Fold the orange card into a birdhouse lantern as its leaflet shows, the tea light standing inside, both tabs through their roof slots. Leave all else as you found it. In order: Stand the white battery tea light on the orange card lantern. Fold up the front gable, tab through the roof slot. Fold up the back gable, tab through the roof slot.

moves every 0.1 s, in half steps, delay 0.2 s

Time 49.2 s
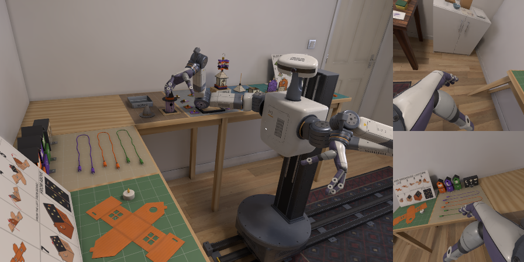C525 R484587544510565425401504490096t515488623i521606624m504606625r487607622l472604602e514622632 L603619430423562487456463582096t515512623i521394624m504394625r487393622l472396602e708605456

hold
R500496500 L500496500
R500486500e500486500 L500486500e500486500
R500470500e500470500 L500470500e500468500
R500456500e500456500 L500456500e500454500
R500444500e498446499 L500444500e498450499
R500446500e500448497 L500446500e495456496
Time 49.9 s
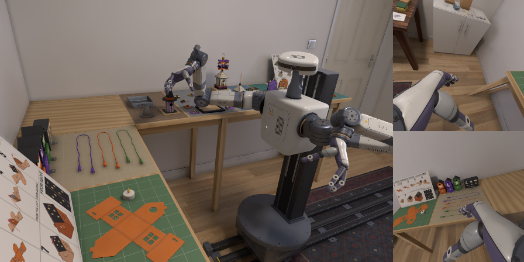C525 R484581544510565425401504490096t515488623i521606624m504606625r487607622l472604602e514617631 L603614430423562487456463582096t515512623i521394624m504394625r487393622l472396602e708600456

R500452500e500452497 L500452500e497458497
R500456500e500456500 L500456500e500456500
R500456500e502456501 L500456500e502454501
R502452501e500454500 L500452500e500454500
R500454500e500456500 L500456500e500456500
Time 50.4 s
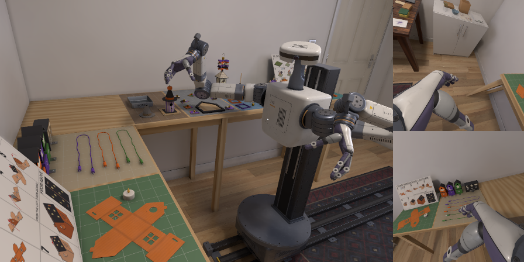C525 R484568544510565425401504490096t515488623i521606624m504606625r487607622l472604602e514604631 L603600430423562487456463582096t515512623i521394624m504394625r487393622l472396602e707589456

R500456500e500456500 L500456500e500456500
R500458500e502458501 L500458500e502456501
R500458500e502458501 L500458500e502456501
R500462500e500460503 L500462500e503454503
R500472500e502470504 L500472500e505460504
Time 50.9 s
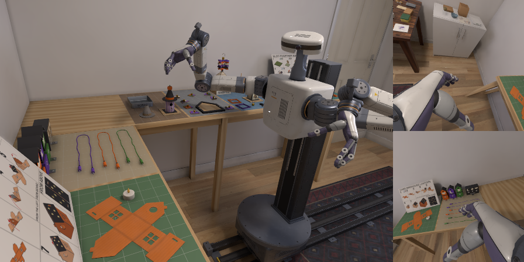C525 R484558544510565425401504490096t515488623i521606624m504606625r487607622l472604602e514594631 L603590430423562487456463582096t515512623i521394624m504394625r487393622l472396602e707578456

hold
hold
hold
hold
hold
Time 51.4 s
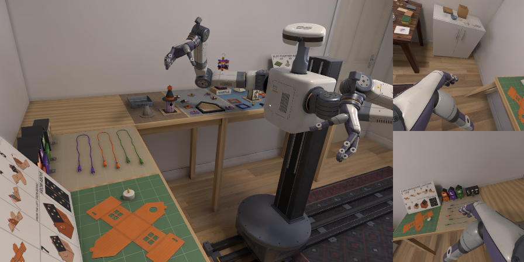C525 R484555544510565425401504490096t515488623i521606624m504606625r487607622l472604602e514590632 L603587430423562487456463582096t515512623i521394624m504394625r487393622l472396602e708573456

hold
Rt507504501i500503499m500501500
Rt537527501i501509496m500509499r500504499
Rt558557487i503525486m500522495r499513495l497504497
Rt550582467i505530479m500539482r496528485l494509493
Rt510588453i505530475m500535479r496531480l490516486
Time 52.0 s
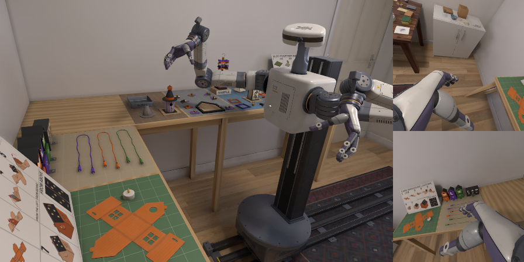C525 R484555544510565425401504490089t552512624i522615620m504617624r487612620l471605602e514590631 L603587430423562487456463582096t515512623i521394624m504394625r487393622l472396602e708573456

Rt486562464i503516485r496521484l491516485
Ri501505495l494508492
Rt488509496i501501498m501499501
Rt494497506i501491508m501476517r501489509l499499500
Rt490489513i502484513m501419517r504443521l502475513
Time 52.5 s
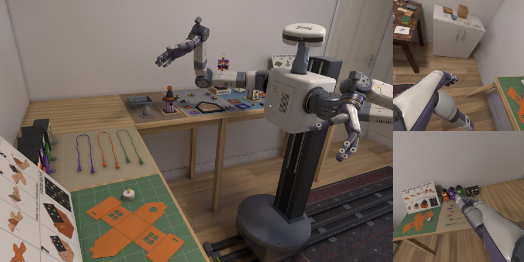C525 R484554544510565425401504490030t561600576i527641601m504651604r482642600l462618591e514590631 L603587430423562487456463582096t515512623i521394624m504394625r487393622l472396602e708573456

Rt483483516i502477517m501395476r507403494l511434504
Rt477483512i502482512m501419445r506413452l517423471
Rt483489505m501468448r505454439l512449450
Rt491494501i500491504m500496477r501492462l507485460
Rt497497501m500500493l502501484
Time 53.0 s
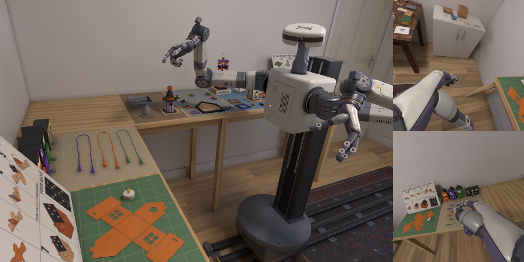C525 R484554544510565425401504490000t535582594i530616619m506539573r490537571l476536572e514590631 L603587430423562487456463582096t515512623i521394624m504394625r487393622l472396602e708573456

Rt500498501m500501495r500501497l501501495
hold
Rt500499500r500500499 L496500499498504499500
L487498497497508497500
L475496492497516495500
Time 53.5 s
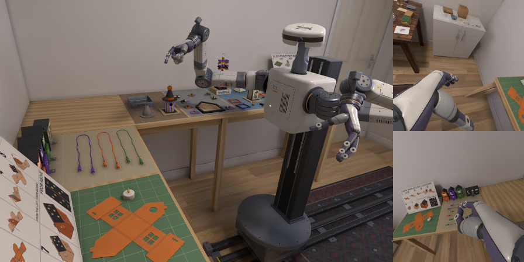C525 R484554544510565425401504490000t533578595i529610621m506540564r490538559l478537554e514590631 L603587429423562488457464583096t515512623i521394624m504394625r487393622l472396602e708573456

L467496490495522493500e471510469
L456496486494528492500e466514463
L448496487491534489500e459516456
L438496483489540488500e448518450
L429496484485544487500e440516448
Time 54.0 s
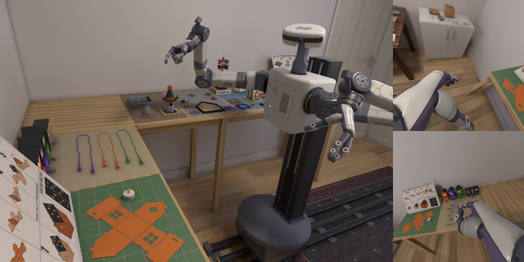C525 R484554544510565425401504490000t533578595i529610621m506540564r490538559l478537554e514590631 L594586427426567500472470591096t515512623i521394624m504394625r487393622l472396602e701575448

L419500483482548487500e431520445
L414504486481552486500e422522446
L404508488478556483500e413526445
L397512490475558483500
L390518495472560484500
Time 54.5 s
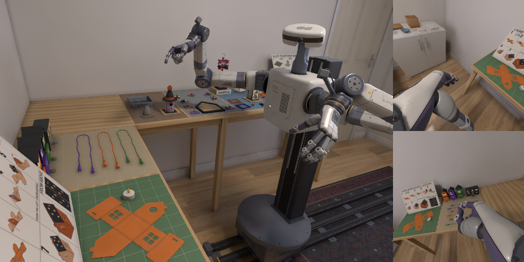C525 R484554544510565425401504490000t533578595i529610621m506540564r490538559l478537554e514590631 L575587424439577518510485598096t515512623i521394624m504394625r487393622l472396602e683580435

L387522499469562484500
L383528507466564484500
L380534513463564484500e381528476
L378538521462566486500
L376540527461566487500
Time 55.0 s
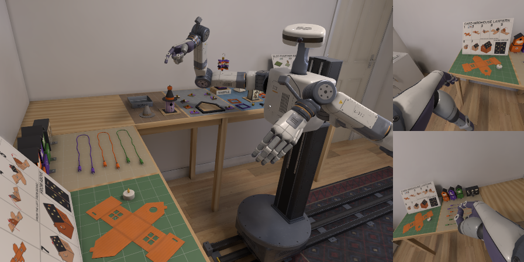C525 R484554544510565425401504490000t533578595i529610621m506540564r490538559l478537554e514590631 L545594425466591522563505577096t515512623i521394624m504394625r487393622l472396602e655588425

L378546534459564486500
L380548541458564487500
L383548549460564489500e380528523
L391548556458562490500e383530531
L398548560460558491500e395526536
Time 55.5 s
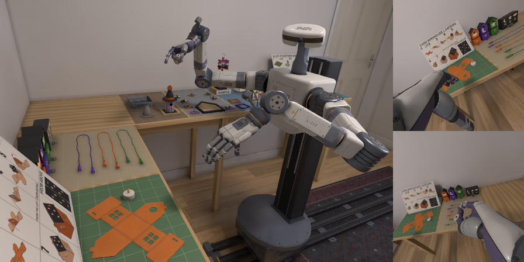C525 R484554544510565425401504490000t533578595i529610621m506540564r490538559l478537554e514590631 L519605433483598506593514533096t515512623i521394624m504394625r487393622l472396602e625594426

L407546562461554493500e405520539
L414542563464550495500e414518542
L422538562464548495500e422516544
L432536560469544497500e431514543
L440530557471540496500e441510541
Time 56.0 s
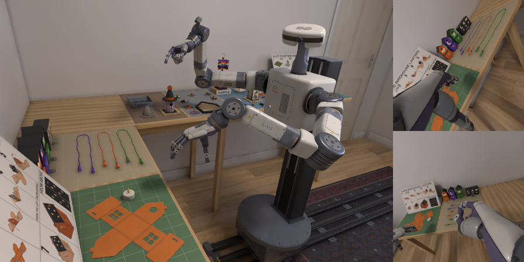C525 R484555544510565425401504490000t533578595i529610621m506540564r490538559l478537554e514590631 L496616446487597481598510485096t515512623i521394624m504394625r487393622l472396602e601599436

L452526549476534497500e450508536
L460520542480528499500e458508533
L470516535484522500500e469508526
L478512526490516499500
L487506515494508500500
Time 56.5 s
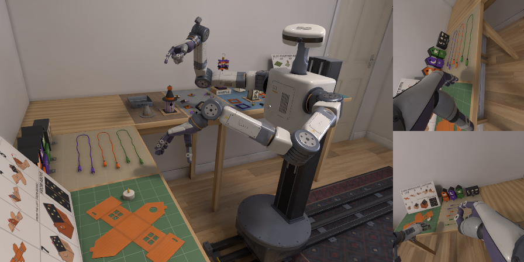C525 R484554544510565425401504490000t533578595i529610621m506540564r490538559l478537554e514590631 L484622458482592466590501457096t515512623i521394624m504394625r487393622l472396602e589601445

L495502506497504500500
hold
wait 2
R501502498
R505502494497498497500
R512502486494494495500e502500507
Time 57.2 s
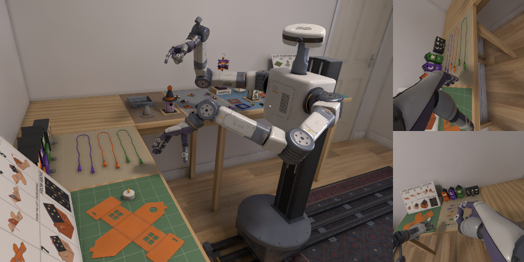C525 R484554544510565425401504490000t533578595i529610621m506540564r490538559l478537554e514590631 L482622459481591464588500453096t515512623i521394624m504394625r487393622l472396602e587601446

R520502480491490489500e502502507
R528502474488486484500e502504507
R537504466483484480500e500506500
R544502461480482474500e502506507
R551500460477480469500e502506504
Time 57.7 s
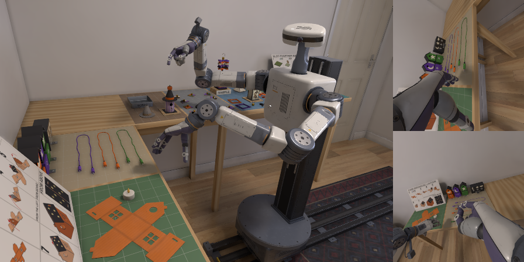C525 R489555539521558421402511482000t533578595i529610621m506540564r490538559l478537554e514590632 L482622459481591464588500453096t515512623i521394624m504394625r487393622l472396602e587601446

R558494460473476461500e502506504
R564492460471476454500e502510504
R566486464469476447500e504510511
R566478467469476438500e503510508
R562472474468476430500e503510508
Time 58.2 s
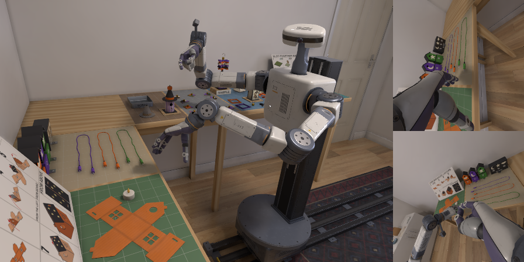C525 R504553529550529418415534461000t533578595i529610621m506540564r490538559l478537554e515592634 L482622459481591464588500453096t515512623i521394624m504394625r487393622l472396602e587601446

R555464479469476423500e503510508
R543460487471478414500e505516512
R528456492472480407500e505514510
R511454496474482398500e505516510
R490456499478484394500e505514510
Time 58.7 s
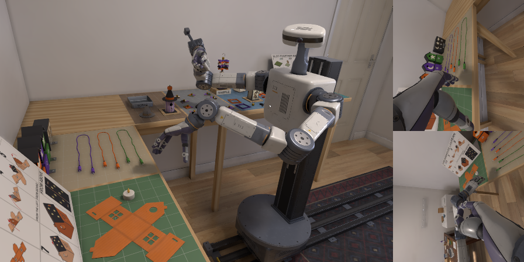C525 R518542524565471429457563435000t533578595i529610621m506540564r490538559l478537554e516595636 L482622459481591464588500453096t515512623i521394624m504394625r487393622l472396602e587601446

R467466501484486388500e505512510
R448478499486488385500e507514514
R430494498489490382500e506516511
R416516496492492381500e506516511
R407538494496494380500e506516511
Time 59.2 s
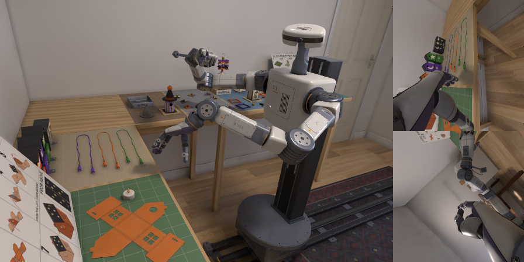C525 R510532525516419443528559424000t533578595i529610621m506540564r490538559l478537554e517598639 L482622459481591464588500453096t515512623i521394624m504394625r487393622l472396602e587601446

R403560493499496380500e506514511
R407582491502498382500e506512511
R414602489505498385500
R427618490506500386500
R441628491508502390500
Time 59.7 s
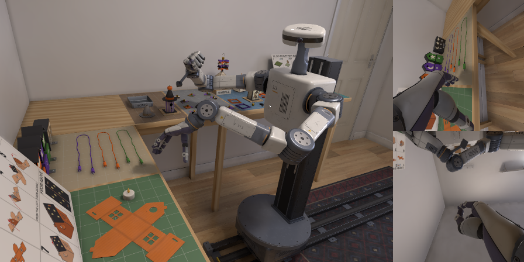C525 R482549522436448443567500425000t533578595i529610621m506540564r490538559l478537554e519601642 L482622459481591464588500453096t515512623i521394624m504394625r487393622l472396602e587601446

R459634496510504397500e506510511
R474636499512504404500e506508511
R489634504514504411500e506510508
R500624506513506418500e506508511
R510614506515506425500e505506507
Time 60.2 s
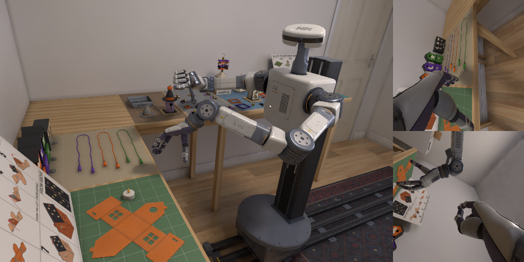C525 R472581521419514443547458422000t533578595i529610621m506540564r490538559l478537554e520604644 L482622459481591464588500453096t515512623i521394624m504394625r487393622l472396602e587601446

R518600507512504434500e503504505
R522588508512504444500e503502505
R523574510511504451500e503504505
R522558508510504461500e502500504
R519544509508502470500e502502504
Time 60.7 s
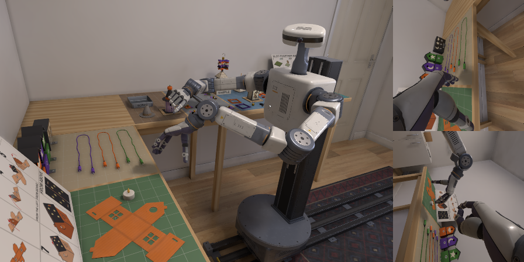C525 R476609523439562451516449416000t533578595i529610621m506540564r490538559l478537554e521605645 L482622459481591464588500453096t515512623i521394624m504394625r487393622l472396602e587601446

R513528506506502481500e502500504
R507514504
R503504500501500496500
hold
R498500499500500500500
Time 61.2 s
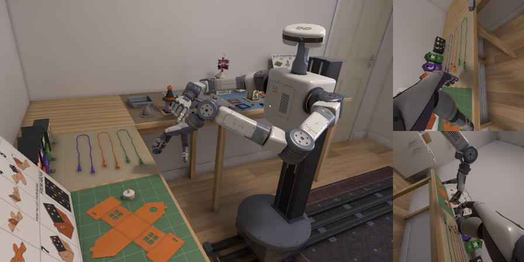C525 R480617525451575455505451413000t533578595i529610621m506540564r490538559l478537554e522606646 L482622459481591464588500453096t515512623i521394624m504394625r487393622l472396602e587601446

hold
Lt500497501i500503501m500504500r500504500l500502501
R500498500501500498500 Lt500489501i500512501m500512500r500512500l500509505
R500498500502500494500 Lt500488501m500512500r500512500
R499500502506500487500 Lt500488500i500512500m500512500r500512500l501507503
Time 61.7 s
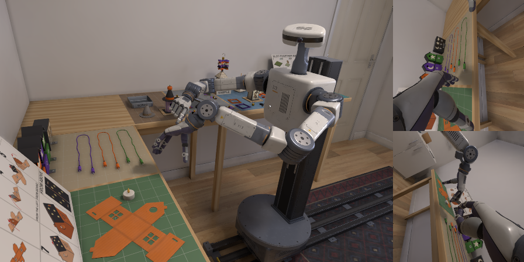C525 R480617525452575455504451413000t533578595i529610621m506540564r490538559l478537554e521605646 L482622459481591464588500453094t515508624i521399626m504399625r488398622l472399604e587601446

R499502502511500481500 Lt500489500i500511500m500512500r500512500l501511503
R497502503514500475500 Lt500498500i500501500m500501500r500506500l500505502
R497502503518500470500 Lt500486500i500507500m500504500r500506500l499505501
R495502503518500468500 Lt500498500i500499500m500501500
R496502502518498468500 Lt500486500i500508500m500506500r500503500
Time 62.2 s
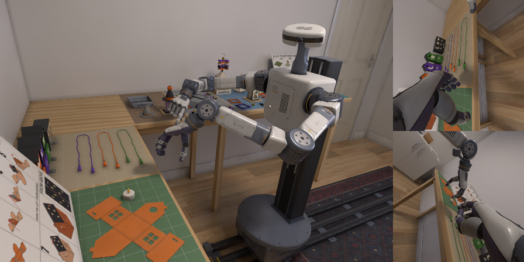C525 R480618526466586463497460409000t533578595i529610621m506540564r490538559l478537554e519601643 L482622459481591464588500453067t515493625i521412626m504411625r488413622l473413610e587601446

R497502503518498470500 Lt500501500i500502500m500502500
R497500503514500475500 Lt500493500i500504500m500502500
R499500502511500481500 Lt500504500i500499500m500502500
R499500502508500488500
R500500500504500493500 Li500499500m500501500
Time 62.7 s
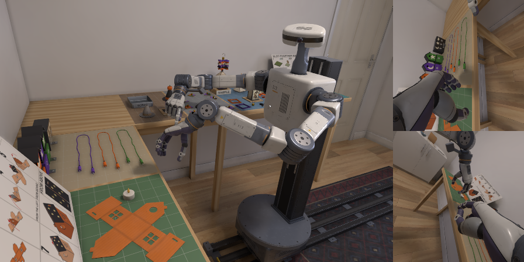C525 R480619527487596475489474404000t533578595i529610621m506540564r490538559l478537554e516597636 L482622459481591464588500453052t515485625i521418626m504416625r488416622l472414610e587601446

R500502500
hold
hold
hold
B502500501
B511500503
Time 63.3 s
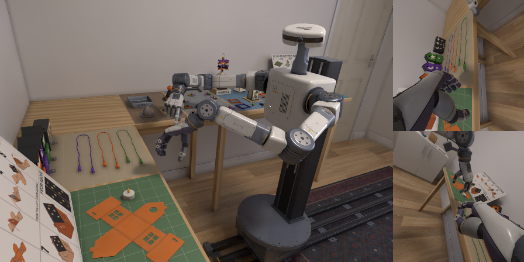C525 R480619527490597477489476404000t533578595i529610621m506540564r490538559l478537554e516597635 L482622459481591464588500453056t515489625i521417626m504417625r488416622l472414610e587601446

B524500508
B539500512
B550500516
B557500518
B560498519
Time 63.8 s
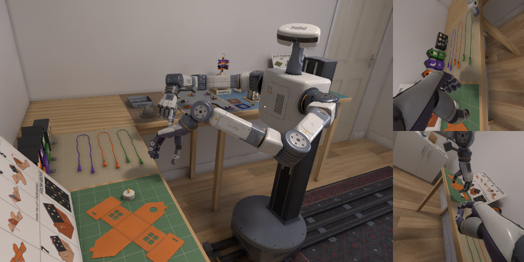C525 R468619516491597476492475403000t533578595i529610621m506540564r490538559l478537554e500597625 L472622448482591463590500456056t515489625i521417626m504417625r488416622l472414610e578601438

B558497519
B553498517
B546497515
B534497511
B521498507
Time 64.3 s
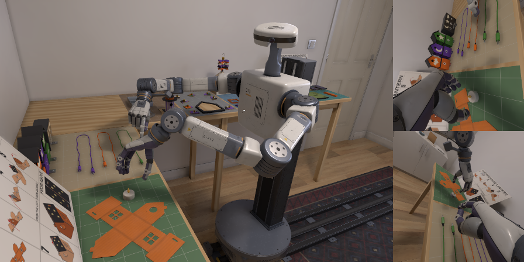C525 R443620492493597476498476403000t533578595i529610621m506540564r490538559l478537554e468597604 L452623425485592463593500462056t515489625i521417626m504417625r488416622l472414610e559601423

hold
hold
hold
hold
hold
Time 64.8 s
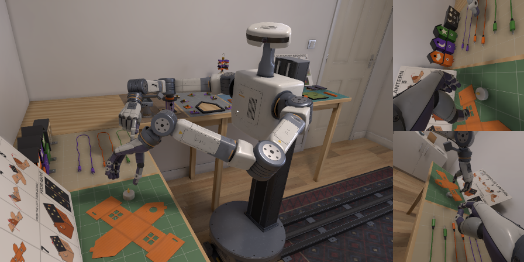C525 R440619489493597476500475403000t533578595i529610621m506540564r490538559l478537554e463597600 L450622422485591462593500463056t515489625i521417626m504417625r488416622l472414610e555601421

hold
hold
hold
hold
hold
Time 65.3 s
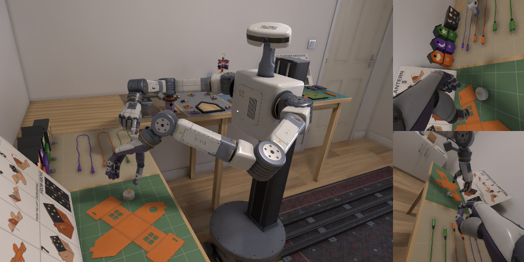C525 R440619489493597476500476403000t533578595i529610621m506540564r490538559l478537554e463597600 L449622422485591462593500463056t515489625i521417626m504417625r488416622l472414610e555601421

L500514503
L501530508
L503554515500502500500
L503566518
L503564515500502500500
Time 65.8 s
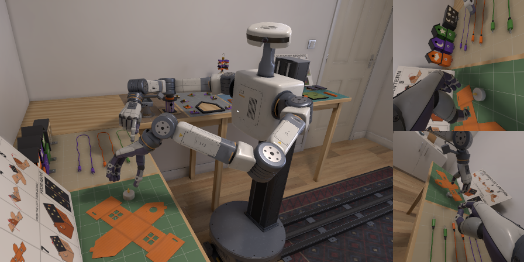C525 R440619489493597476500476403000t533578595i529610621m506540564r490538559l478537554e463597600 L449628423485591462593500463056t515489625i521417626m504417625r488416622l472414610e556604421

L501550508
L500534503
L502522501
L500510500
hold
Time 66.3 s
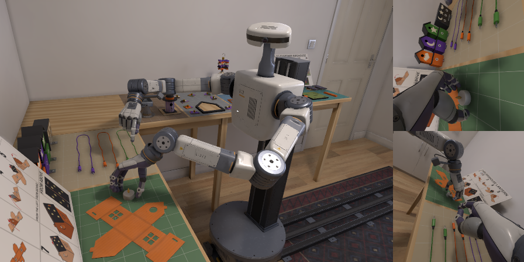C525 R440619489493597476500476403000t533578595i529610621m506540564r490538559l478537554e463597600 L450639426485591462593500462056t515489625i521417626m504417625r488416622l472414610e558610422

hold
hold
Lt500489500i500511500m500512500r500512500l500510500
hold
Lt500489500i500512500m500512500r500512500l500509499
Lt500490500i500507500l500510499
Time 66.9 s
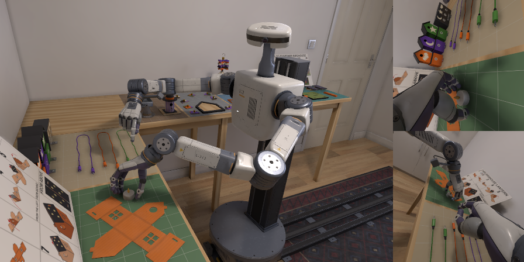C525 R440619489493597476500476403000t533578595i529610621m506540564r490538559l478537554e463597600 L450640426485591462593500462041t515481625i521425626m504426626r488425622l472422610e558610422

Lt500496500i500507500m500505500r500505500l500504500
Lt500499499i500503499m500501499r500506500l501507500
Lt501495498i500505498m500501499
Lt501489497i500506498m500501499
Lt501487497m500502499
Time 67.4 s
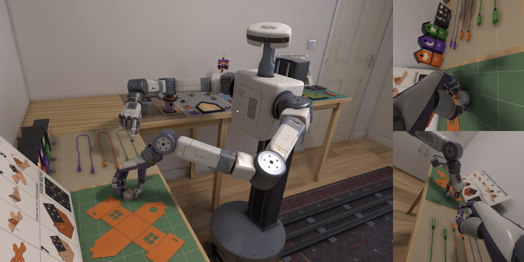C525 R440619489493597476500476403000t533578595i529610621m506540564r490538559l478537554e463597600 L450640426485591462593500462031t515477624i521431625m504432625r488435622l473433609e558610422

Li499507499m500503500r500501500l500501500
hold
Lt501490498i499508498m500504499r500501500
Li500509498
hold
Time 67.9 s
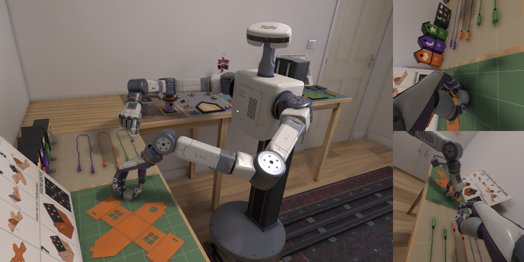C525 R440619489493597476500476403000t533578595i529610621m506540564r490538559l478537554e463597600 L450640426485591462593500462029t515475624i521430626m504432625r488437622l473435609e558610422

hold
hold
L500494500
L500486500
L500472500
L500458500
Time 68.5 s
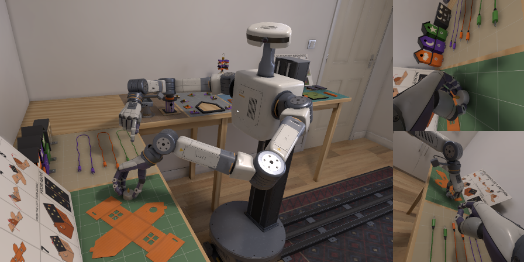C525 R440619489493597476500476403000t533578595i529610621m506540564r490538559l478537554e463597600 L450638426485591462593500462029t515476624i521430626m504432625r488437622l473435609e558610422

L500454500
L500464500
L500478500
hold
L500498500
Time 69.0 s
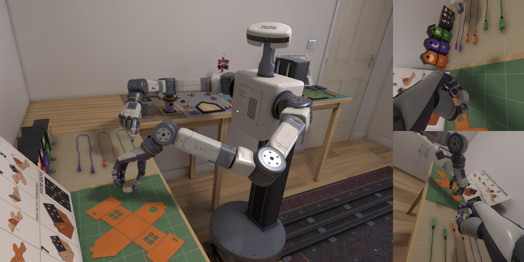C525 R440619489493597476500476403000t533578595i529610621m506540564r490538559l478537554e463597600 L450630426485591462593500462029t515476624i521430626m504432625r488437622l473435609e557606421

hold
hold
L504500490500506500500
L507502477500512500500
L515502455500522500500
L520504440500532500500
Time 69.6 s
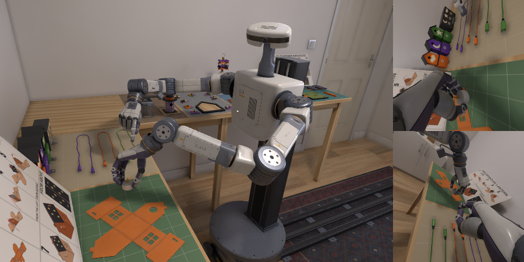C525 R440619489493597476500476403000t533578595i529610621m506540564r490538559l478537554e463597600 L450629424483591463591500459029t515476624i521430626m504432625r488437622l473435609e557606420

L525504429500538500500
L526504424500540500500
L526502422500542500500
L524504420500542500500
L522510426500538500500
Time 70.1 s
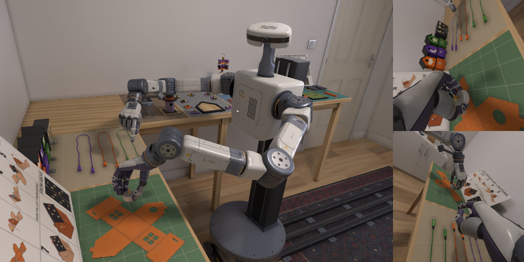C525 R440619489493597476500476403000t533578595i529610621m506540564r490538559l478537554e463597600 L456630407473591470574500433029t515476624i521430626m504432625r488437622l473435609e562605418

L518520436500534500500
L514530456499526502500
L510538474497516500500
L505534488498508499500
L502522494
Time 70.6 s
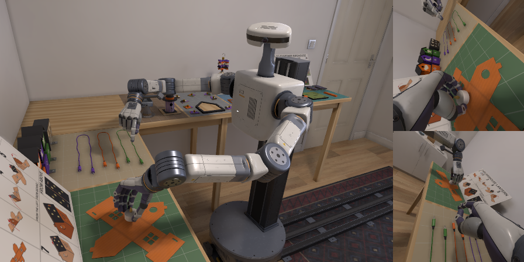C525 R439619489493597476500476403000t533578595i529610621m506540564r490538559l478537554e463597600 L460635394466591478556501417029t515476624i521430626m504432625r488437622l473435609e557602420

L500510497
L500504500
hold
hold
hold
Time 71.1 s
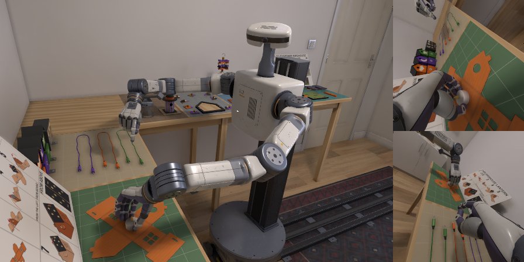C525 R440619489493597476500476403000t533578595i529610621m506540564r490538559l478537554e463597600 L460639393466592478554500416029t515476624i521430626m504432625r488437622l473435609e556603420

Lt501495499i500504499m500502499
Lt501500500i500501500m500501500
Lt500502500i500498500m500498500r500498500l500498500
Lt500504500i500495500m500495500r500495500l500495500
Lt499510500i500491500m500488500r500488500l500484500
Lt500521500i500481500m500478500r500473500l498475499
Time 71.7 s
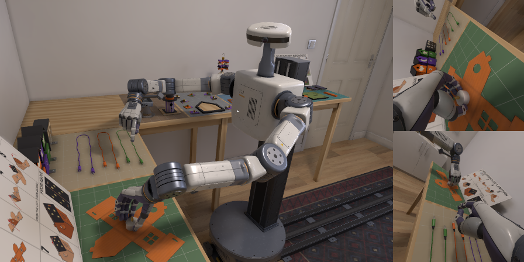C525 R440619489493597476500476403000t533578595i529610621m506540564r490538559l478537554e463597600 L460639393466591478554500416033t515478624i521429626m504431625r488436622l473434609e556603420

Lt500526500i500471499m500472500r500470501l499471495
Lt501521499m500477500r500475500l500480494
Lt500512499m500485499r500485499l501488494
Lt500508499m500492500r500491499
Li500497499r500494499l500496498
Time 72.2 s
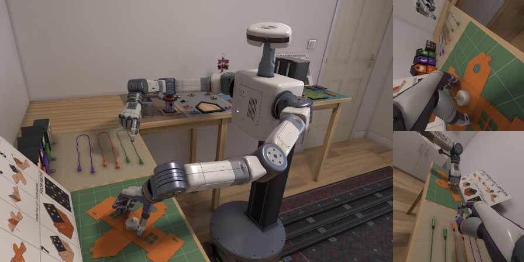C525 R440619489493597476500476403000t533578595i529610621m506540564r490538559l478537554e463597600 L460639393466591478554500416093t515506624i522398625m504399625r487401623l472400605e556603420

hold
hold
hold
hold
hold
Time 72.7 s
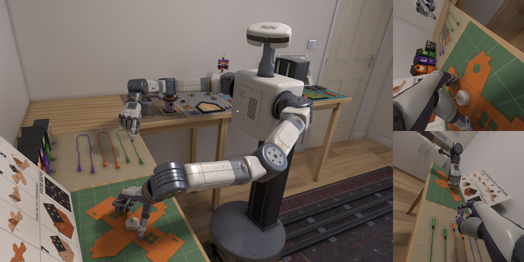C525 R440619489493597476500476403000t533578595i529610621m506540564r490538559l478537554e463597600 L460639393466591478554500416096t515512623i522394624m504393625r487393621l472396602e556603420

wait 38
L500500500498506506500
L501500498498512511500
L504502498494518519500
L505504497493524523500
L504504498492528527500
L503504497493528526500
L503508497495524524500
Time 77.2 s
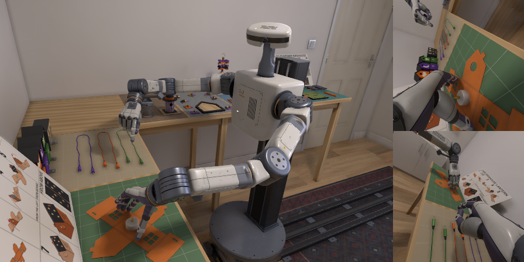C525 R440619489493597476500476403000t533578595i529610621m506540564r490538559l478537554e463597600 L460639393451585480541503409096t515512623i522394624m504393626r487393621l472396602e560607419

L501512498496520520500
L502514501498512511500
L502512501499506504500
L500508503500498500500e510500495
L500504506500492497500e518506492
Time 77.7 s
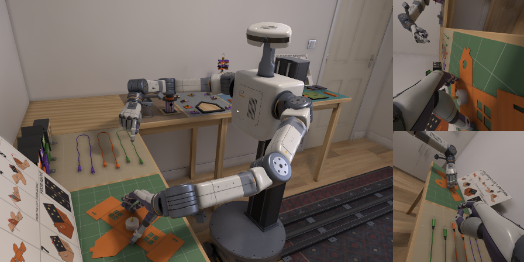C525 R440619489493597476500476403000t533578595i529610621m506540564r490538559l478537554e463597600 L460641393435575487525505403096t515512623i522394624m504393626r487393621l472396602e561610420

L501502508501484496500
L501502514502478494500
L503500518502470494500i500501501
L503500521502466494500t503499501
L503500524504464493500
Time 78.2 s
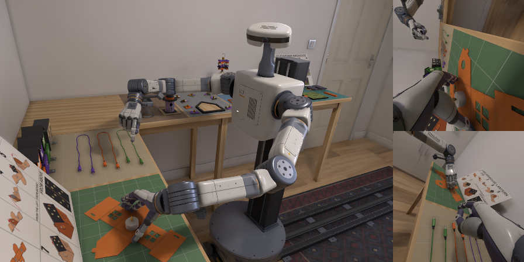C525 R440619489493597476500476403000t533578595i529610621m506540564r490538559l478537554e463597600 L460641395439577480536504407096t514513623i521394624m504393626r487393621l472396602e567613417

L502500523504464493500i500501500
L502502523505464494500t502498501
L502502523505464494500t502497501
L502502523505464494500i500497499
L502502523507462492500e511492494
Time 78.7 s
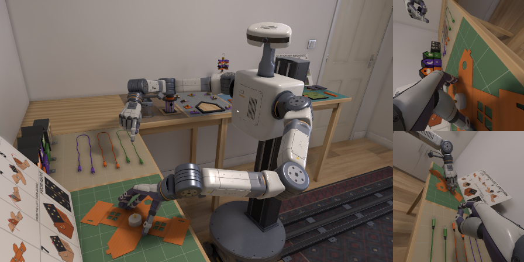C525 R440619489493597476500476403000t533578595i529610621m506540564r490538559l478537554e463597600 L462641400454581464565504424096t514514622i520398625m504393626r487393621l472396602e575615415

L502502523508462494500t503496502i501496499
L502502523507464495500i501497499
L502502523507464495500t503497501
L501502520508464497500
L500500521508462497500
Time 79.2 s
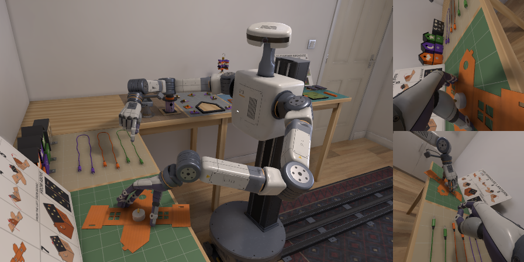C525 R440619489493597476500476403000t533578595i529610621m506540564r490538559l478537554e463597600 L463641405469585457584503445096t514511623i521393624m504393626r487393621l472396602e576614414

L501502520508462497500t504499500i500501500
L501502520508462497500t504500500
L501502520510462498500
L502502523510462498500t504500500i500501501
L503502521508462499500
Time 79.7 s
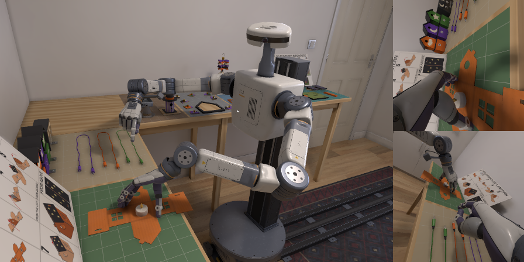C525 R440619489493597476500476403000t533578595i529610621m506540564r490538559l478537554e463597600 L464641410487589456597503477096t515511623i521393624m504393626r487393621l472396602e572616416

L501502520508464499500
L503502518508464499500t504498501
L503502518508462499500
L504502520508462499500t504497500
L503502521510462501500
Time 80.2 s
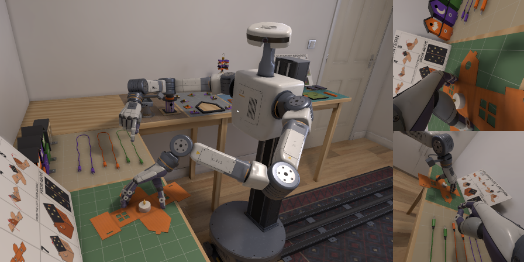C525 R440619489493597476500476403000t533578595i529610621m506540564r490538559l478537554e463597600 L465641415501592460600503509096t515511623i521394624m504393626r487393621l472396602e567618420

L503502518509464502500e476504516
L503504518509464502500t505497501e476502516
L503504518507462501500e474502517
L504504520509462502500t505498501
L504504520507462504500
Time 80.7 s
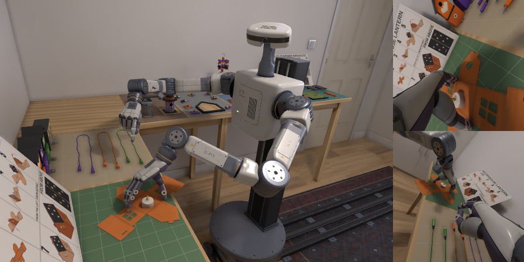C525 R440619489493597476500476403000t533578595i529610621m506540564r490538559l478537554e463597600 L466641420511594469592503539096t515509623i521394624m504393626r487393621l472396602e560618424

L504504520507462504500
L504504520507464504500
L504504517505468504500t504499500
L504504514505472504500
L504506511503478503500
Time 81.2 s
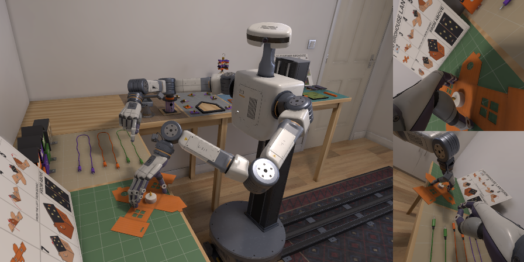C525 R440619489493597476500476403000t533578595i529610621m506540564r490538559l478537554e463597600 L467641425515596478578502563096t516508623i521394624m504393626r487393621l472396602e555620429

L502502507503486503500t503498501
L502484504
L500464503500498500500t503499500
L499448502t499502500
L500448500t497504500
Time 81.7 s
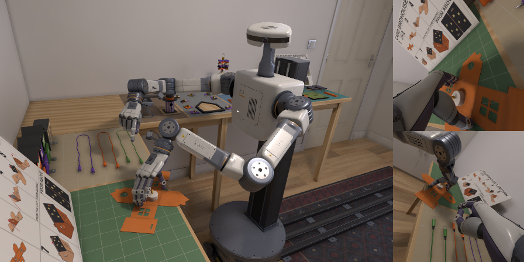C525 R440619489493597476500476403000t533578595i529610621m506540564r490538559l478537554e463597600 L468639427516597482569502573096t519507624i521394624m504393626r487393621l472396602e552620430

L500468500
Lt498503500
hold
hold
L500498500
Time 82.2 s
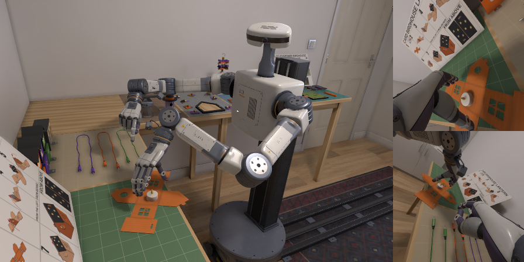C525 R440619489493597476500476403000t533578595i529610621m506540564r490538559l478537554e463597600 L468631427516597482568503573096t516512623i521394624m504393626r487393621l472396602e550616430

L500500500500504500500
L500500500498510499500
L500504500497520500500
L500504500494530500500
L500504500494538500500e532500475
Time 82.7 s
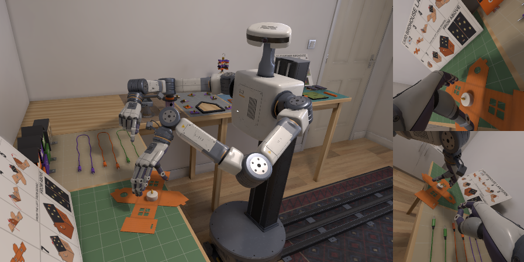C525 R440619489493597476500476403000t533578595i529610621m506540564r490538559l478537554e463597600 L468631427516597480571503570096t516512623i521394624m504393626r487393621l472396602e552617429

L500504500494540500500
L500504500494542500500
L500506503493542502500
L500504500493540502500
L500504500494540500500
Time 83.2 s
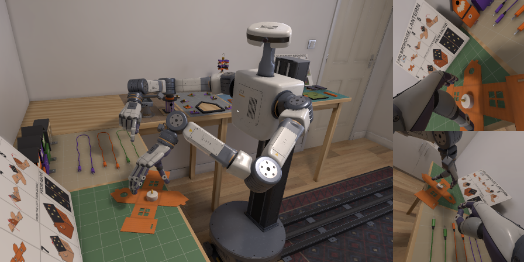C525 R440619489493597476500476403000t533578595i529610621m506540564r490538559l478537554e463597600 L467632427507596471590506543096t516512623i521394624m504393626r487393621l472396602e560617424

L500502500493540499500
L500504500492540501500
L501506498493540502500
L500506500494540500500
L501504498494540500500
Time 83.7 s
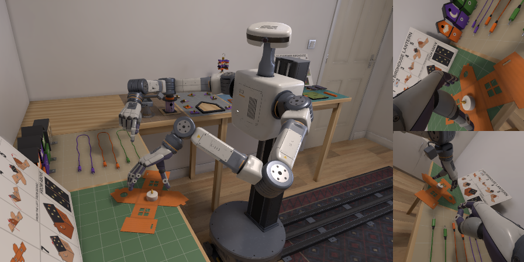C525 R440619489493597476500476403000t533578595i529610621m506540564r490538559l478537554e463597600 L467633427495593464599508506096t516512623i521394624m504393626r487393621l472396602e567618420

L500504500494540500500
L501504498494540500500
L501504498493540502500
L500504497493540502500
L500504497494540500500
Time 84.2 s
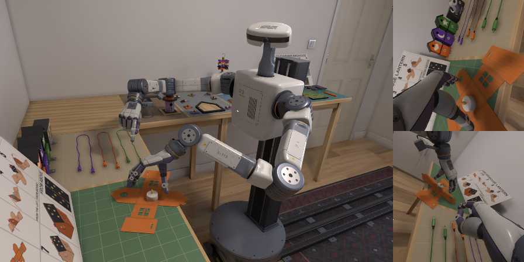C525 R440619489493597476500476403000t533578595i529610621m506540564r490538559l478537554e463597600 L467634426483591463596508475096t516512623i521394624m504393626r487393621l472396602e573617416

L500504497494540500500
L501504498494540500500
L501504498492540501500
L500504497492540501500
L498514499494536500500
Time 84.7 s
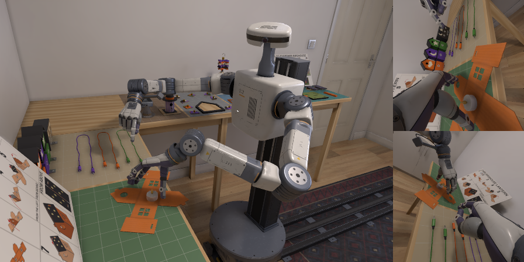C525 R440619489493597476500476403000t533578595i529610621m506540564r490538559l478537554e463597600 L466635426470589466582506444096t516512623i521394624m504393626r487393621l472396602e576615415

L498528499497526500500
L500534500497516500500
L500528500
L500518500500500500500
L500508500501496498500
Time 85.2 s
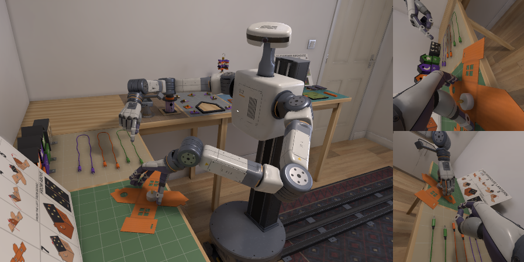C525 R440619489493597476500476403000t533578595i529610621m506540564r490538559l478537554e463597600 L466640426462588470567503426096t516512623i521394624m504393626r487393621l472396602e577617415

L502504501501490498500
L500502500501482498500
L499502502501476498500e503496497
L500502503501470498500
L500502503501466498500
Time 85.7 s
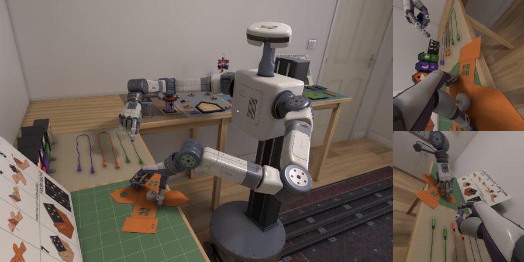C525 R440619489493597476500476403000t533578595i529610621m506540564r490538559l478537554e463597600 L466641426466588468573503432096t514512623i521394624m504393626r487393621l472396602e577617415

L500502503503466500500t502500500
L499502502503466500500
L499502502504466498500t503499500
L500500503503464497500t503500500
L500500503501464498500t503502499
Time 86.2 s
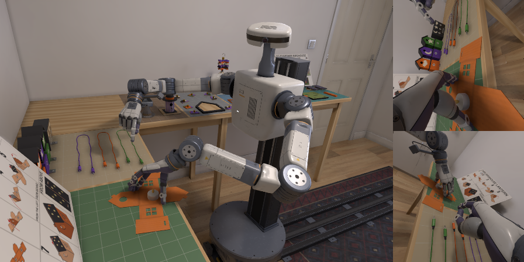C525 R440619489493597476500476403000t533578595i529610621m506540564r490538559l478537554e463597600 L466641426477589461589504455096t514513622i521394624m504393626r487393621l472396602e575618416

L500502503503464500500t502505498
L500502500503466500500t501505498
L499500502503466500500
L500500500503466500500i500501500
L499500502503468500500t500498502
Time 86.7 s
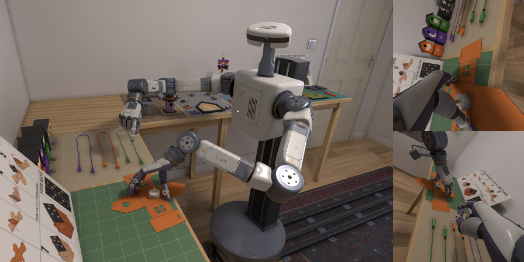C525 R440619489493597476500476403000t533578595i529610621m506540564r490538559l478537554e463597600 L467642427491591458599503486096t516518620i521394624m504393626r487393621l472396602e571620419

L500500500501472498500t499496503
L499500502501478498500t499497502i500503501
L500500500500484500500t500495502
L500490500500492500500i500504502
L500472500t501495502i500504502
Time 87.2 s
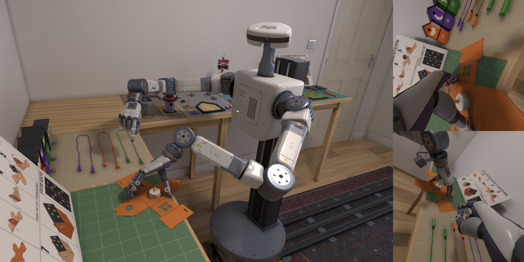C525 R440619489493597476500476403000t533578595i529610621m506540564r490538559l478537554e463597600 L467641427500591459600503507096t514515622i521395624m504393626r487393621l472396602e566621422

L500454500t501497501i500501500
L500446500t501500500i500497499
L500454500
Lt500502499i500494498
L500494500
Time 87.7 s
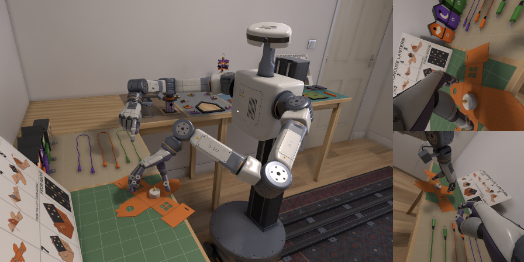C525 R440619489493597476500476403000t533578595i529610621m506540564r490538559l478537554e463597600 L467633427501591459600503509096t516511623i521399626m504393626r487393621l472396602e563617421

hold
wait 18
Lm500502500
Li498498499m500519498r500510502l500502501
Li496498499m501549484r500542495l502522507
Li495499499m502557459r502564467l506554496
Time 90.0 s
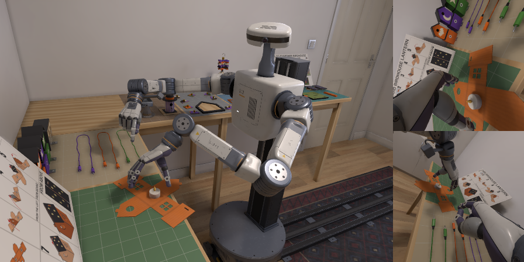C525 R440619489493597476500476403000t533578595i529610621m506540564r490538559l478537554e463597600 L467631427501591459600503509096t515512623i521396625m504395625r487393621l472396602e563617421

Lm502540454r503552449l507562469
Lm502515467r502524455l504538453
Lm501503487l501512465
Lm500501495r500500494l500499483
Lm500500498r500499495
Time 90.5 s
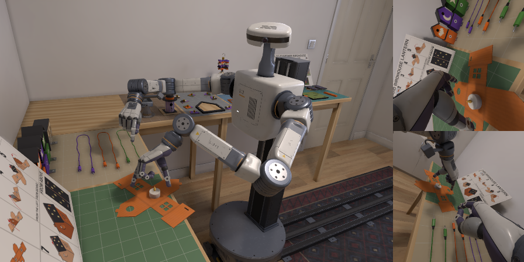C525 R440619489493597476500476403000t533578595i529610621m506540564r490538559l478537554e463597600 L467631427501591459600503509072t516512623i515395624m506456576r490461571l478462566e563617421

Lr500500498l501500498
L500500500500498500500t499494502i499505502r500499497l501500498
L497500497503496500500t500483501i500518498
L491502492506490500500t500483498i500517498
L482502484511482502500t500488496i500512494
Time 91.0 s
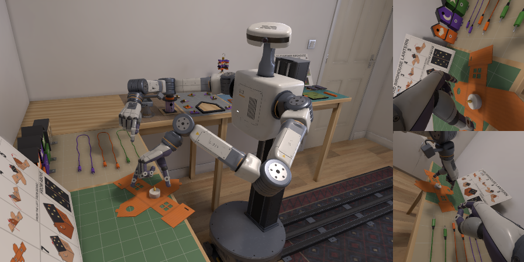C525 R440619489493597476500476403000t533578595i529610621m506540564r490538559l478537554e463597600 L467631427502591460599503511061t515506624i515402625m506456574r490460566l479461560e563617421

L474504475516474503500t500491491i501510485
R504504493 L468504470519468503500t500490485i500504492
R507510482 L465504467520464504500t500495491i500503492e466488518
R515518468 L465504467520464504500t500497493i500501496e466484518
R519526453500502500500 L466506466520464504500t499500502i500504498m500500499
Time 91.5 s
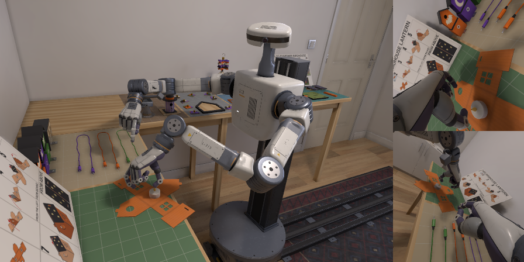C525 R440620487493597476500476403000t533578595i529610621m506540564r490538559l478537554e463597599 L461632421507596473595502533033t516486610i515419612m506456574r490460566l479461559e556615425

R529536436 L466506466520464504500t500500499i500501498m499500500
R534544421500502500500 L466506466520462504500t500499500i500501500m499500500
R538546414500502500500 L466506466520462504500t500496499i500503499m500500498r500500498l500499499
R537546415 L468506467520464504500t500499498i500499499m501500500r500501500l500500501
R534542421500502500500 L471508469519468503500t500499500i500501499r501500500l500500501
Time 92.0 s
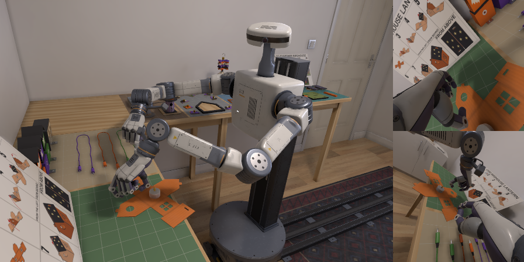C525 R447629471493597476498476403000t533578595i529610621m506540564r490538559l478537554e463601586 L453634414509599494579496561030t515485610i516423609m506456574r490460566l479461559e547611431

R529538427e508510436 L474508475516472503500t500498500i500503499m500500499r500500499l500500499
R522532435 L483514483511480502500t500501499i500499500m500500501r500499500l501500500
R516528442 L491518492506488502500l501500500
R512522455 L497522497r500500501l500500501
R510516464 L500522500
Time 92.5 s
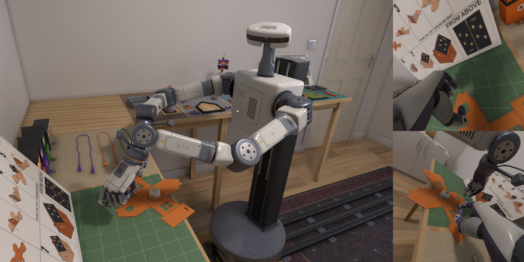C525 R454639453493597476497476403000t533578595i529610621m506540564r490538559l478537554e465604570 L448637409507599508565489575030t515484608i516422608m506456574r490459565l479461559e540606436

R505510476499502502500 L502518501
R504508483 L502512501
L500506500
R501502496
hold
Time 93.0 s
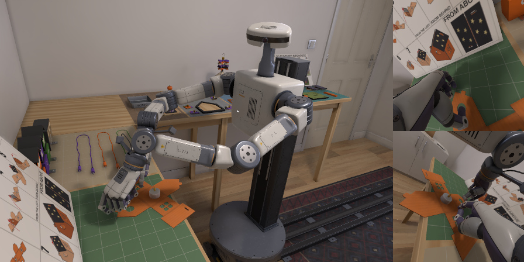C525 R456641448492597476496476403000t533578595i529610621m506540564r490538559l478537554e467606564 L448641409507599508565490575031t516485608i516422608m506456574r490460566l479461560e541608436

hold
L500500500
R500502497
R501510490
R503520484 L500504500
R503528481 L500510500
R503528484 L502516501
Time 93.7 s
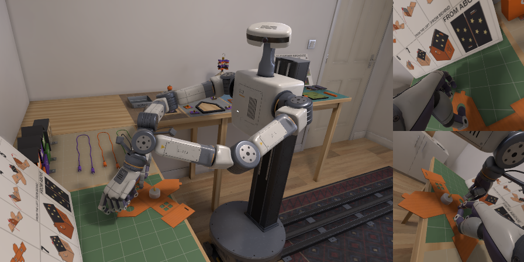C525 R456643446492597476497476403000t533578595i529610621m506540564r490538559l478537554e467607563 L448641409507599508565490575031t516485608i516422608m506456574r490460566l479461560e541608436

R502520491 L503518505
R500512497 L505516507
L505510507
L506506505
Ri500498501 L508504507
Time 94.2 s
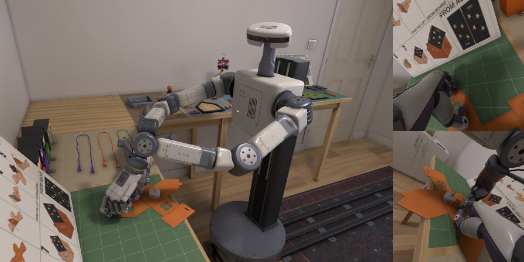C525 R456646444492597475497475403000t533578595i529611621m506540564r490538559l478537554e469609561 L448644410507599508565490575031t516485608i516422608m506456574r490460566l479461560e542611436

L508502507
Ri499497501
L500500500
Ri499497502 L500496500
Ri500497502 L502490501i500502500
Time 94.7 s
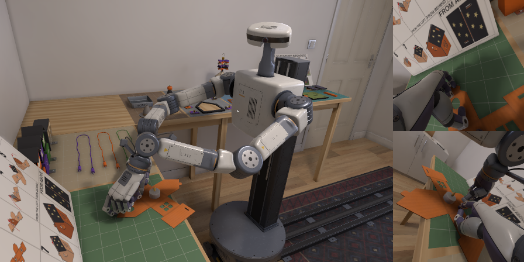C525 R456646444492596475497474403000t533578595i529611621m506540564r490538559l478537554e469609561 L450644411507599508565490575031t516485608i516420608m506456574r490460566l479461560e543613435

Ri500496502 L503482503
Ri500497501 L503478503
Ri500496501 L505476504i500504499
Ri500497501 L505474507
L506472508
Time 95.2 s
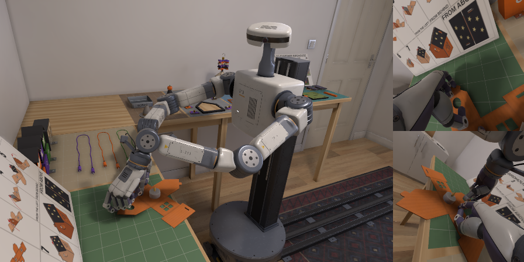C525 R456646444492596474497474403000t533578595i529610621m506540564r490538559l478537554e469609561 L451639412507599508565490575032t516485608i515419609m506456574r490460566l479461560e543611435

Ri499497501 L506472511i500505499
L508474512i501505499
Ri499496501 L509476514i501506499
L509478514
L511480515i501506499
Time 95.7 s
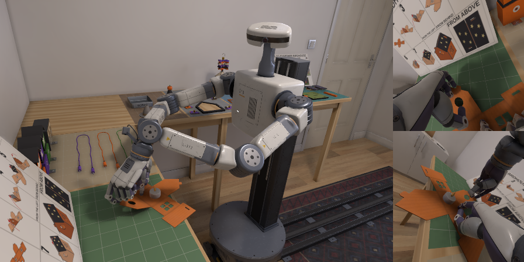C525 R456646444492596474497474403000t533578595i529610621m506540564r490538559l478537554e469609561 L452633414506600508565490575032t516485608i515419608m506456574r490460566l479461560e544610433

L511482515i501506499
L506488511
L494500492
R499508502 L482514471i500502500
Ri499496502 L482532450
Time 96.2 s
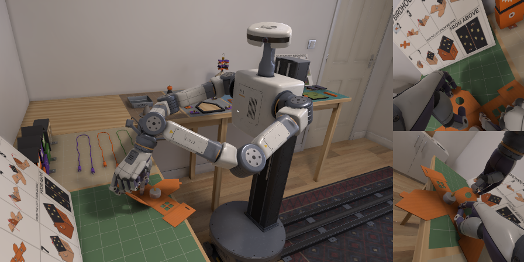C525 R456646444492596475497474403000t533578595i529610621m506540564r490538559l478537554e469609561 L454629416507599508565490575029t516485608i516425607m506456574r490460566l479461560e544609433

L490542441i499498501
L501542448i499496501e509500489
L505532464
L503518481
Li500499500
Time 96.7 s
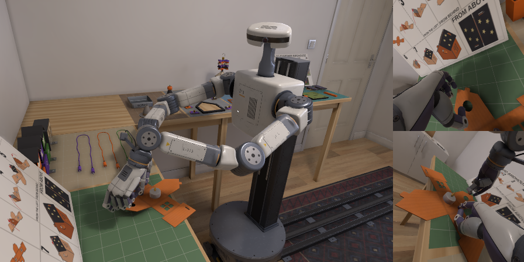C525 R456646444492596474497474403000t533578595i529610621m506540564r490538559l478537554e469609561 L452637404507599508565489575030t515485608i516422608m506456574r490460566l479461560e544608432

hold
hold
L523512507500498500500t499504505i499496506
L545524512500496500500
L545526515
L530514518t500501502
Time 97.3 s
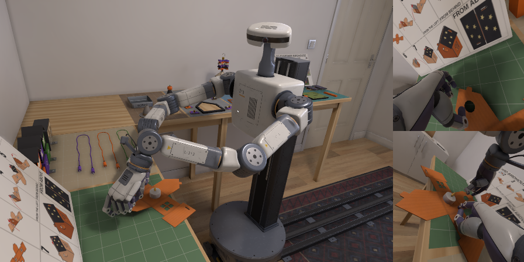C525 R456646444492596474497474403000t533578595i529610621m506540564r490538559l478537554e469609561 L455639405507599508565490576034t515487610i515419612m506456574r490460566l479461560e549613430

L519506521
L519500524
L523484525496500502500
L525466527493500505500
L523462525493500505500
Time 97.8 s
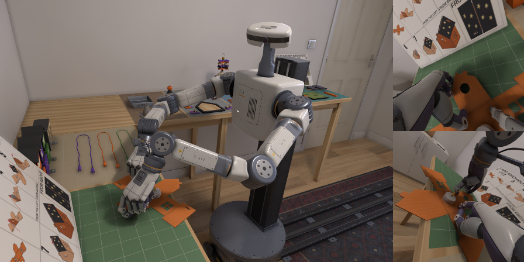C525 R456646444492596474497474403000t533578595i529610621m506540564r490538559l478537554e469609561 L463641411506600507564491576037t515489614i515417614m506456574r490460566l479461560e555618427

L520466523496500505500
L516474522497500503500
L516478522497500503500
L519484521496500502500i501501500
Ri499497501 L519488521496500502500
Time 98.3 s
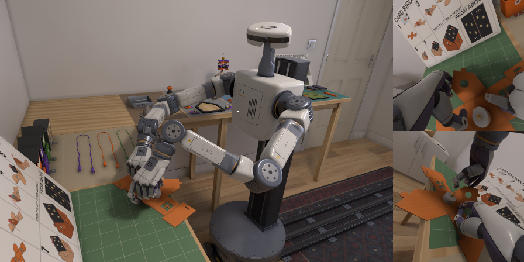C525 R456646444492596474497474403000t533578595i529610622m506540564r490538559l478537554e469609561 L467633416502600503564497577037t515489614i515417614m506456574r490460566l479461560e558619426

L515492519
L511496515499500502500
L506498508
hold
Ri499496501
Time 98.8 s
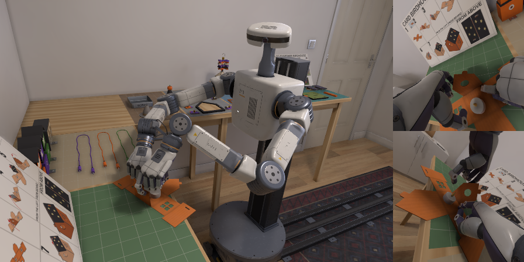C525 R456646444492596474497474403000t533578595i529610621m506540564r490538559l478537554e469609561 L471631421500600500564500577037t515489614i515417615m506456574r490460566l479461560e560620425

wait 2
Li499502499
L500502500500500503500t501497495i500501500
L498504499503498508500t501495493
L497508495508496515500
Ri499495502 L495510493511494518500t501497497e524516494
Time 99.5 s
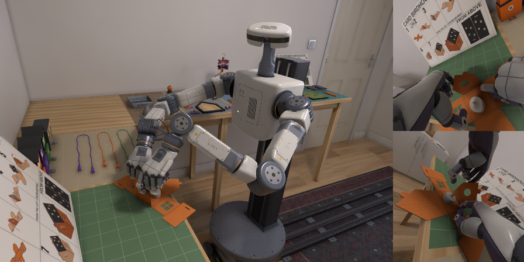C525 R456646444492596475497474403000t533578595i529610621m506540564r490538559l478537554e469609561 L471631421499600500564500577035t515487611i515417614m506456574r490460566l479461560e561621425

L495508493510492519500t501496499
L497506495510492519500t501495500
L497504497510492519500t500495500
L498502496510494519500
L495502496511494520500t500498500
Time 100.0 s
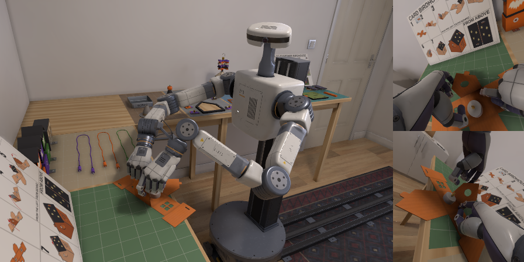C525 R456646444492596474497474403000t533578595i529610621m506540564r490538559l478537554e469609561 L470632420483598508559503581028t517480607i515417615m506456574r490460566l479461560e566626424

L495502496511492520500
L495502496511492520500t500504500
L495500496510494519500t500501499i500505499m500500499r500500499l500500499
L495502496510494519500t500497499i501509499m500500497r500500497l500500497
L495500496510494519500t500492498i501512498l501500497
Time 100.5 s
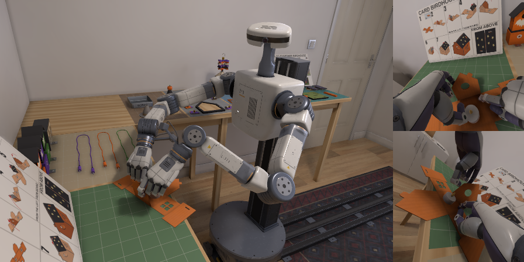C525 R456646444492596474497474403000t533578595i529610621m506540564r490538559l478537554e469609561 L469632419466593515553506584027t516479607i515417615m506456574r490460566l479461560e571631425

L497502495510494519500m500500497r500500497
Ri500496502 L497502495i500506498m500500497r500500497l501499497
L495502493503498505500i500502499m500500497r500500497
L495502493t501498500i501502496m500500497r500500497l500500498
L495504493t501491499i502510491m500500497r500500497l500500498
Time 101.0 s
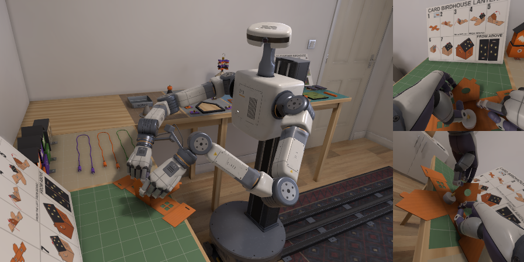C525 R456646444492596474497474403000t533578595i529610621m506540564r490538559l478537554e469609561 L467632419453586520549507587014t516472605i516429612m506456570r490460561l479460555e574635426

L497504495t502489498i502510492m500500497l500500498
Ri499496502 L497502495i501507496m500500497r500499498l500499498
L497502495t501495499i500502500m500500497l500499498
Lt500497500m500499498r499499499
Ri499495502 Lt500497500i500502500m500499498r499499499l500499499
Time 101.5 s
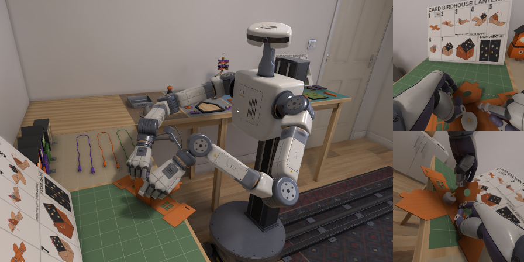C525 R456646444492596474497474403000t533578595i529610622m506540564r490538559l478537554e468609561 L467632417453586520549507587000t519460603i518439605m506456565r491459558l479459552e574634426

Lt500497499i500504499
Ri499494501 Lt500496499r500499499
Lt500496499i500505499r500498499
Ri499496501 Lt500496499
Ri499497501 Li501505499
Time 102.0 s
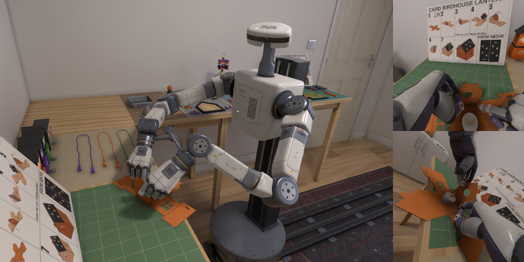C525 R456646444492596474497474404000t533578595i529609622m506540564r490538559l478537554e469609561 L467632417453586520549507587000t518456602i519441605m506455563r490458556l478458551e574634426

Lt500495499
Li501506498
hold
Lt501495497i501507497
Lt501494497
L500504503
R496498505 L502506504
R494484513504498501500 L500508503
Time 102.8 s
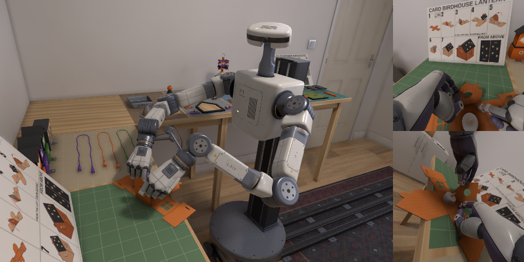C525 R456646444492596475497474403000t533578595i528610621m506540564r490538559l478537554e469609561 L467632417453586520549507587000t518456604i519442606m506455563r490457556l478458551e574634426

R490468533504496501500 L500510500
R484456561i500499500e479476558
R481456574500498500500i501502499e478478571
R482468566i501503499e483484565
R489482543
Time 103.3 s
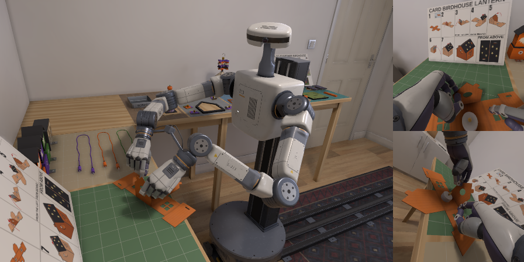C525 R454638454492597476499476403000t533578595i528607622m506540564r490538559l478537554e465605570 L467632417453586520549507587000t518456604i519442606m506455563r490457556l478458551e574635426

hold
Ri500501500
R498502499
hold
hold
hold
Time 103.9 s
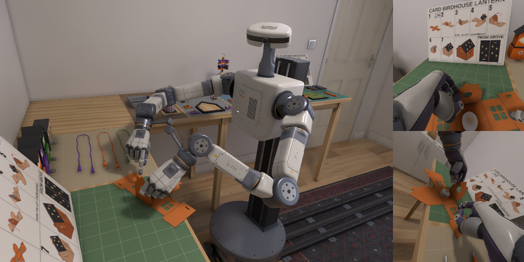C525 R452636460492597476499476403000t533578595i529610621m506540564r490538559l478537554e464604576 L467632417453586520549507587000t518456604i519442606m506455563r490457556l478458551e574635426

hold
R498502499
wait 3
Rt500498502i499500500
Rt499484516i496499501m500501502
Rt494458529i491497502m500501505r500500502l500500501
Rt489432528i491496502m501502507r500500503
Rt487433515i492496502m501501506r500502506l500501504
Rt487448501i494498501m500502505l501501503
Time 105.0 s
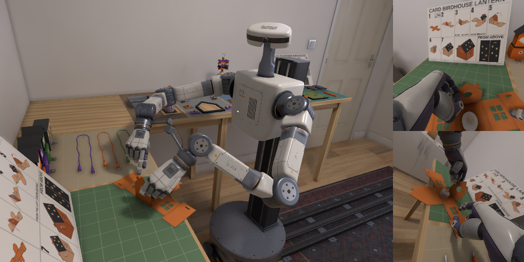C525 R452636460492597476499476403019t528540623i521608623m506541569r490538560l478537555e464604576 L467632417453586520549507587000t518456604i519442606m506455563r490457556l478458551e574635426

R498502499t492472495m500502504
Rl501501501
Rr500501501l500501501
hold
Rt499503501i500496501l500500501
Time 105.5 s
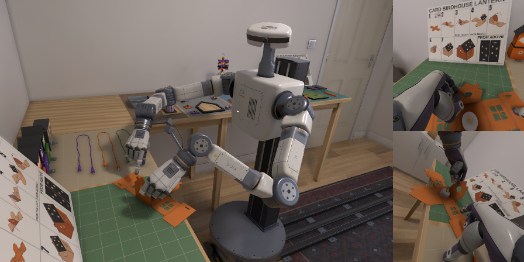C525 R452636460492597476499476403071t516489623i515606623m506544574r490540565l479539559e464604576 L467632417453586520549507587000t518456604i519442606m506455563r490457556l478458551e574635426

R497500497t500516501i500482499
R494500495499498502500t500518497i500482497
R488498487497496503500t500514495i500485491
R482498481496494505500t500507493
R474498478495492506500t500503495i500497494
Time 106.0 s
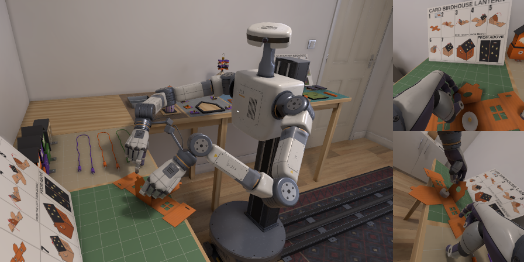C525 R451636458491596475501475403042t515507620i515584618m506544575r490540566l479539559e464604575 L467632417453586520549507587000t518456604i519442606m506455563r490457556l478458551e574635426

R470496474493492508500t500503497i500499500
R467496471492492509500t500506498i501495499m500500498r500500499l500501499
R468496470492490509500t499502497i500500499m500500499r500500501l501500500 Lt500495498
R467496471492490509500t500500497m499500500
R467496471492490509500m500500501r500500501l500500501
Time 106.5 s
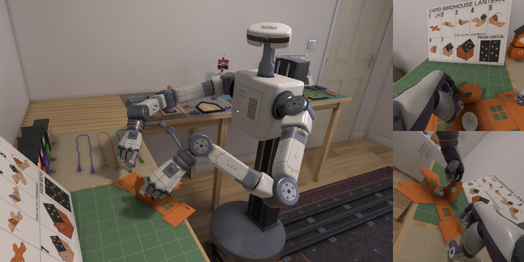C525 R444635452488594469509470405034t515512615i516580615m506544573r490540565l479539559e465605569 L467632417453586520549507587000t518456604i519442606m506455563r490457556l478458551e574635426

R465496470492490509500
R468496470494492510500
R471498472495492509500
R474502475493492508500
R480508480495494506500
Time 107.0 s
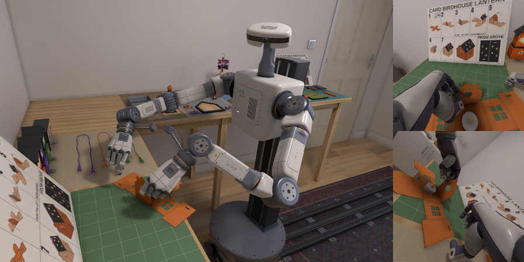C525 R436633445483591463519466408037t515511613i515583614m506544574r490540566l478539560e468606559 L467632417453586520549507587000t518456604i519442606m506455563r490457556l478458551e574635426

R488514487
R494518492
R498520496499500502500
R500516497
R501510498
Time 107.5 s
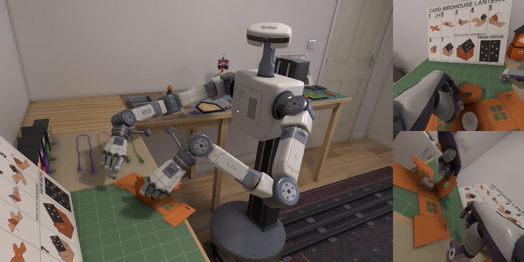C525 R434637442482590459523464410037t515511613i515583614m506544574r490540566l478539560e470608555 L467632417453586520549507587000t518456604i519442606m506455563r490457556l478458551e574635426

hold
R501504498
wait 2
R498502499
R498504499
R500510497 L498510499
R502514494
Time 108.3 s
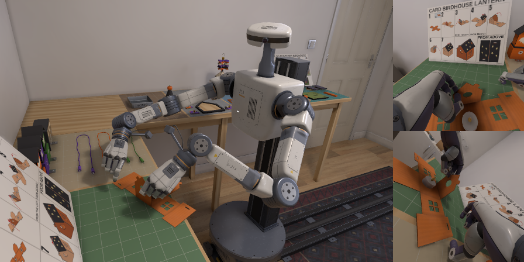C525 R434638442481589459523464410037t515511613i515583614m506544574r490540566l478539560e471609555 L467632417453586520549507587000t518456604i519442606m506455563r490457556l478458551e574635426

R504516493
R505512494
R507506492
R508504491
Re500494497
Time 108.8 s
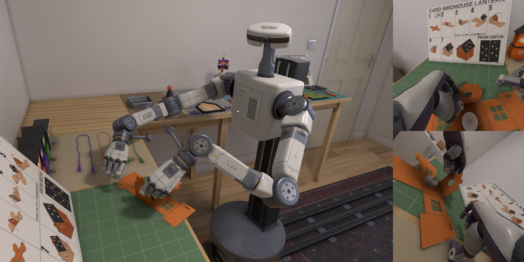C525 R435640441481589459523464410037t514511613i515583614m506544574r490540566l478539560e471610554 L467632417453586520549507587000t518456604i519442606m506455563r490457556l478458551e574635426

R501502496
R500494497t501499501
R501486498
R501478498
R503472497
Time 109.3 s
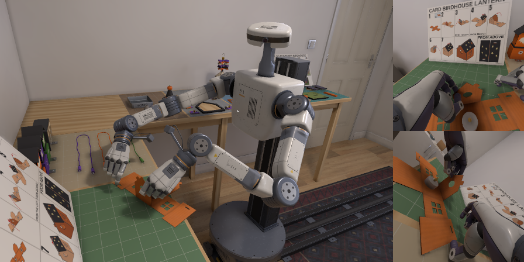C525 R436640440481590460523464410038t515510613i515583614m506544574r490540566l478539560e471608554 L467632417453586520549507587000t518456604i519442606m506455563r490457556l478458551e574635426

R502466494t501501500
R507460492
R510456488
R515454486
R519454482
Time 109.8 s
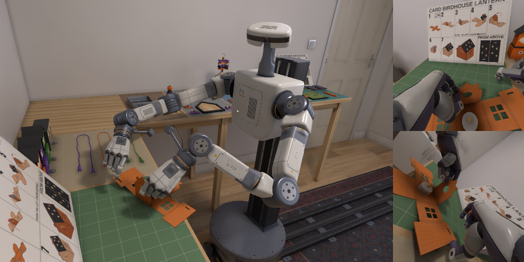C525 R437632439481589459523464410038t515510614i515583614m506544574r490540566l478539560e470604553 L467632417453586520549507587000t518456604i519442606m506455563r490457556l478458551e574635426

R521458481t501501500
R524460478
R525466477t501501499e501472487
R528468474
R523476480
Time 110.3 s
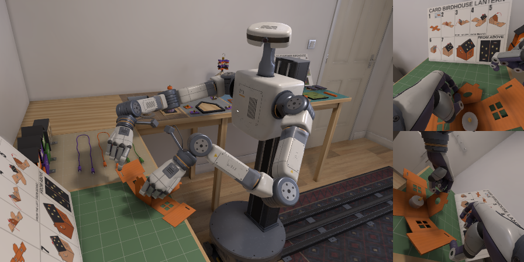C525 R442621435481590459523464410038t515510614i515583614m506544574r490540566l478539560e470598551 L467632417453586520549507587000t518456604i519442606m506455563r490457556l478458551e574635426

R504490498t501501500
R479510521497498497500
R458534543492498493500t499500500
R451556553488496490500
R458572551485496487500
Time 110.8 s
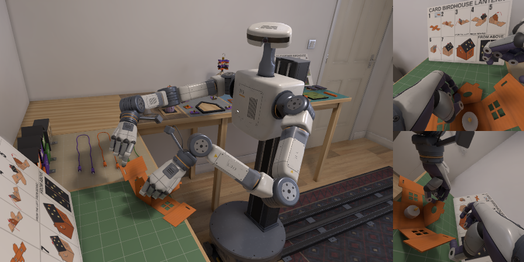C525 R442619436483589457523462411036t516512613i515583614m506544574r490540566l478539560e469599552 L467632417453586520549507587000t518456604i519442606m506455563r490457556l478458551e574635426

R467576541485496487500
R481566525488498490500
R492548512490498494500
R497524503
hold
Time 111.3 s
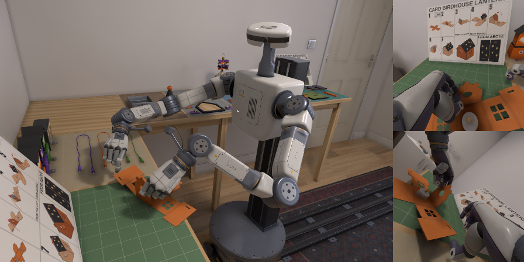C525 R436634444492585448522451416037t515511613i515583614m506544574r490540566l478539560e471614559 L467632417453586520549507587000t518456604i519442606m506455563r490457556l478458551e575635426

hold
hold
hold
R515500489 L500506503
R528498480 L502506504
R532498475e500494494
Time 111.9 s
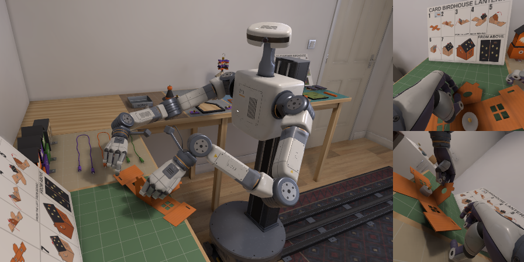C525 R436635444493584447522449417037t515511613i515583614m506544574r490540566l478539560e471615559 L467632417453586520549507587000t518456604i519442606m506455563r490457556l478458551e575635426

R526494480500502497500
R516470482502510489500
R509446481504518477500
R507436480502524470500
R511448478502526467500
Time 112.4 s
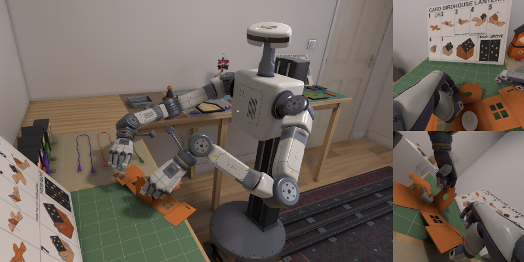C525 R442631439495585448516449416037t515511613i515583614m506544574r490540566l478539560e470611558 L467632418453586520549507587000t518456604i519442606m506455563r490457556l478458551e575635426

R514458478499526467500
R517464475499526467500
R519470475498526469500 Lt502494497
R521474473497524470500
R521482476495524472500e498482493
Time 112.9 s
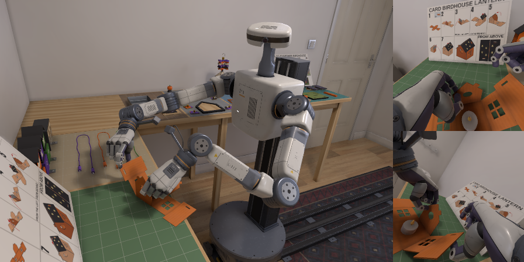C525 R446620434507585448483450415037t515511613i515583614m506544574r490540566l478539560e469603556 L467632418453586520549507587000t518456604i519442606m506455563r490457556l478458551e575635426

R520486477495520475500e500484494
R513492485496514483500e498486496
Re500496497
hold
hold
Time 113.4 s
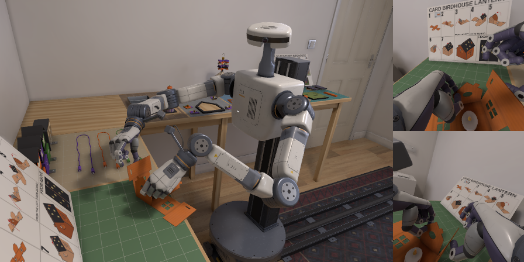C525 R451616428514581444461452421037t515511613i515583614m506544574r490540566l478539560e469600555 L467632418453586520549507587000t518456604i519442606m506455563r490457556l478458551e575635426

hold
R507500495500504494500
R512498489498510487500
R516498485495514485500
R516500485494516482500
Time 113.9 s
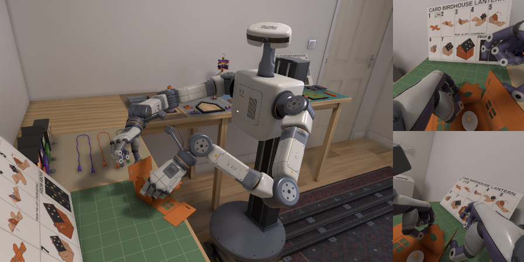C525 R452615428516580443456454423037t514511613i515583614m506544574r490540566l478539560e469600554 L467632418453586520549507587000t518456604i519442606m506455563r490457556l478458551e575635426

R517502483494516482500
R519504482493514483500
R517506483495508490500
R513506488t501499501
R511506491
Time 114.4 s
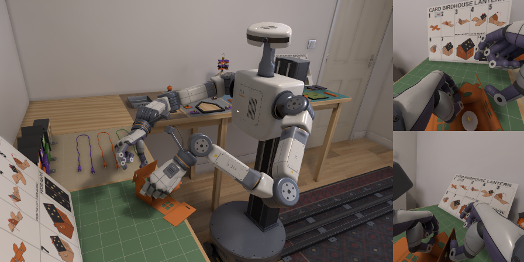C525 R456616424519575437442457431037t514511613i515583614m506544574r490540566l478539560e471604552 L467632418453586520549507587000t518456604i519442606m506455563r490457556l478458551e575635426

R509508492t502499501
R509508492
R507506492
Rt501500500
hold
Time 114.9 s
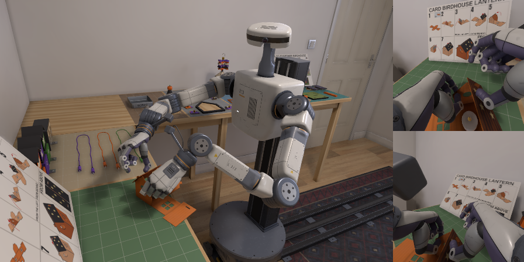C525 R459617422519575437442457431038t515511614i515583614m506544574r490540566l478539560e472605550 L467632418453586520549507587000t518456604i519442606m506455563r490457556l478458551e575635426

R501502498
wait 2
L500506500
Rt501499500
Rt502510493i502488493
R500502497t502512493
R500502497i501490495
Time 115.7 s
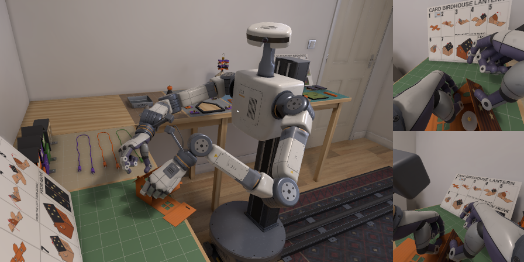C525 R459617421519575437442457431028t516516610i516576611m506544574r490540566l478539560e472605550 L467632418453586520549507587000t518456604i519442606m506455563r490457556l478458551e575635426

Rt499501498i500498498
R499498502t500507497i501494497m500500498r500500498l501500498
R496494507t500501500i500499500m499500500r500500499l501500500
R500492518500504503500m500500501
R508492533500506506500t500498501m500500501r500500501l500500501
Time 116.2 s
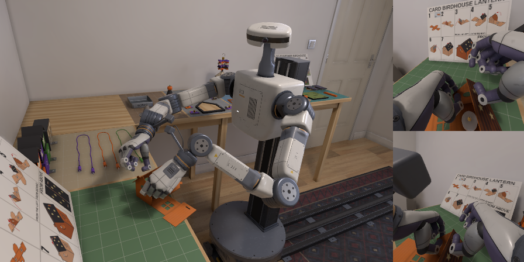C525 R459617422519575437442457431015t517525605i517568606m506544573r490540565l479539559e472605550 L467632418453586520549507587000t518456604i519442606m506455563r490457556l478458551e575635426

R526498549501512514500
R544506565503516521500i500501500e492542554
R559514572502520525500e499554552
R566520576502522528500e508558546
R569532573502524528500e514562539
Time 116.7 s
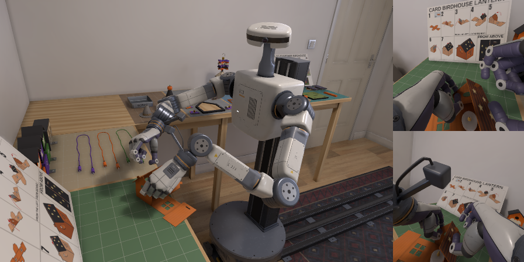C525 R466617435502577436441450437018t517523606i517570608m506544574r490540566l479539560e470613561 L467632418453586520549507587000t518456604i519442606m506455563r490457556l478458551e575635426

R564546566503522530500e519560530
R555564556503520527500e525562519
R547580543505518525500e531562516 L500508503
R538592530503514521500e535562512
R525592514501510517500e535554509
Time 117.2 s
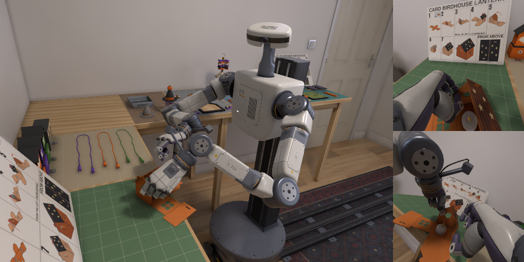C525 R479629450473575440444437447018t517523606i517570608m506544574r490540566l479539560e475628568 L467632418453586520549507587000t518456604i519442606m506455563r490457556l478458551e575635426

R510576495499506513500e530540499
R497556479499504507500e523526488
R491532471e513512482
R490514475499500502500e504502483
R493496486492500501500
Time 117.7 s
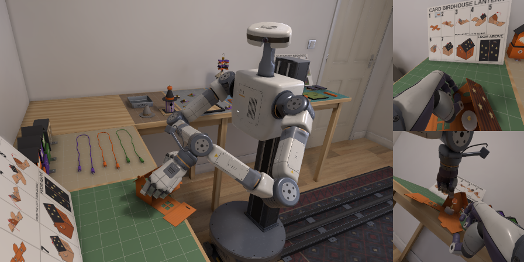C525 R481645449462572441447431450018t517523606i517570608m506544574r490540566l479539560e481637567 L468632418453586520549507587000t518456604i519442606m506455563r490457556l478458551e575635427

R496478499479502497500
R498466506467504495500
R496458505463506494500
R493456502464508495500e517520504
R490454496464508495500e517516496
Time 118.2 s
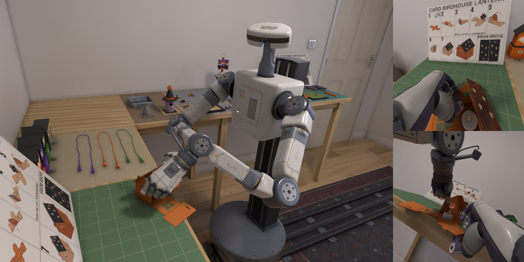C525 R480639448462561430445425465019t517523606i517570608m506544574r490540566l479539560e484641569 L468632418453586520549507587000t518456604i519442606m506455563r490457556l478458551e575635426

R487458494464510495500t501501500e520516489
R484462488463510494500
R481466486463512494500
R478474483464512495500
R477478480466514494500
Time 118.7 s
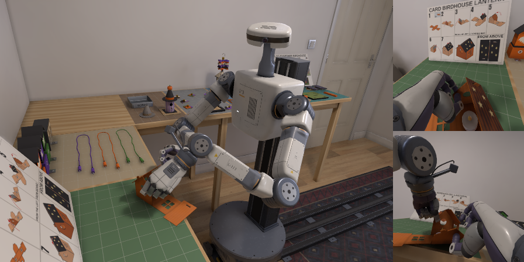C525 R476628446458539418439421493019t517523607i517570608m506544574r490540566l479539560e490645566 L468632418453586520549507587000t518456604i519442606m506455563r490457556l478458551e575635427

R476484479467516492500
R477488480467516492500e529504454
R476494482467518492500t500502499e528502453
R478498483467518492500e525494450
R480502483468518491500e520486446
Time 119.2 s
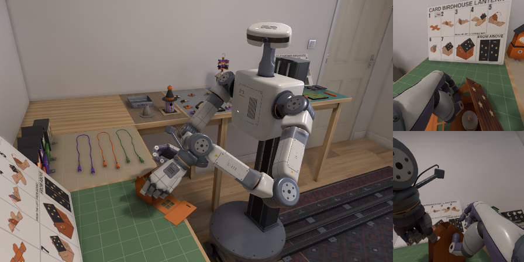C525 R470623440448515416436428527018t517524606i517570608m506544574r490540566l479539560e497647556 L468632418453586520549507587000t518456604i519442606m506455563r490457556l478458551e575635427

R485502487475516492500e510482455 L500508500
R491502492
Rt500499500
R498500499500500500500t499499501
hold
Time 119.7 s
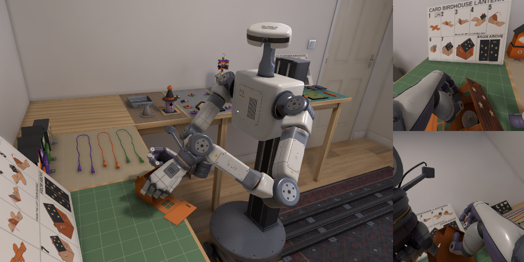C525 R467623439441506419436436542017t517525606i517570608m506544574r490540566l479539560e500645547 L468632418453586520549507587000t518456604i519442606m506455563r490457556l478458551e575635427

Rt500504501i500495500
R501502496
R500502494500498500500t501504500i501495500e493490496
R502502494i501495500e487486497
R501502496i501495500e484484497
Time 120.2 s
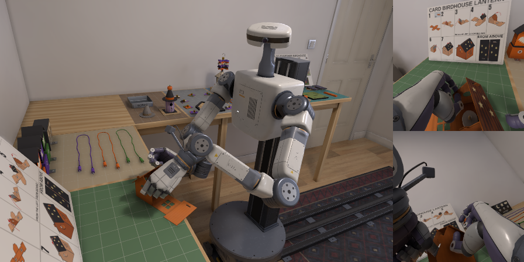C525 R468623438442506419436436542011t517528607i517566608m506544574r490540566l479539560e499644547 L468632418453586520549507587000t518456604i519442606m506455563r490457556l478458551e575635427

R504502495t500502500i500495500e487488497
R501502496500498500500t500503500i500495500e487488497
R501502496t500503500i500495500e489488498
R501502496t500503500i500495500e489486498
R504502495501498498500t500503500i500495500e490486496
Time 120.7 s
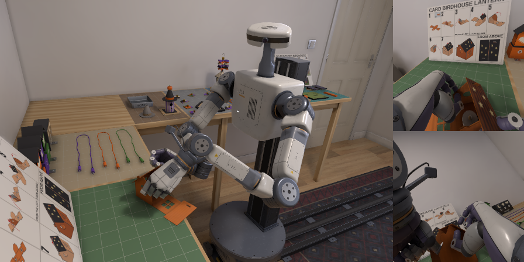C525 R469623437443505418435436541003t517532606i518558608m506544574r490540566l479539560e496641546 L468632418453586520549507587000t518456604i519442606m506455563r490457556l478458551e575635426

Rt500503500i500495500e490488496
R503502497t500503500i500495500
Rt500503500i500497499
Rt500504500i500499499
hold
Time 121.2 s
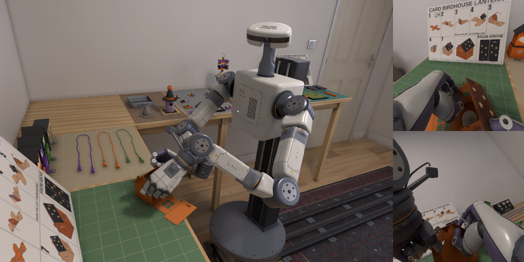C525 R469623437443506418435436540000t517537606i519553608m506543574r490540566l479539560e494639546 L468632418453586520549507587000t518456604i519442606m506455563r490457556l478458551e575635427

Rt500504500
R498502499t501501499i501496498l500500499
Rt501504497i501493496m500500497r500500497l500500497
Rt501506496i502491495l501500497
Rm500500497r500500497
Rt501507496m500500497r500500497l501501497
Rm500500497
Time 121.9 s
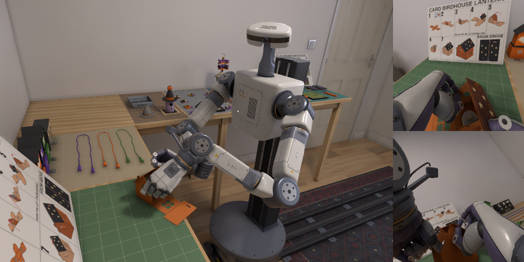C525 R469623437443506418435436540000t518539606i521552608m506544571r490540563l479539557e494639546 L468632418453586520549507587000t518456604i519442606m506455563r490457556l478458551e575635427

Rm500500497r500500497
Rm500500497r500500497l500500498
Rt500503498i499496497m500500499r500500499l500500499
Rt499500500i500499500m500500502r500500501l500500501
Rt500498500i500502500
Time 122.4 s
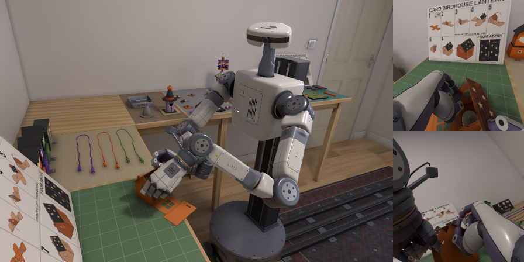C525 R469623437443506418435436541000t518539606i521552608m506544567r490540559l479540554e494639546 L468632418453586520549507587000t518456604i519442606m506455563r490457556l478458551e575635427

Rt500496501i501504500
Rt500489500i501514500m500500502r500500502l500500501
Rt498482500i498518500m500500503l500500502
Rt498482499i496514500m500500504r500500502
Rt499486501i497506500r500500502l500500502
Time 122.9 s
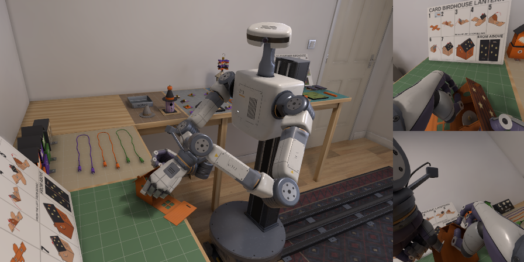C525 R469623437443506418435436540011t517528606i522564608m506544571r491540562l479540556e494639546 L468632418453586520549507587000t518456604i519442606m506455563r490457556l478458551e575635427

Rt501492500i498501500m500500502r500500502l500500502
Rt501496499i498500499r500500502
Ri498500500r500500502
Rt501500498l500499501
Rt501501498
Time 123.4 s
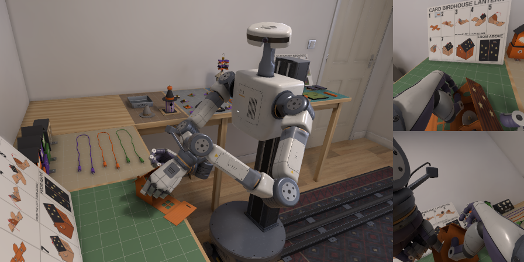C525 R469623437443506418435436540026t517516607i517571608m506543574r491540565l478540558e494639546 L468632418453586520549507587000t518456604i519442606m506455563r490457556l478458551e575635427

Rt501502498
hold
Rt500502499
hold
hold
Rt500501500 Lt503493497
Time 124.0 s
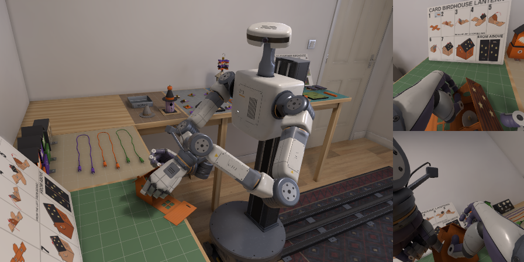C525 R469623437443506418435436540021t518520605i517571608m506543574r491540566l478539559e494639546 L468632418453586520549507587000t518456604i519442606m506455563r490457556l478458551e575635427

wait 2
Rt499501500
Rt498501500
hold
R497500500t498500501
R496500502t499500501e490492499
R493500502500502500500e487486499
R493500502e487484497
R495500503500502500500e491488498
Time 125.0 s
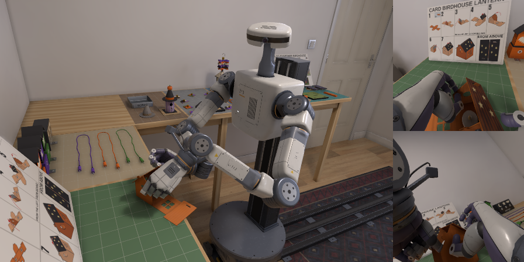C525 R469623437443506418435436540020t516522606i517571608m506543574r491540566l478539559e493638546 L468632418453586520549507587000t518456604i519442606m506455563r490457556l478458551e575635426

R495500503500502500500
R495500503
R493500502500502500500
R495500503t501500501
hold
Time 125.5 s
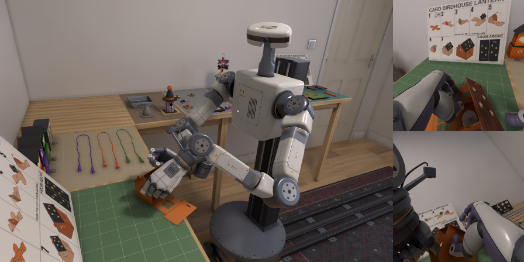C525 R468623438442506419435436542020t516522606i517571608m506543574r491540566l478539559e491636546 L468632418453586520549507587000t518456604i519442606m506455563r490457556l478458551e575635427

hold
hold
R500502497t501506500i501495500
R503502497
R504502495500498500500t501505499i501495499
R504502495i500495500
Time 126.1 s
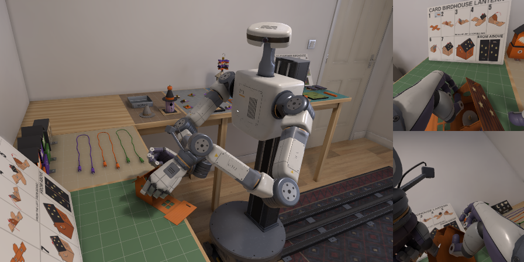C525 R467623438442506419436436542017t517524607i517568608m506543574r491540566l478539559e492636546 L468632418453586520549507587000t518456604i519442606m506455563r490457556l478458551e575635427

R504502495500498500500i500495500
R503502497500498500500t500502500i500495500
R503502497t500503500i501495500
R501502496500498500500t500504500i501495500
R502502494t500504500i501495500
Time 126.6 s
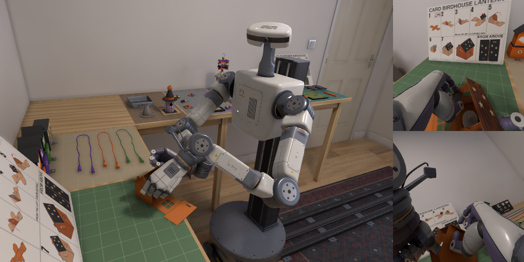C525 R469623438443506418435436541008t518529606i518561608m506543574r491540566l478539559e492636546 L468632418453586520549507587000t518456604i519442606m506455563r490457556l478458551e575635427

R502502494500498500500t500504500i500495500
Rt500504500i500495500
Rt500503500i500495499
Rt500503500
Rt500499500i500499499
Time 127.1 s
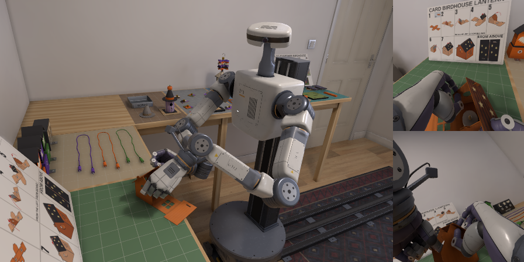C525 R469623437444505417435436540000t518535606i519554608m506543574r491540566l478539559e492636545 L468632418453586520549507587000t518456604i519442606m506455563r490457556l478458551e575635427

Rt501501499i501497498m500500499r499500499
Rt500504497i501494496m500500497r500500497l501500497
Rt501506497i502493496
Rm500500497r500500497
Rt501506497i501493496m500500497r500500497l501501498
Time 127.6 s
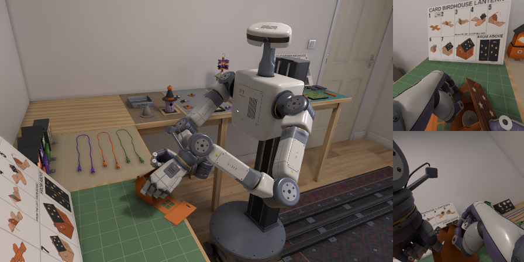C525 R469623437444505417435436540000t518537605i520551607m506543571r490540563l479539557e492636546 L468632418453586520549507587000t518456604i519442606m506455563r490457556l478458551e575635427

Rm500500497l501501498
Ri499493496m500500497r500500497l500501498
Rt500506498m500500497r500500497l500500498
Rm500500497l500500498
Rm500500497r500501498l500501498 L498506499t501496498i500503499
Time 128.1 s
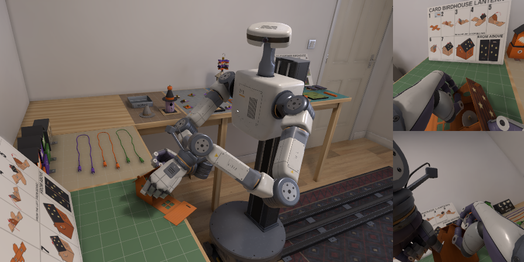C525 R469623437444505417435436540000t518537605i522551607m506544567r491540559l479540554e492636545 L468632418453586520549507587000t518456604i519442606m506455563r490457556l478458551e575635427

L498502499t499500500i500501500
L498500499t500502500i500498500
Rt501506497m500501499r499501499l500501499 Lt500505500i499496500
L503498497t500513501i499488500m500501503r500501502l500501501
R500500500 L508490491t498525503i497478506m500501506r500500504l501503503
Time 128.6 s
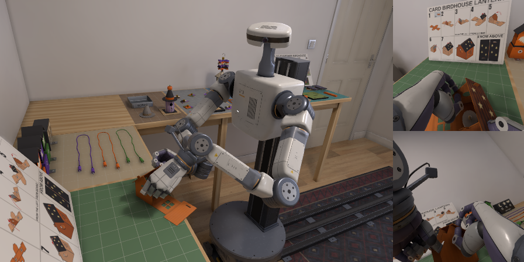C525 R469623437444505417434436540000t518537605i522551608m506544564r490541557l479541552e492636545 L468632418453586520549507587000t518458604i518440606m506455563r490457556l478458551e575635427

Rt501507497i499492495m500501499r500501499 L517478483t495526509i497480509r500501505l501502505
L527468475497502500500t496518507i498488506m500500506r500503505l500501503
L533466471493508502500t499510504m500500506r500503504l500500502
L538472472487516502500t501504501i500499500r500502503l500500502
L538480475483524501500r500500502
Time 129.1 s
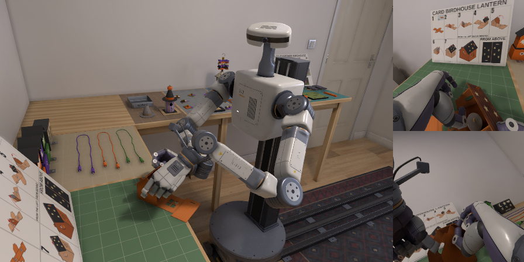C525 R469623437444505417434436540000t518537606i520550608m506545562r490542556l478542551e492636546 L472627414453586519550509586034t514487613i515418614m506457571r490460562l478461555e578633423

L540488479480528501500r500500502
L538492480479532503500m500500501l501500502
L540494482478532504500r500500502e569482475
L541494483476532503500t500501500
L543498484476532503500l500500501
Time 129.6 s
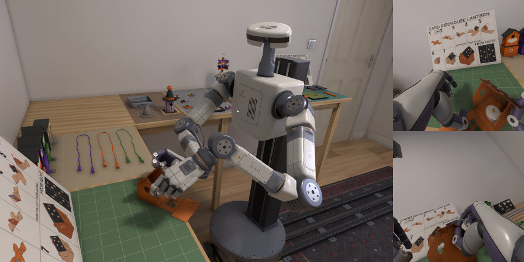C525 R469623437444505417435436540000t517537606i520550608m506545562r490542556l478542551e492636546 L482624409455588515569523569037t515489613i515417614m506456574r490460566l479461558e592629418

L545504494476532506500
L550516504478532510500
L556530514480532511500
L561540521478530513500
L557546526481526513500
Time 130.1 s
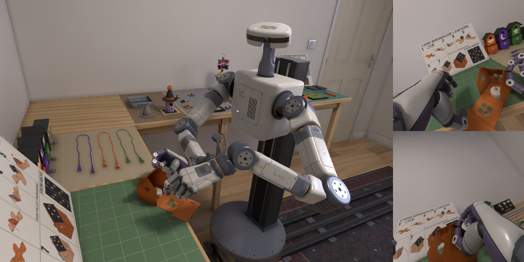C525 R469623437444505417435436540000t517537606i520550608m506545562r490542556l478542551e492636546 L494626408454588509582539542037t515489613i515417614m506456574r490460566l479461559e613626415

L546550524485522511500
L531556516489516506500
L515560507495510503500
L503554503
Rt503508496i501493495r500501499 L499540502
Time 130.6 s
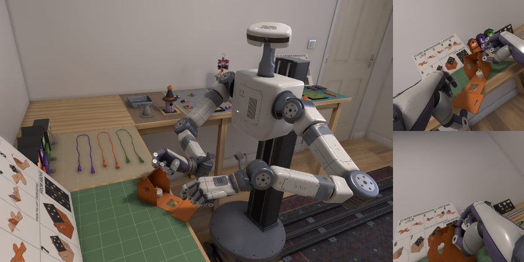C525 R469623437444505417435436540000t517537606i520550608m506545562r490542556l478542551e492636546 L504639412448585506584549523037t515489613i515417614m506456574r490460566l479461559e630622418

L499524502
L500510500
hold
hold
hold
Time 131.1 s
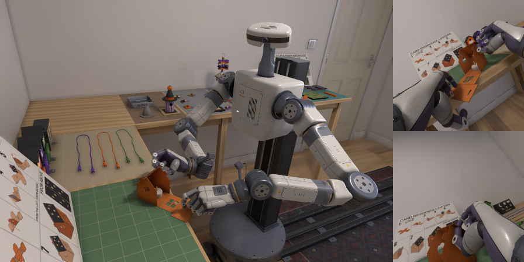C525 R469623437444505417435436540000t518537606i519550608m506545562r490543556l478542551e492636546 L503644413448585507584549522037t515489613i515417614m506456574r490460566l479461559e631624419

L495500503500490500500
L492502506500480500500
L489502509500474500500
L489502506500476500500
L485500508500484500500
L482500511
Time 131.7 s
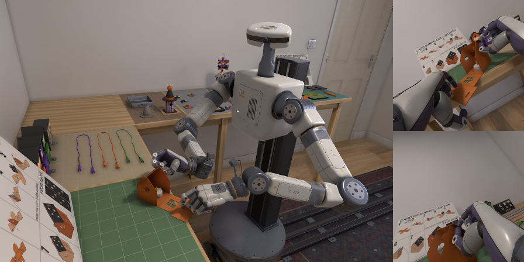C525 R469623437444505417435436540000t518537606i519550608m506545562r490543556l478542551e492636546 L501645414448585499580549536037t515489613i515417614m506456574r490460566l479461559e627635425

L483496507
L489494504
L494482500
L497470500
L497458500
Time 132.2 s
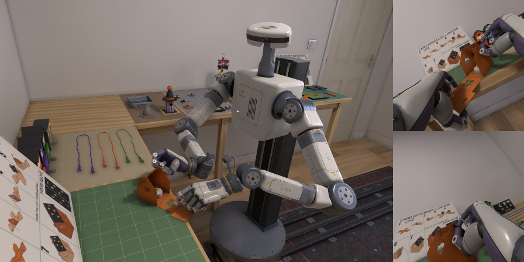C525 R469623437444505417435436540000t518537606i519550608m506545562r490543556l478542551e492636546 L498643415448585498579549537037t515489613i515417614m506456574r490460566l479461559e622639426

L495450503
L490446505502500501500
L485446508504500501500
L481450510510500504500
L477452512515500505500
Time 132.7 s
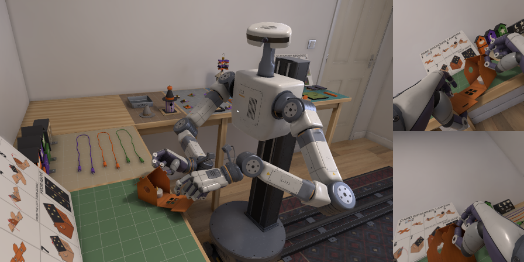C525 R469623437444505417435436540000t518537606i519550608m506545562r490543556l478542551e492636546 L496630416447585500579549538038t515490613i515417614m506456574r490460566l479461559e617635422

L474456512516500506500t500499500
L470458513516500506500
L466464515516500506500
L461468517516500506500
L460474518516500506500
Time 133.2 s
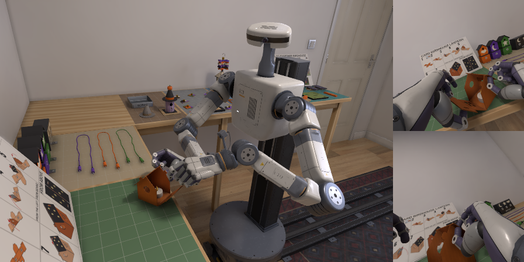C525 R469623437444505417435436540000t518537606i519550608m506545562r490543556l478542551e492636546 L489619420443582511576547544037t515489613i515417614m506456574r490460566l479461559e607636421

L459478520516500506500
L462484520515500505500
L467490516513500503500t500500501
L478496510
hold
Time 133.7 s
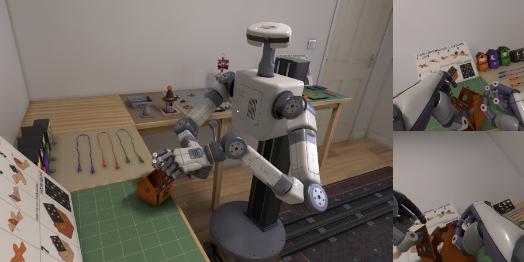C525 R469623437444505417435436540000t518537606i519550608m506545562r490543556l478542551e492636546 L480615425440577521575544550037t515489614i515417614m506456574r490460566l479461559e595637423

Lt500500499
Lt500500499
L500500500
hold
R500500500500496500500 L496496502502500501500
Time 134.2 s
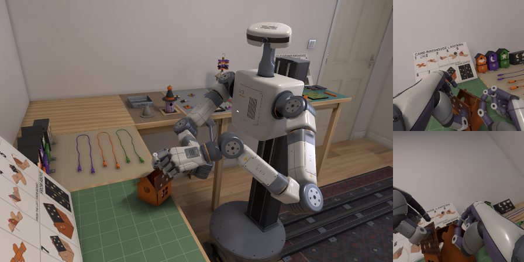C525 R469623437444505417435436540000t518537606i519550608m506545562r490543556l478542551e492636546 L479615425440577521575544550037t515489613i515417614m506456574r490460566l479461559e594638423

R500502500500490500500 L489492504506502502500
R500502500500486500500 L481492507506502502500
R497500500501484498500 L479496509506502502500
R497500500501488498500 L481500510504500501500
L484502510
R501502498 L485502508
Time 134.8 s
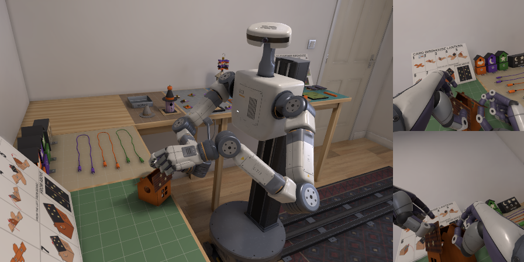C525 R469623437452506413431436534000t518537606i519550608m506545562r490543556l478542551e489636550 L476614426439575525574544551037t515489613i515417614m506456574r490460566l479461559e590638424

L488504505
L489504506
L490504505
L492504503t501500501
L496502502
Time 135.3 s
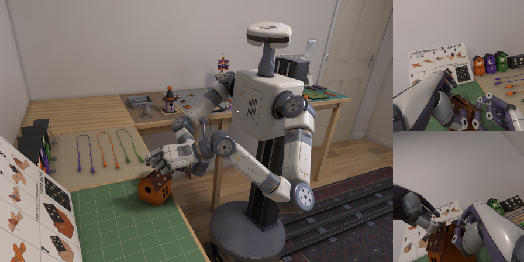C525 R469623437453506412430436533000t519537606i519551608m506545562r490543556l478542551e489636550 L472614428439575525574543551037t515489613i515417614m506456574r490460566l479461559e587639425

hold
hold
R500500500 L496502502500494500500
L492504503502490501500t501500500
L492506506502492501500
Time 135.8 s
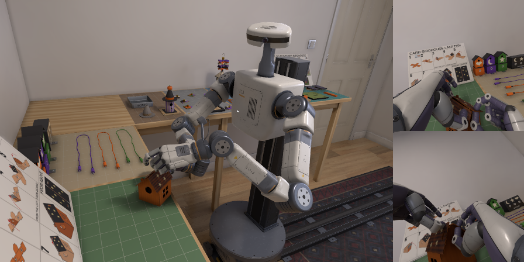C525 R469623437453506412430436533000t518537606i519551608m506545562r490543556l478542551e489636550 L472615429439575525574543551037t515489614i515417614m506456574r490460566l479461559e586639426

L493506505500496500500
L495506503t500500499
L493506502
L493504502
hold
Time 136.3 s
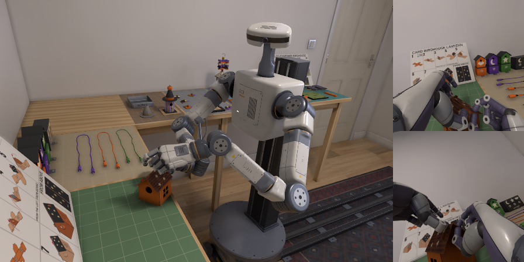C525 R469623437453506412430436533000t518537606i519551608m506545562r490543556l478542551e489636550 L470616430438575522572543555037t515489613i515417614m506456574r490460566l479461559e584640427

hold
Lt501500501
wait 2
Rt501504499i501496498 L503498500t501506509i500491510
Rt500501500i500499500 L511492499t499513511i500490511
R503500503t500498500i499502500 L524480503t499510510
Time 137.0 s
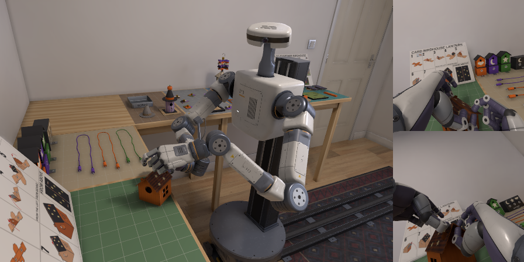C525 R469623437453506412430436533000t518538606i520551608m506545562r490543556l478542551e488636550 L470615429438575522572543555042t515491618i515411621m506456574r490460566l479461559e584640427

R503498503t500495501i499504500 L537474509t501506504i500496502
R503500505t500490500i498514500m500500502r500499502l500499501 L553464512t503502501
R505498510t499480502i498521499m500497504r500497503l500500503 L565460520t501502499
R505500512t498482509i497529510m500499506r500498506l500499503 L570460526t499503499
R504498517t498477516i498529517m500500506r500499504l501498506e491498513 L570460529
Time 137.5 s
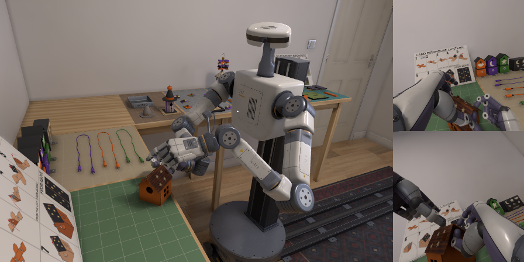C525 R470623438453506412430436533013t518527607i518564608m506544564r490542557l478541552e488636551 L480608432437575522571544555055t516501625i515404625m506456574r490460566l479461559e589639425

R503494527t501479515i499519515m500500506e486498522 L569462528
R501486538t499485508m500500505r500500502l500500503e481498534 L563468525
R493478547i500504501m500500504r500500502l500500502e475498544 L550474519
R483470554t498498500r500500502e471494552 L532482515
R474464560t500499500r500500502e469488557 L515490507
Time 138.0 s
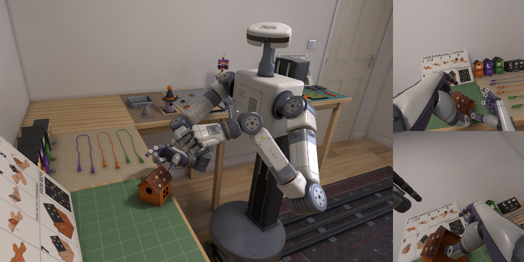C525 R471621445453506412430436533054t516499624i515593626m506544573r490540563l478540558e485636557 L496600438437575522571544555057t515502624i515404625m506456574r490460566l479461559e597636421

R472460560t500499500r500500502e469484557
R473460556r500500502 L500500500
R476466548
R483474535
R487482524
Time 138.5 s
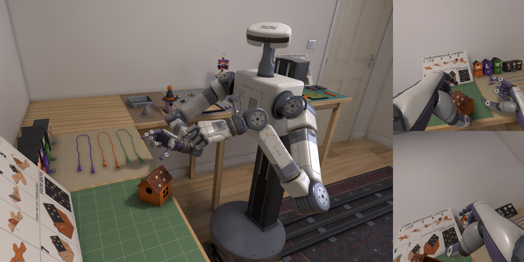C525 R464612459453506412430436533057t516498624i515596625m506544574r490540565l479539559e478633570 L498599439438575522571543555057t515502624i515404625m506456574r490460566l479461559e598635421

R495492512
hold
R500500500
hold
hold
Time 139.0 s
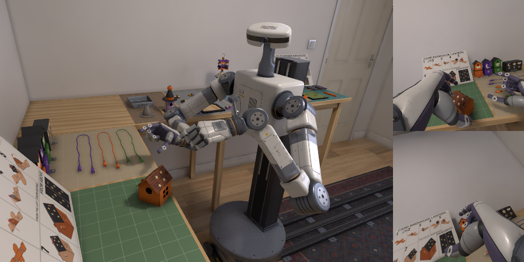C525 R463609462453506412430436533057t516498624i515596625m506544574r490540566l479539559e476632574 L498599439438575522571543555057t515502624i515404625m506456574r490460566l479461559e598635421

hold
hold
hold
hold
hold
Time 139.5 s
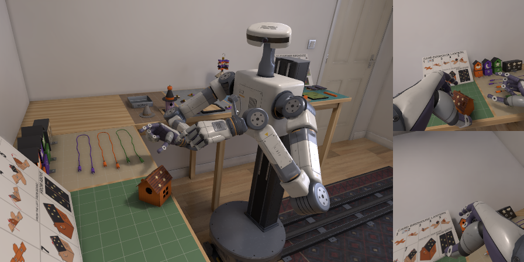C525 R463609462453506412430436533057t516498624i515596625m506544574r490540566l479539559e476632574 L498599439438575522571543555057t515502624i515404625m506456574r490460566l479461559e598635421

hold
hold
hold
hold
hold
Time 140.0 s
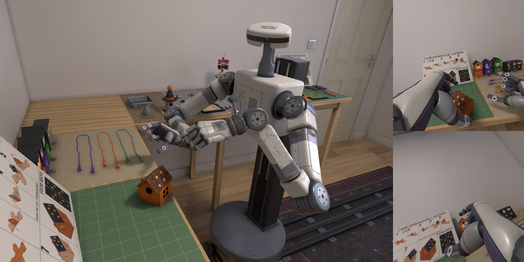C525 R463609462453506412430436533057t516498624i515596625m506544574r490540566l479539559e476632574 L498599439438575522571543555057t515502624i515404625m506456574r490460566l479461559e598635421

done
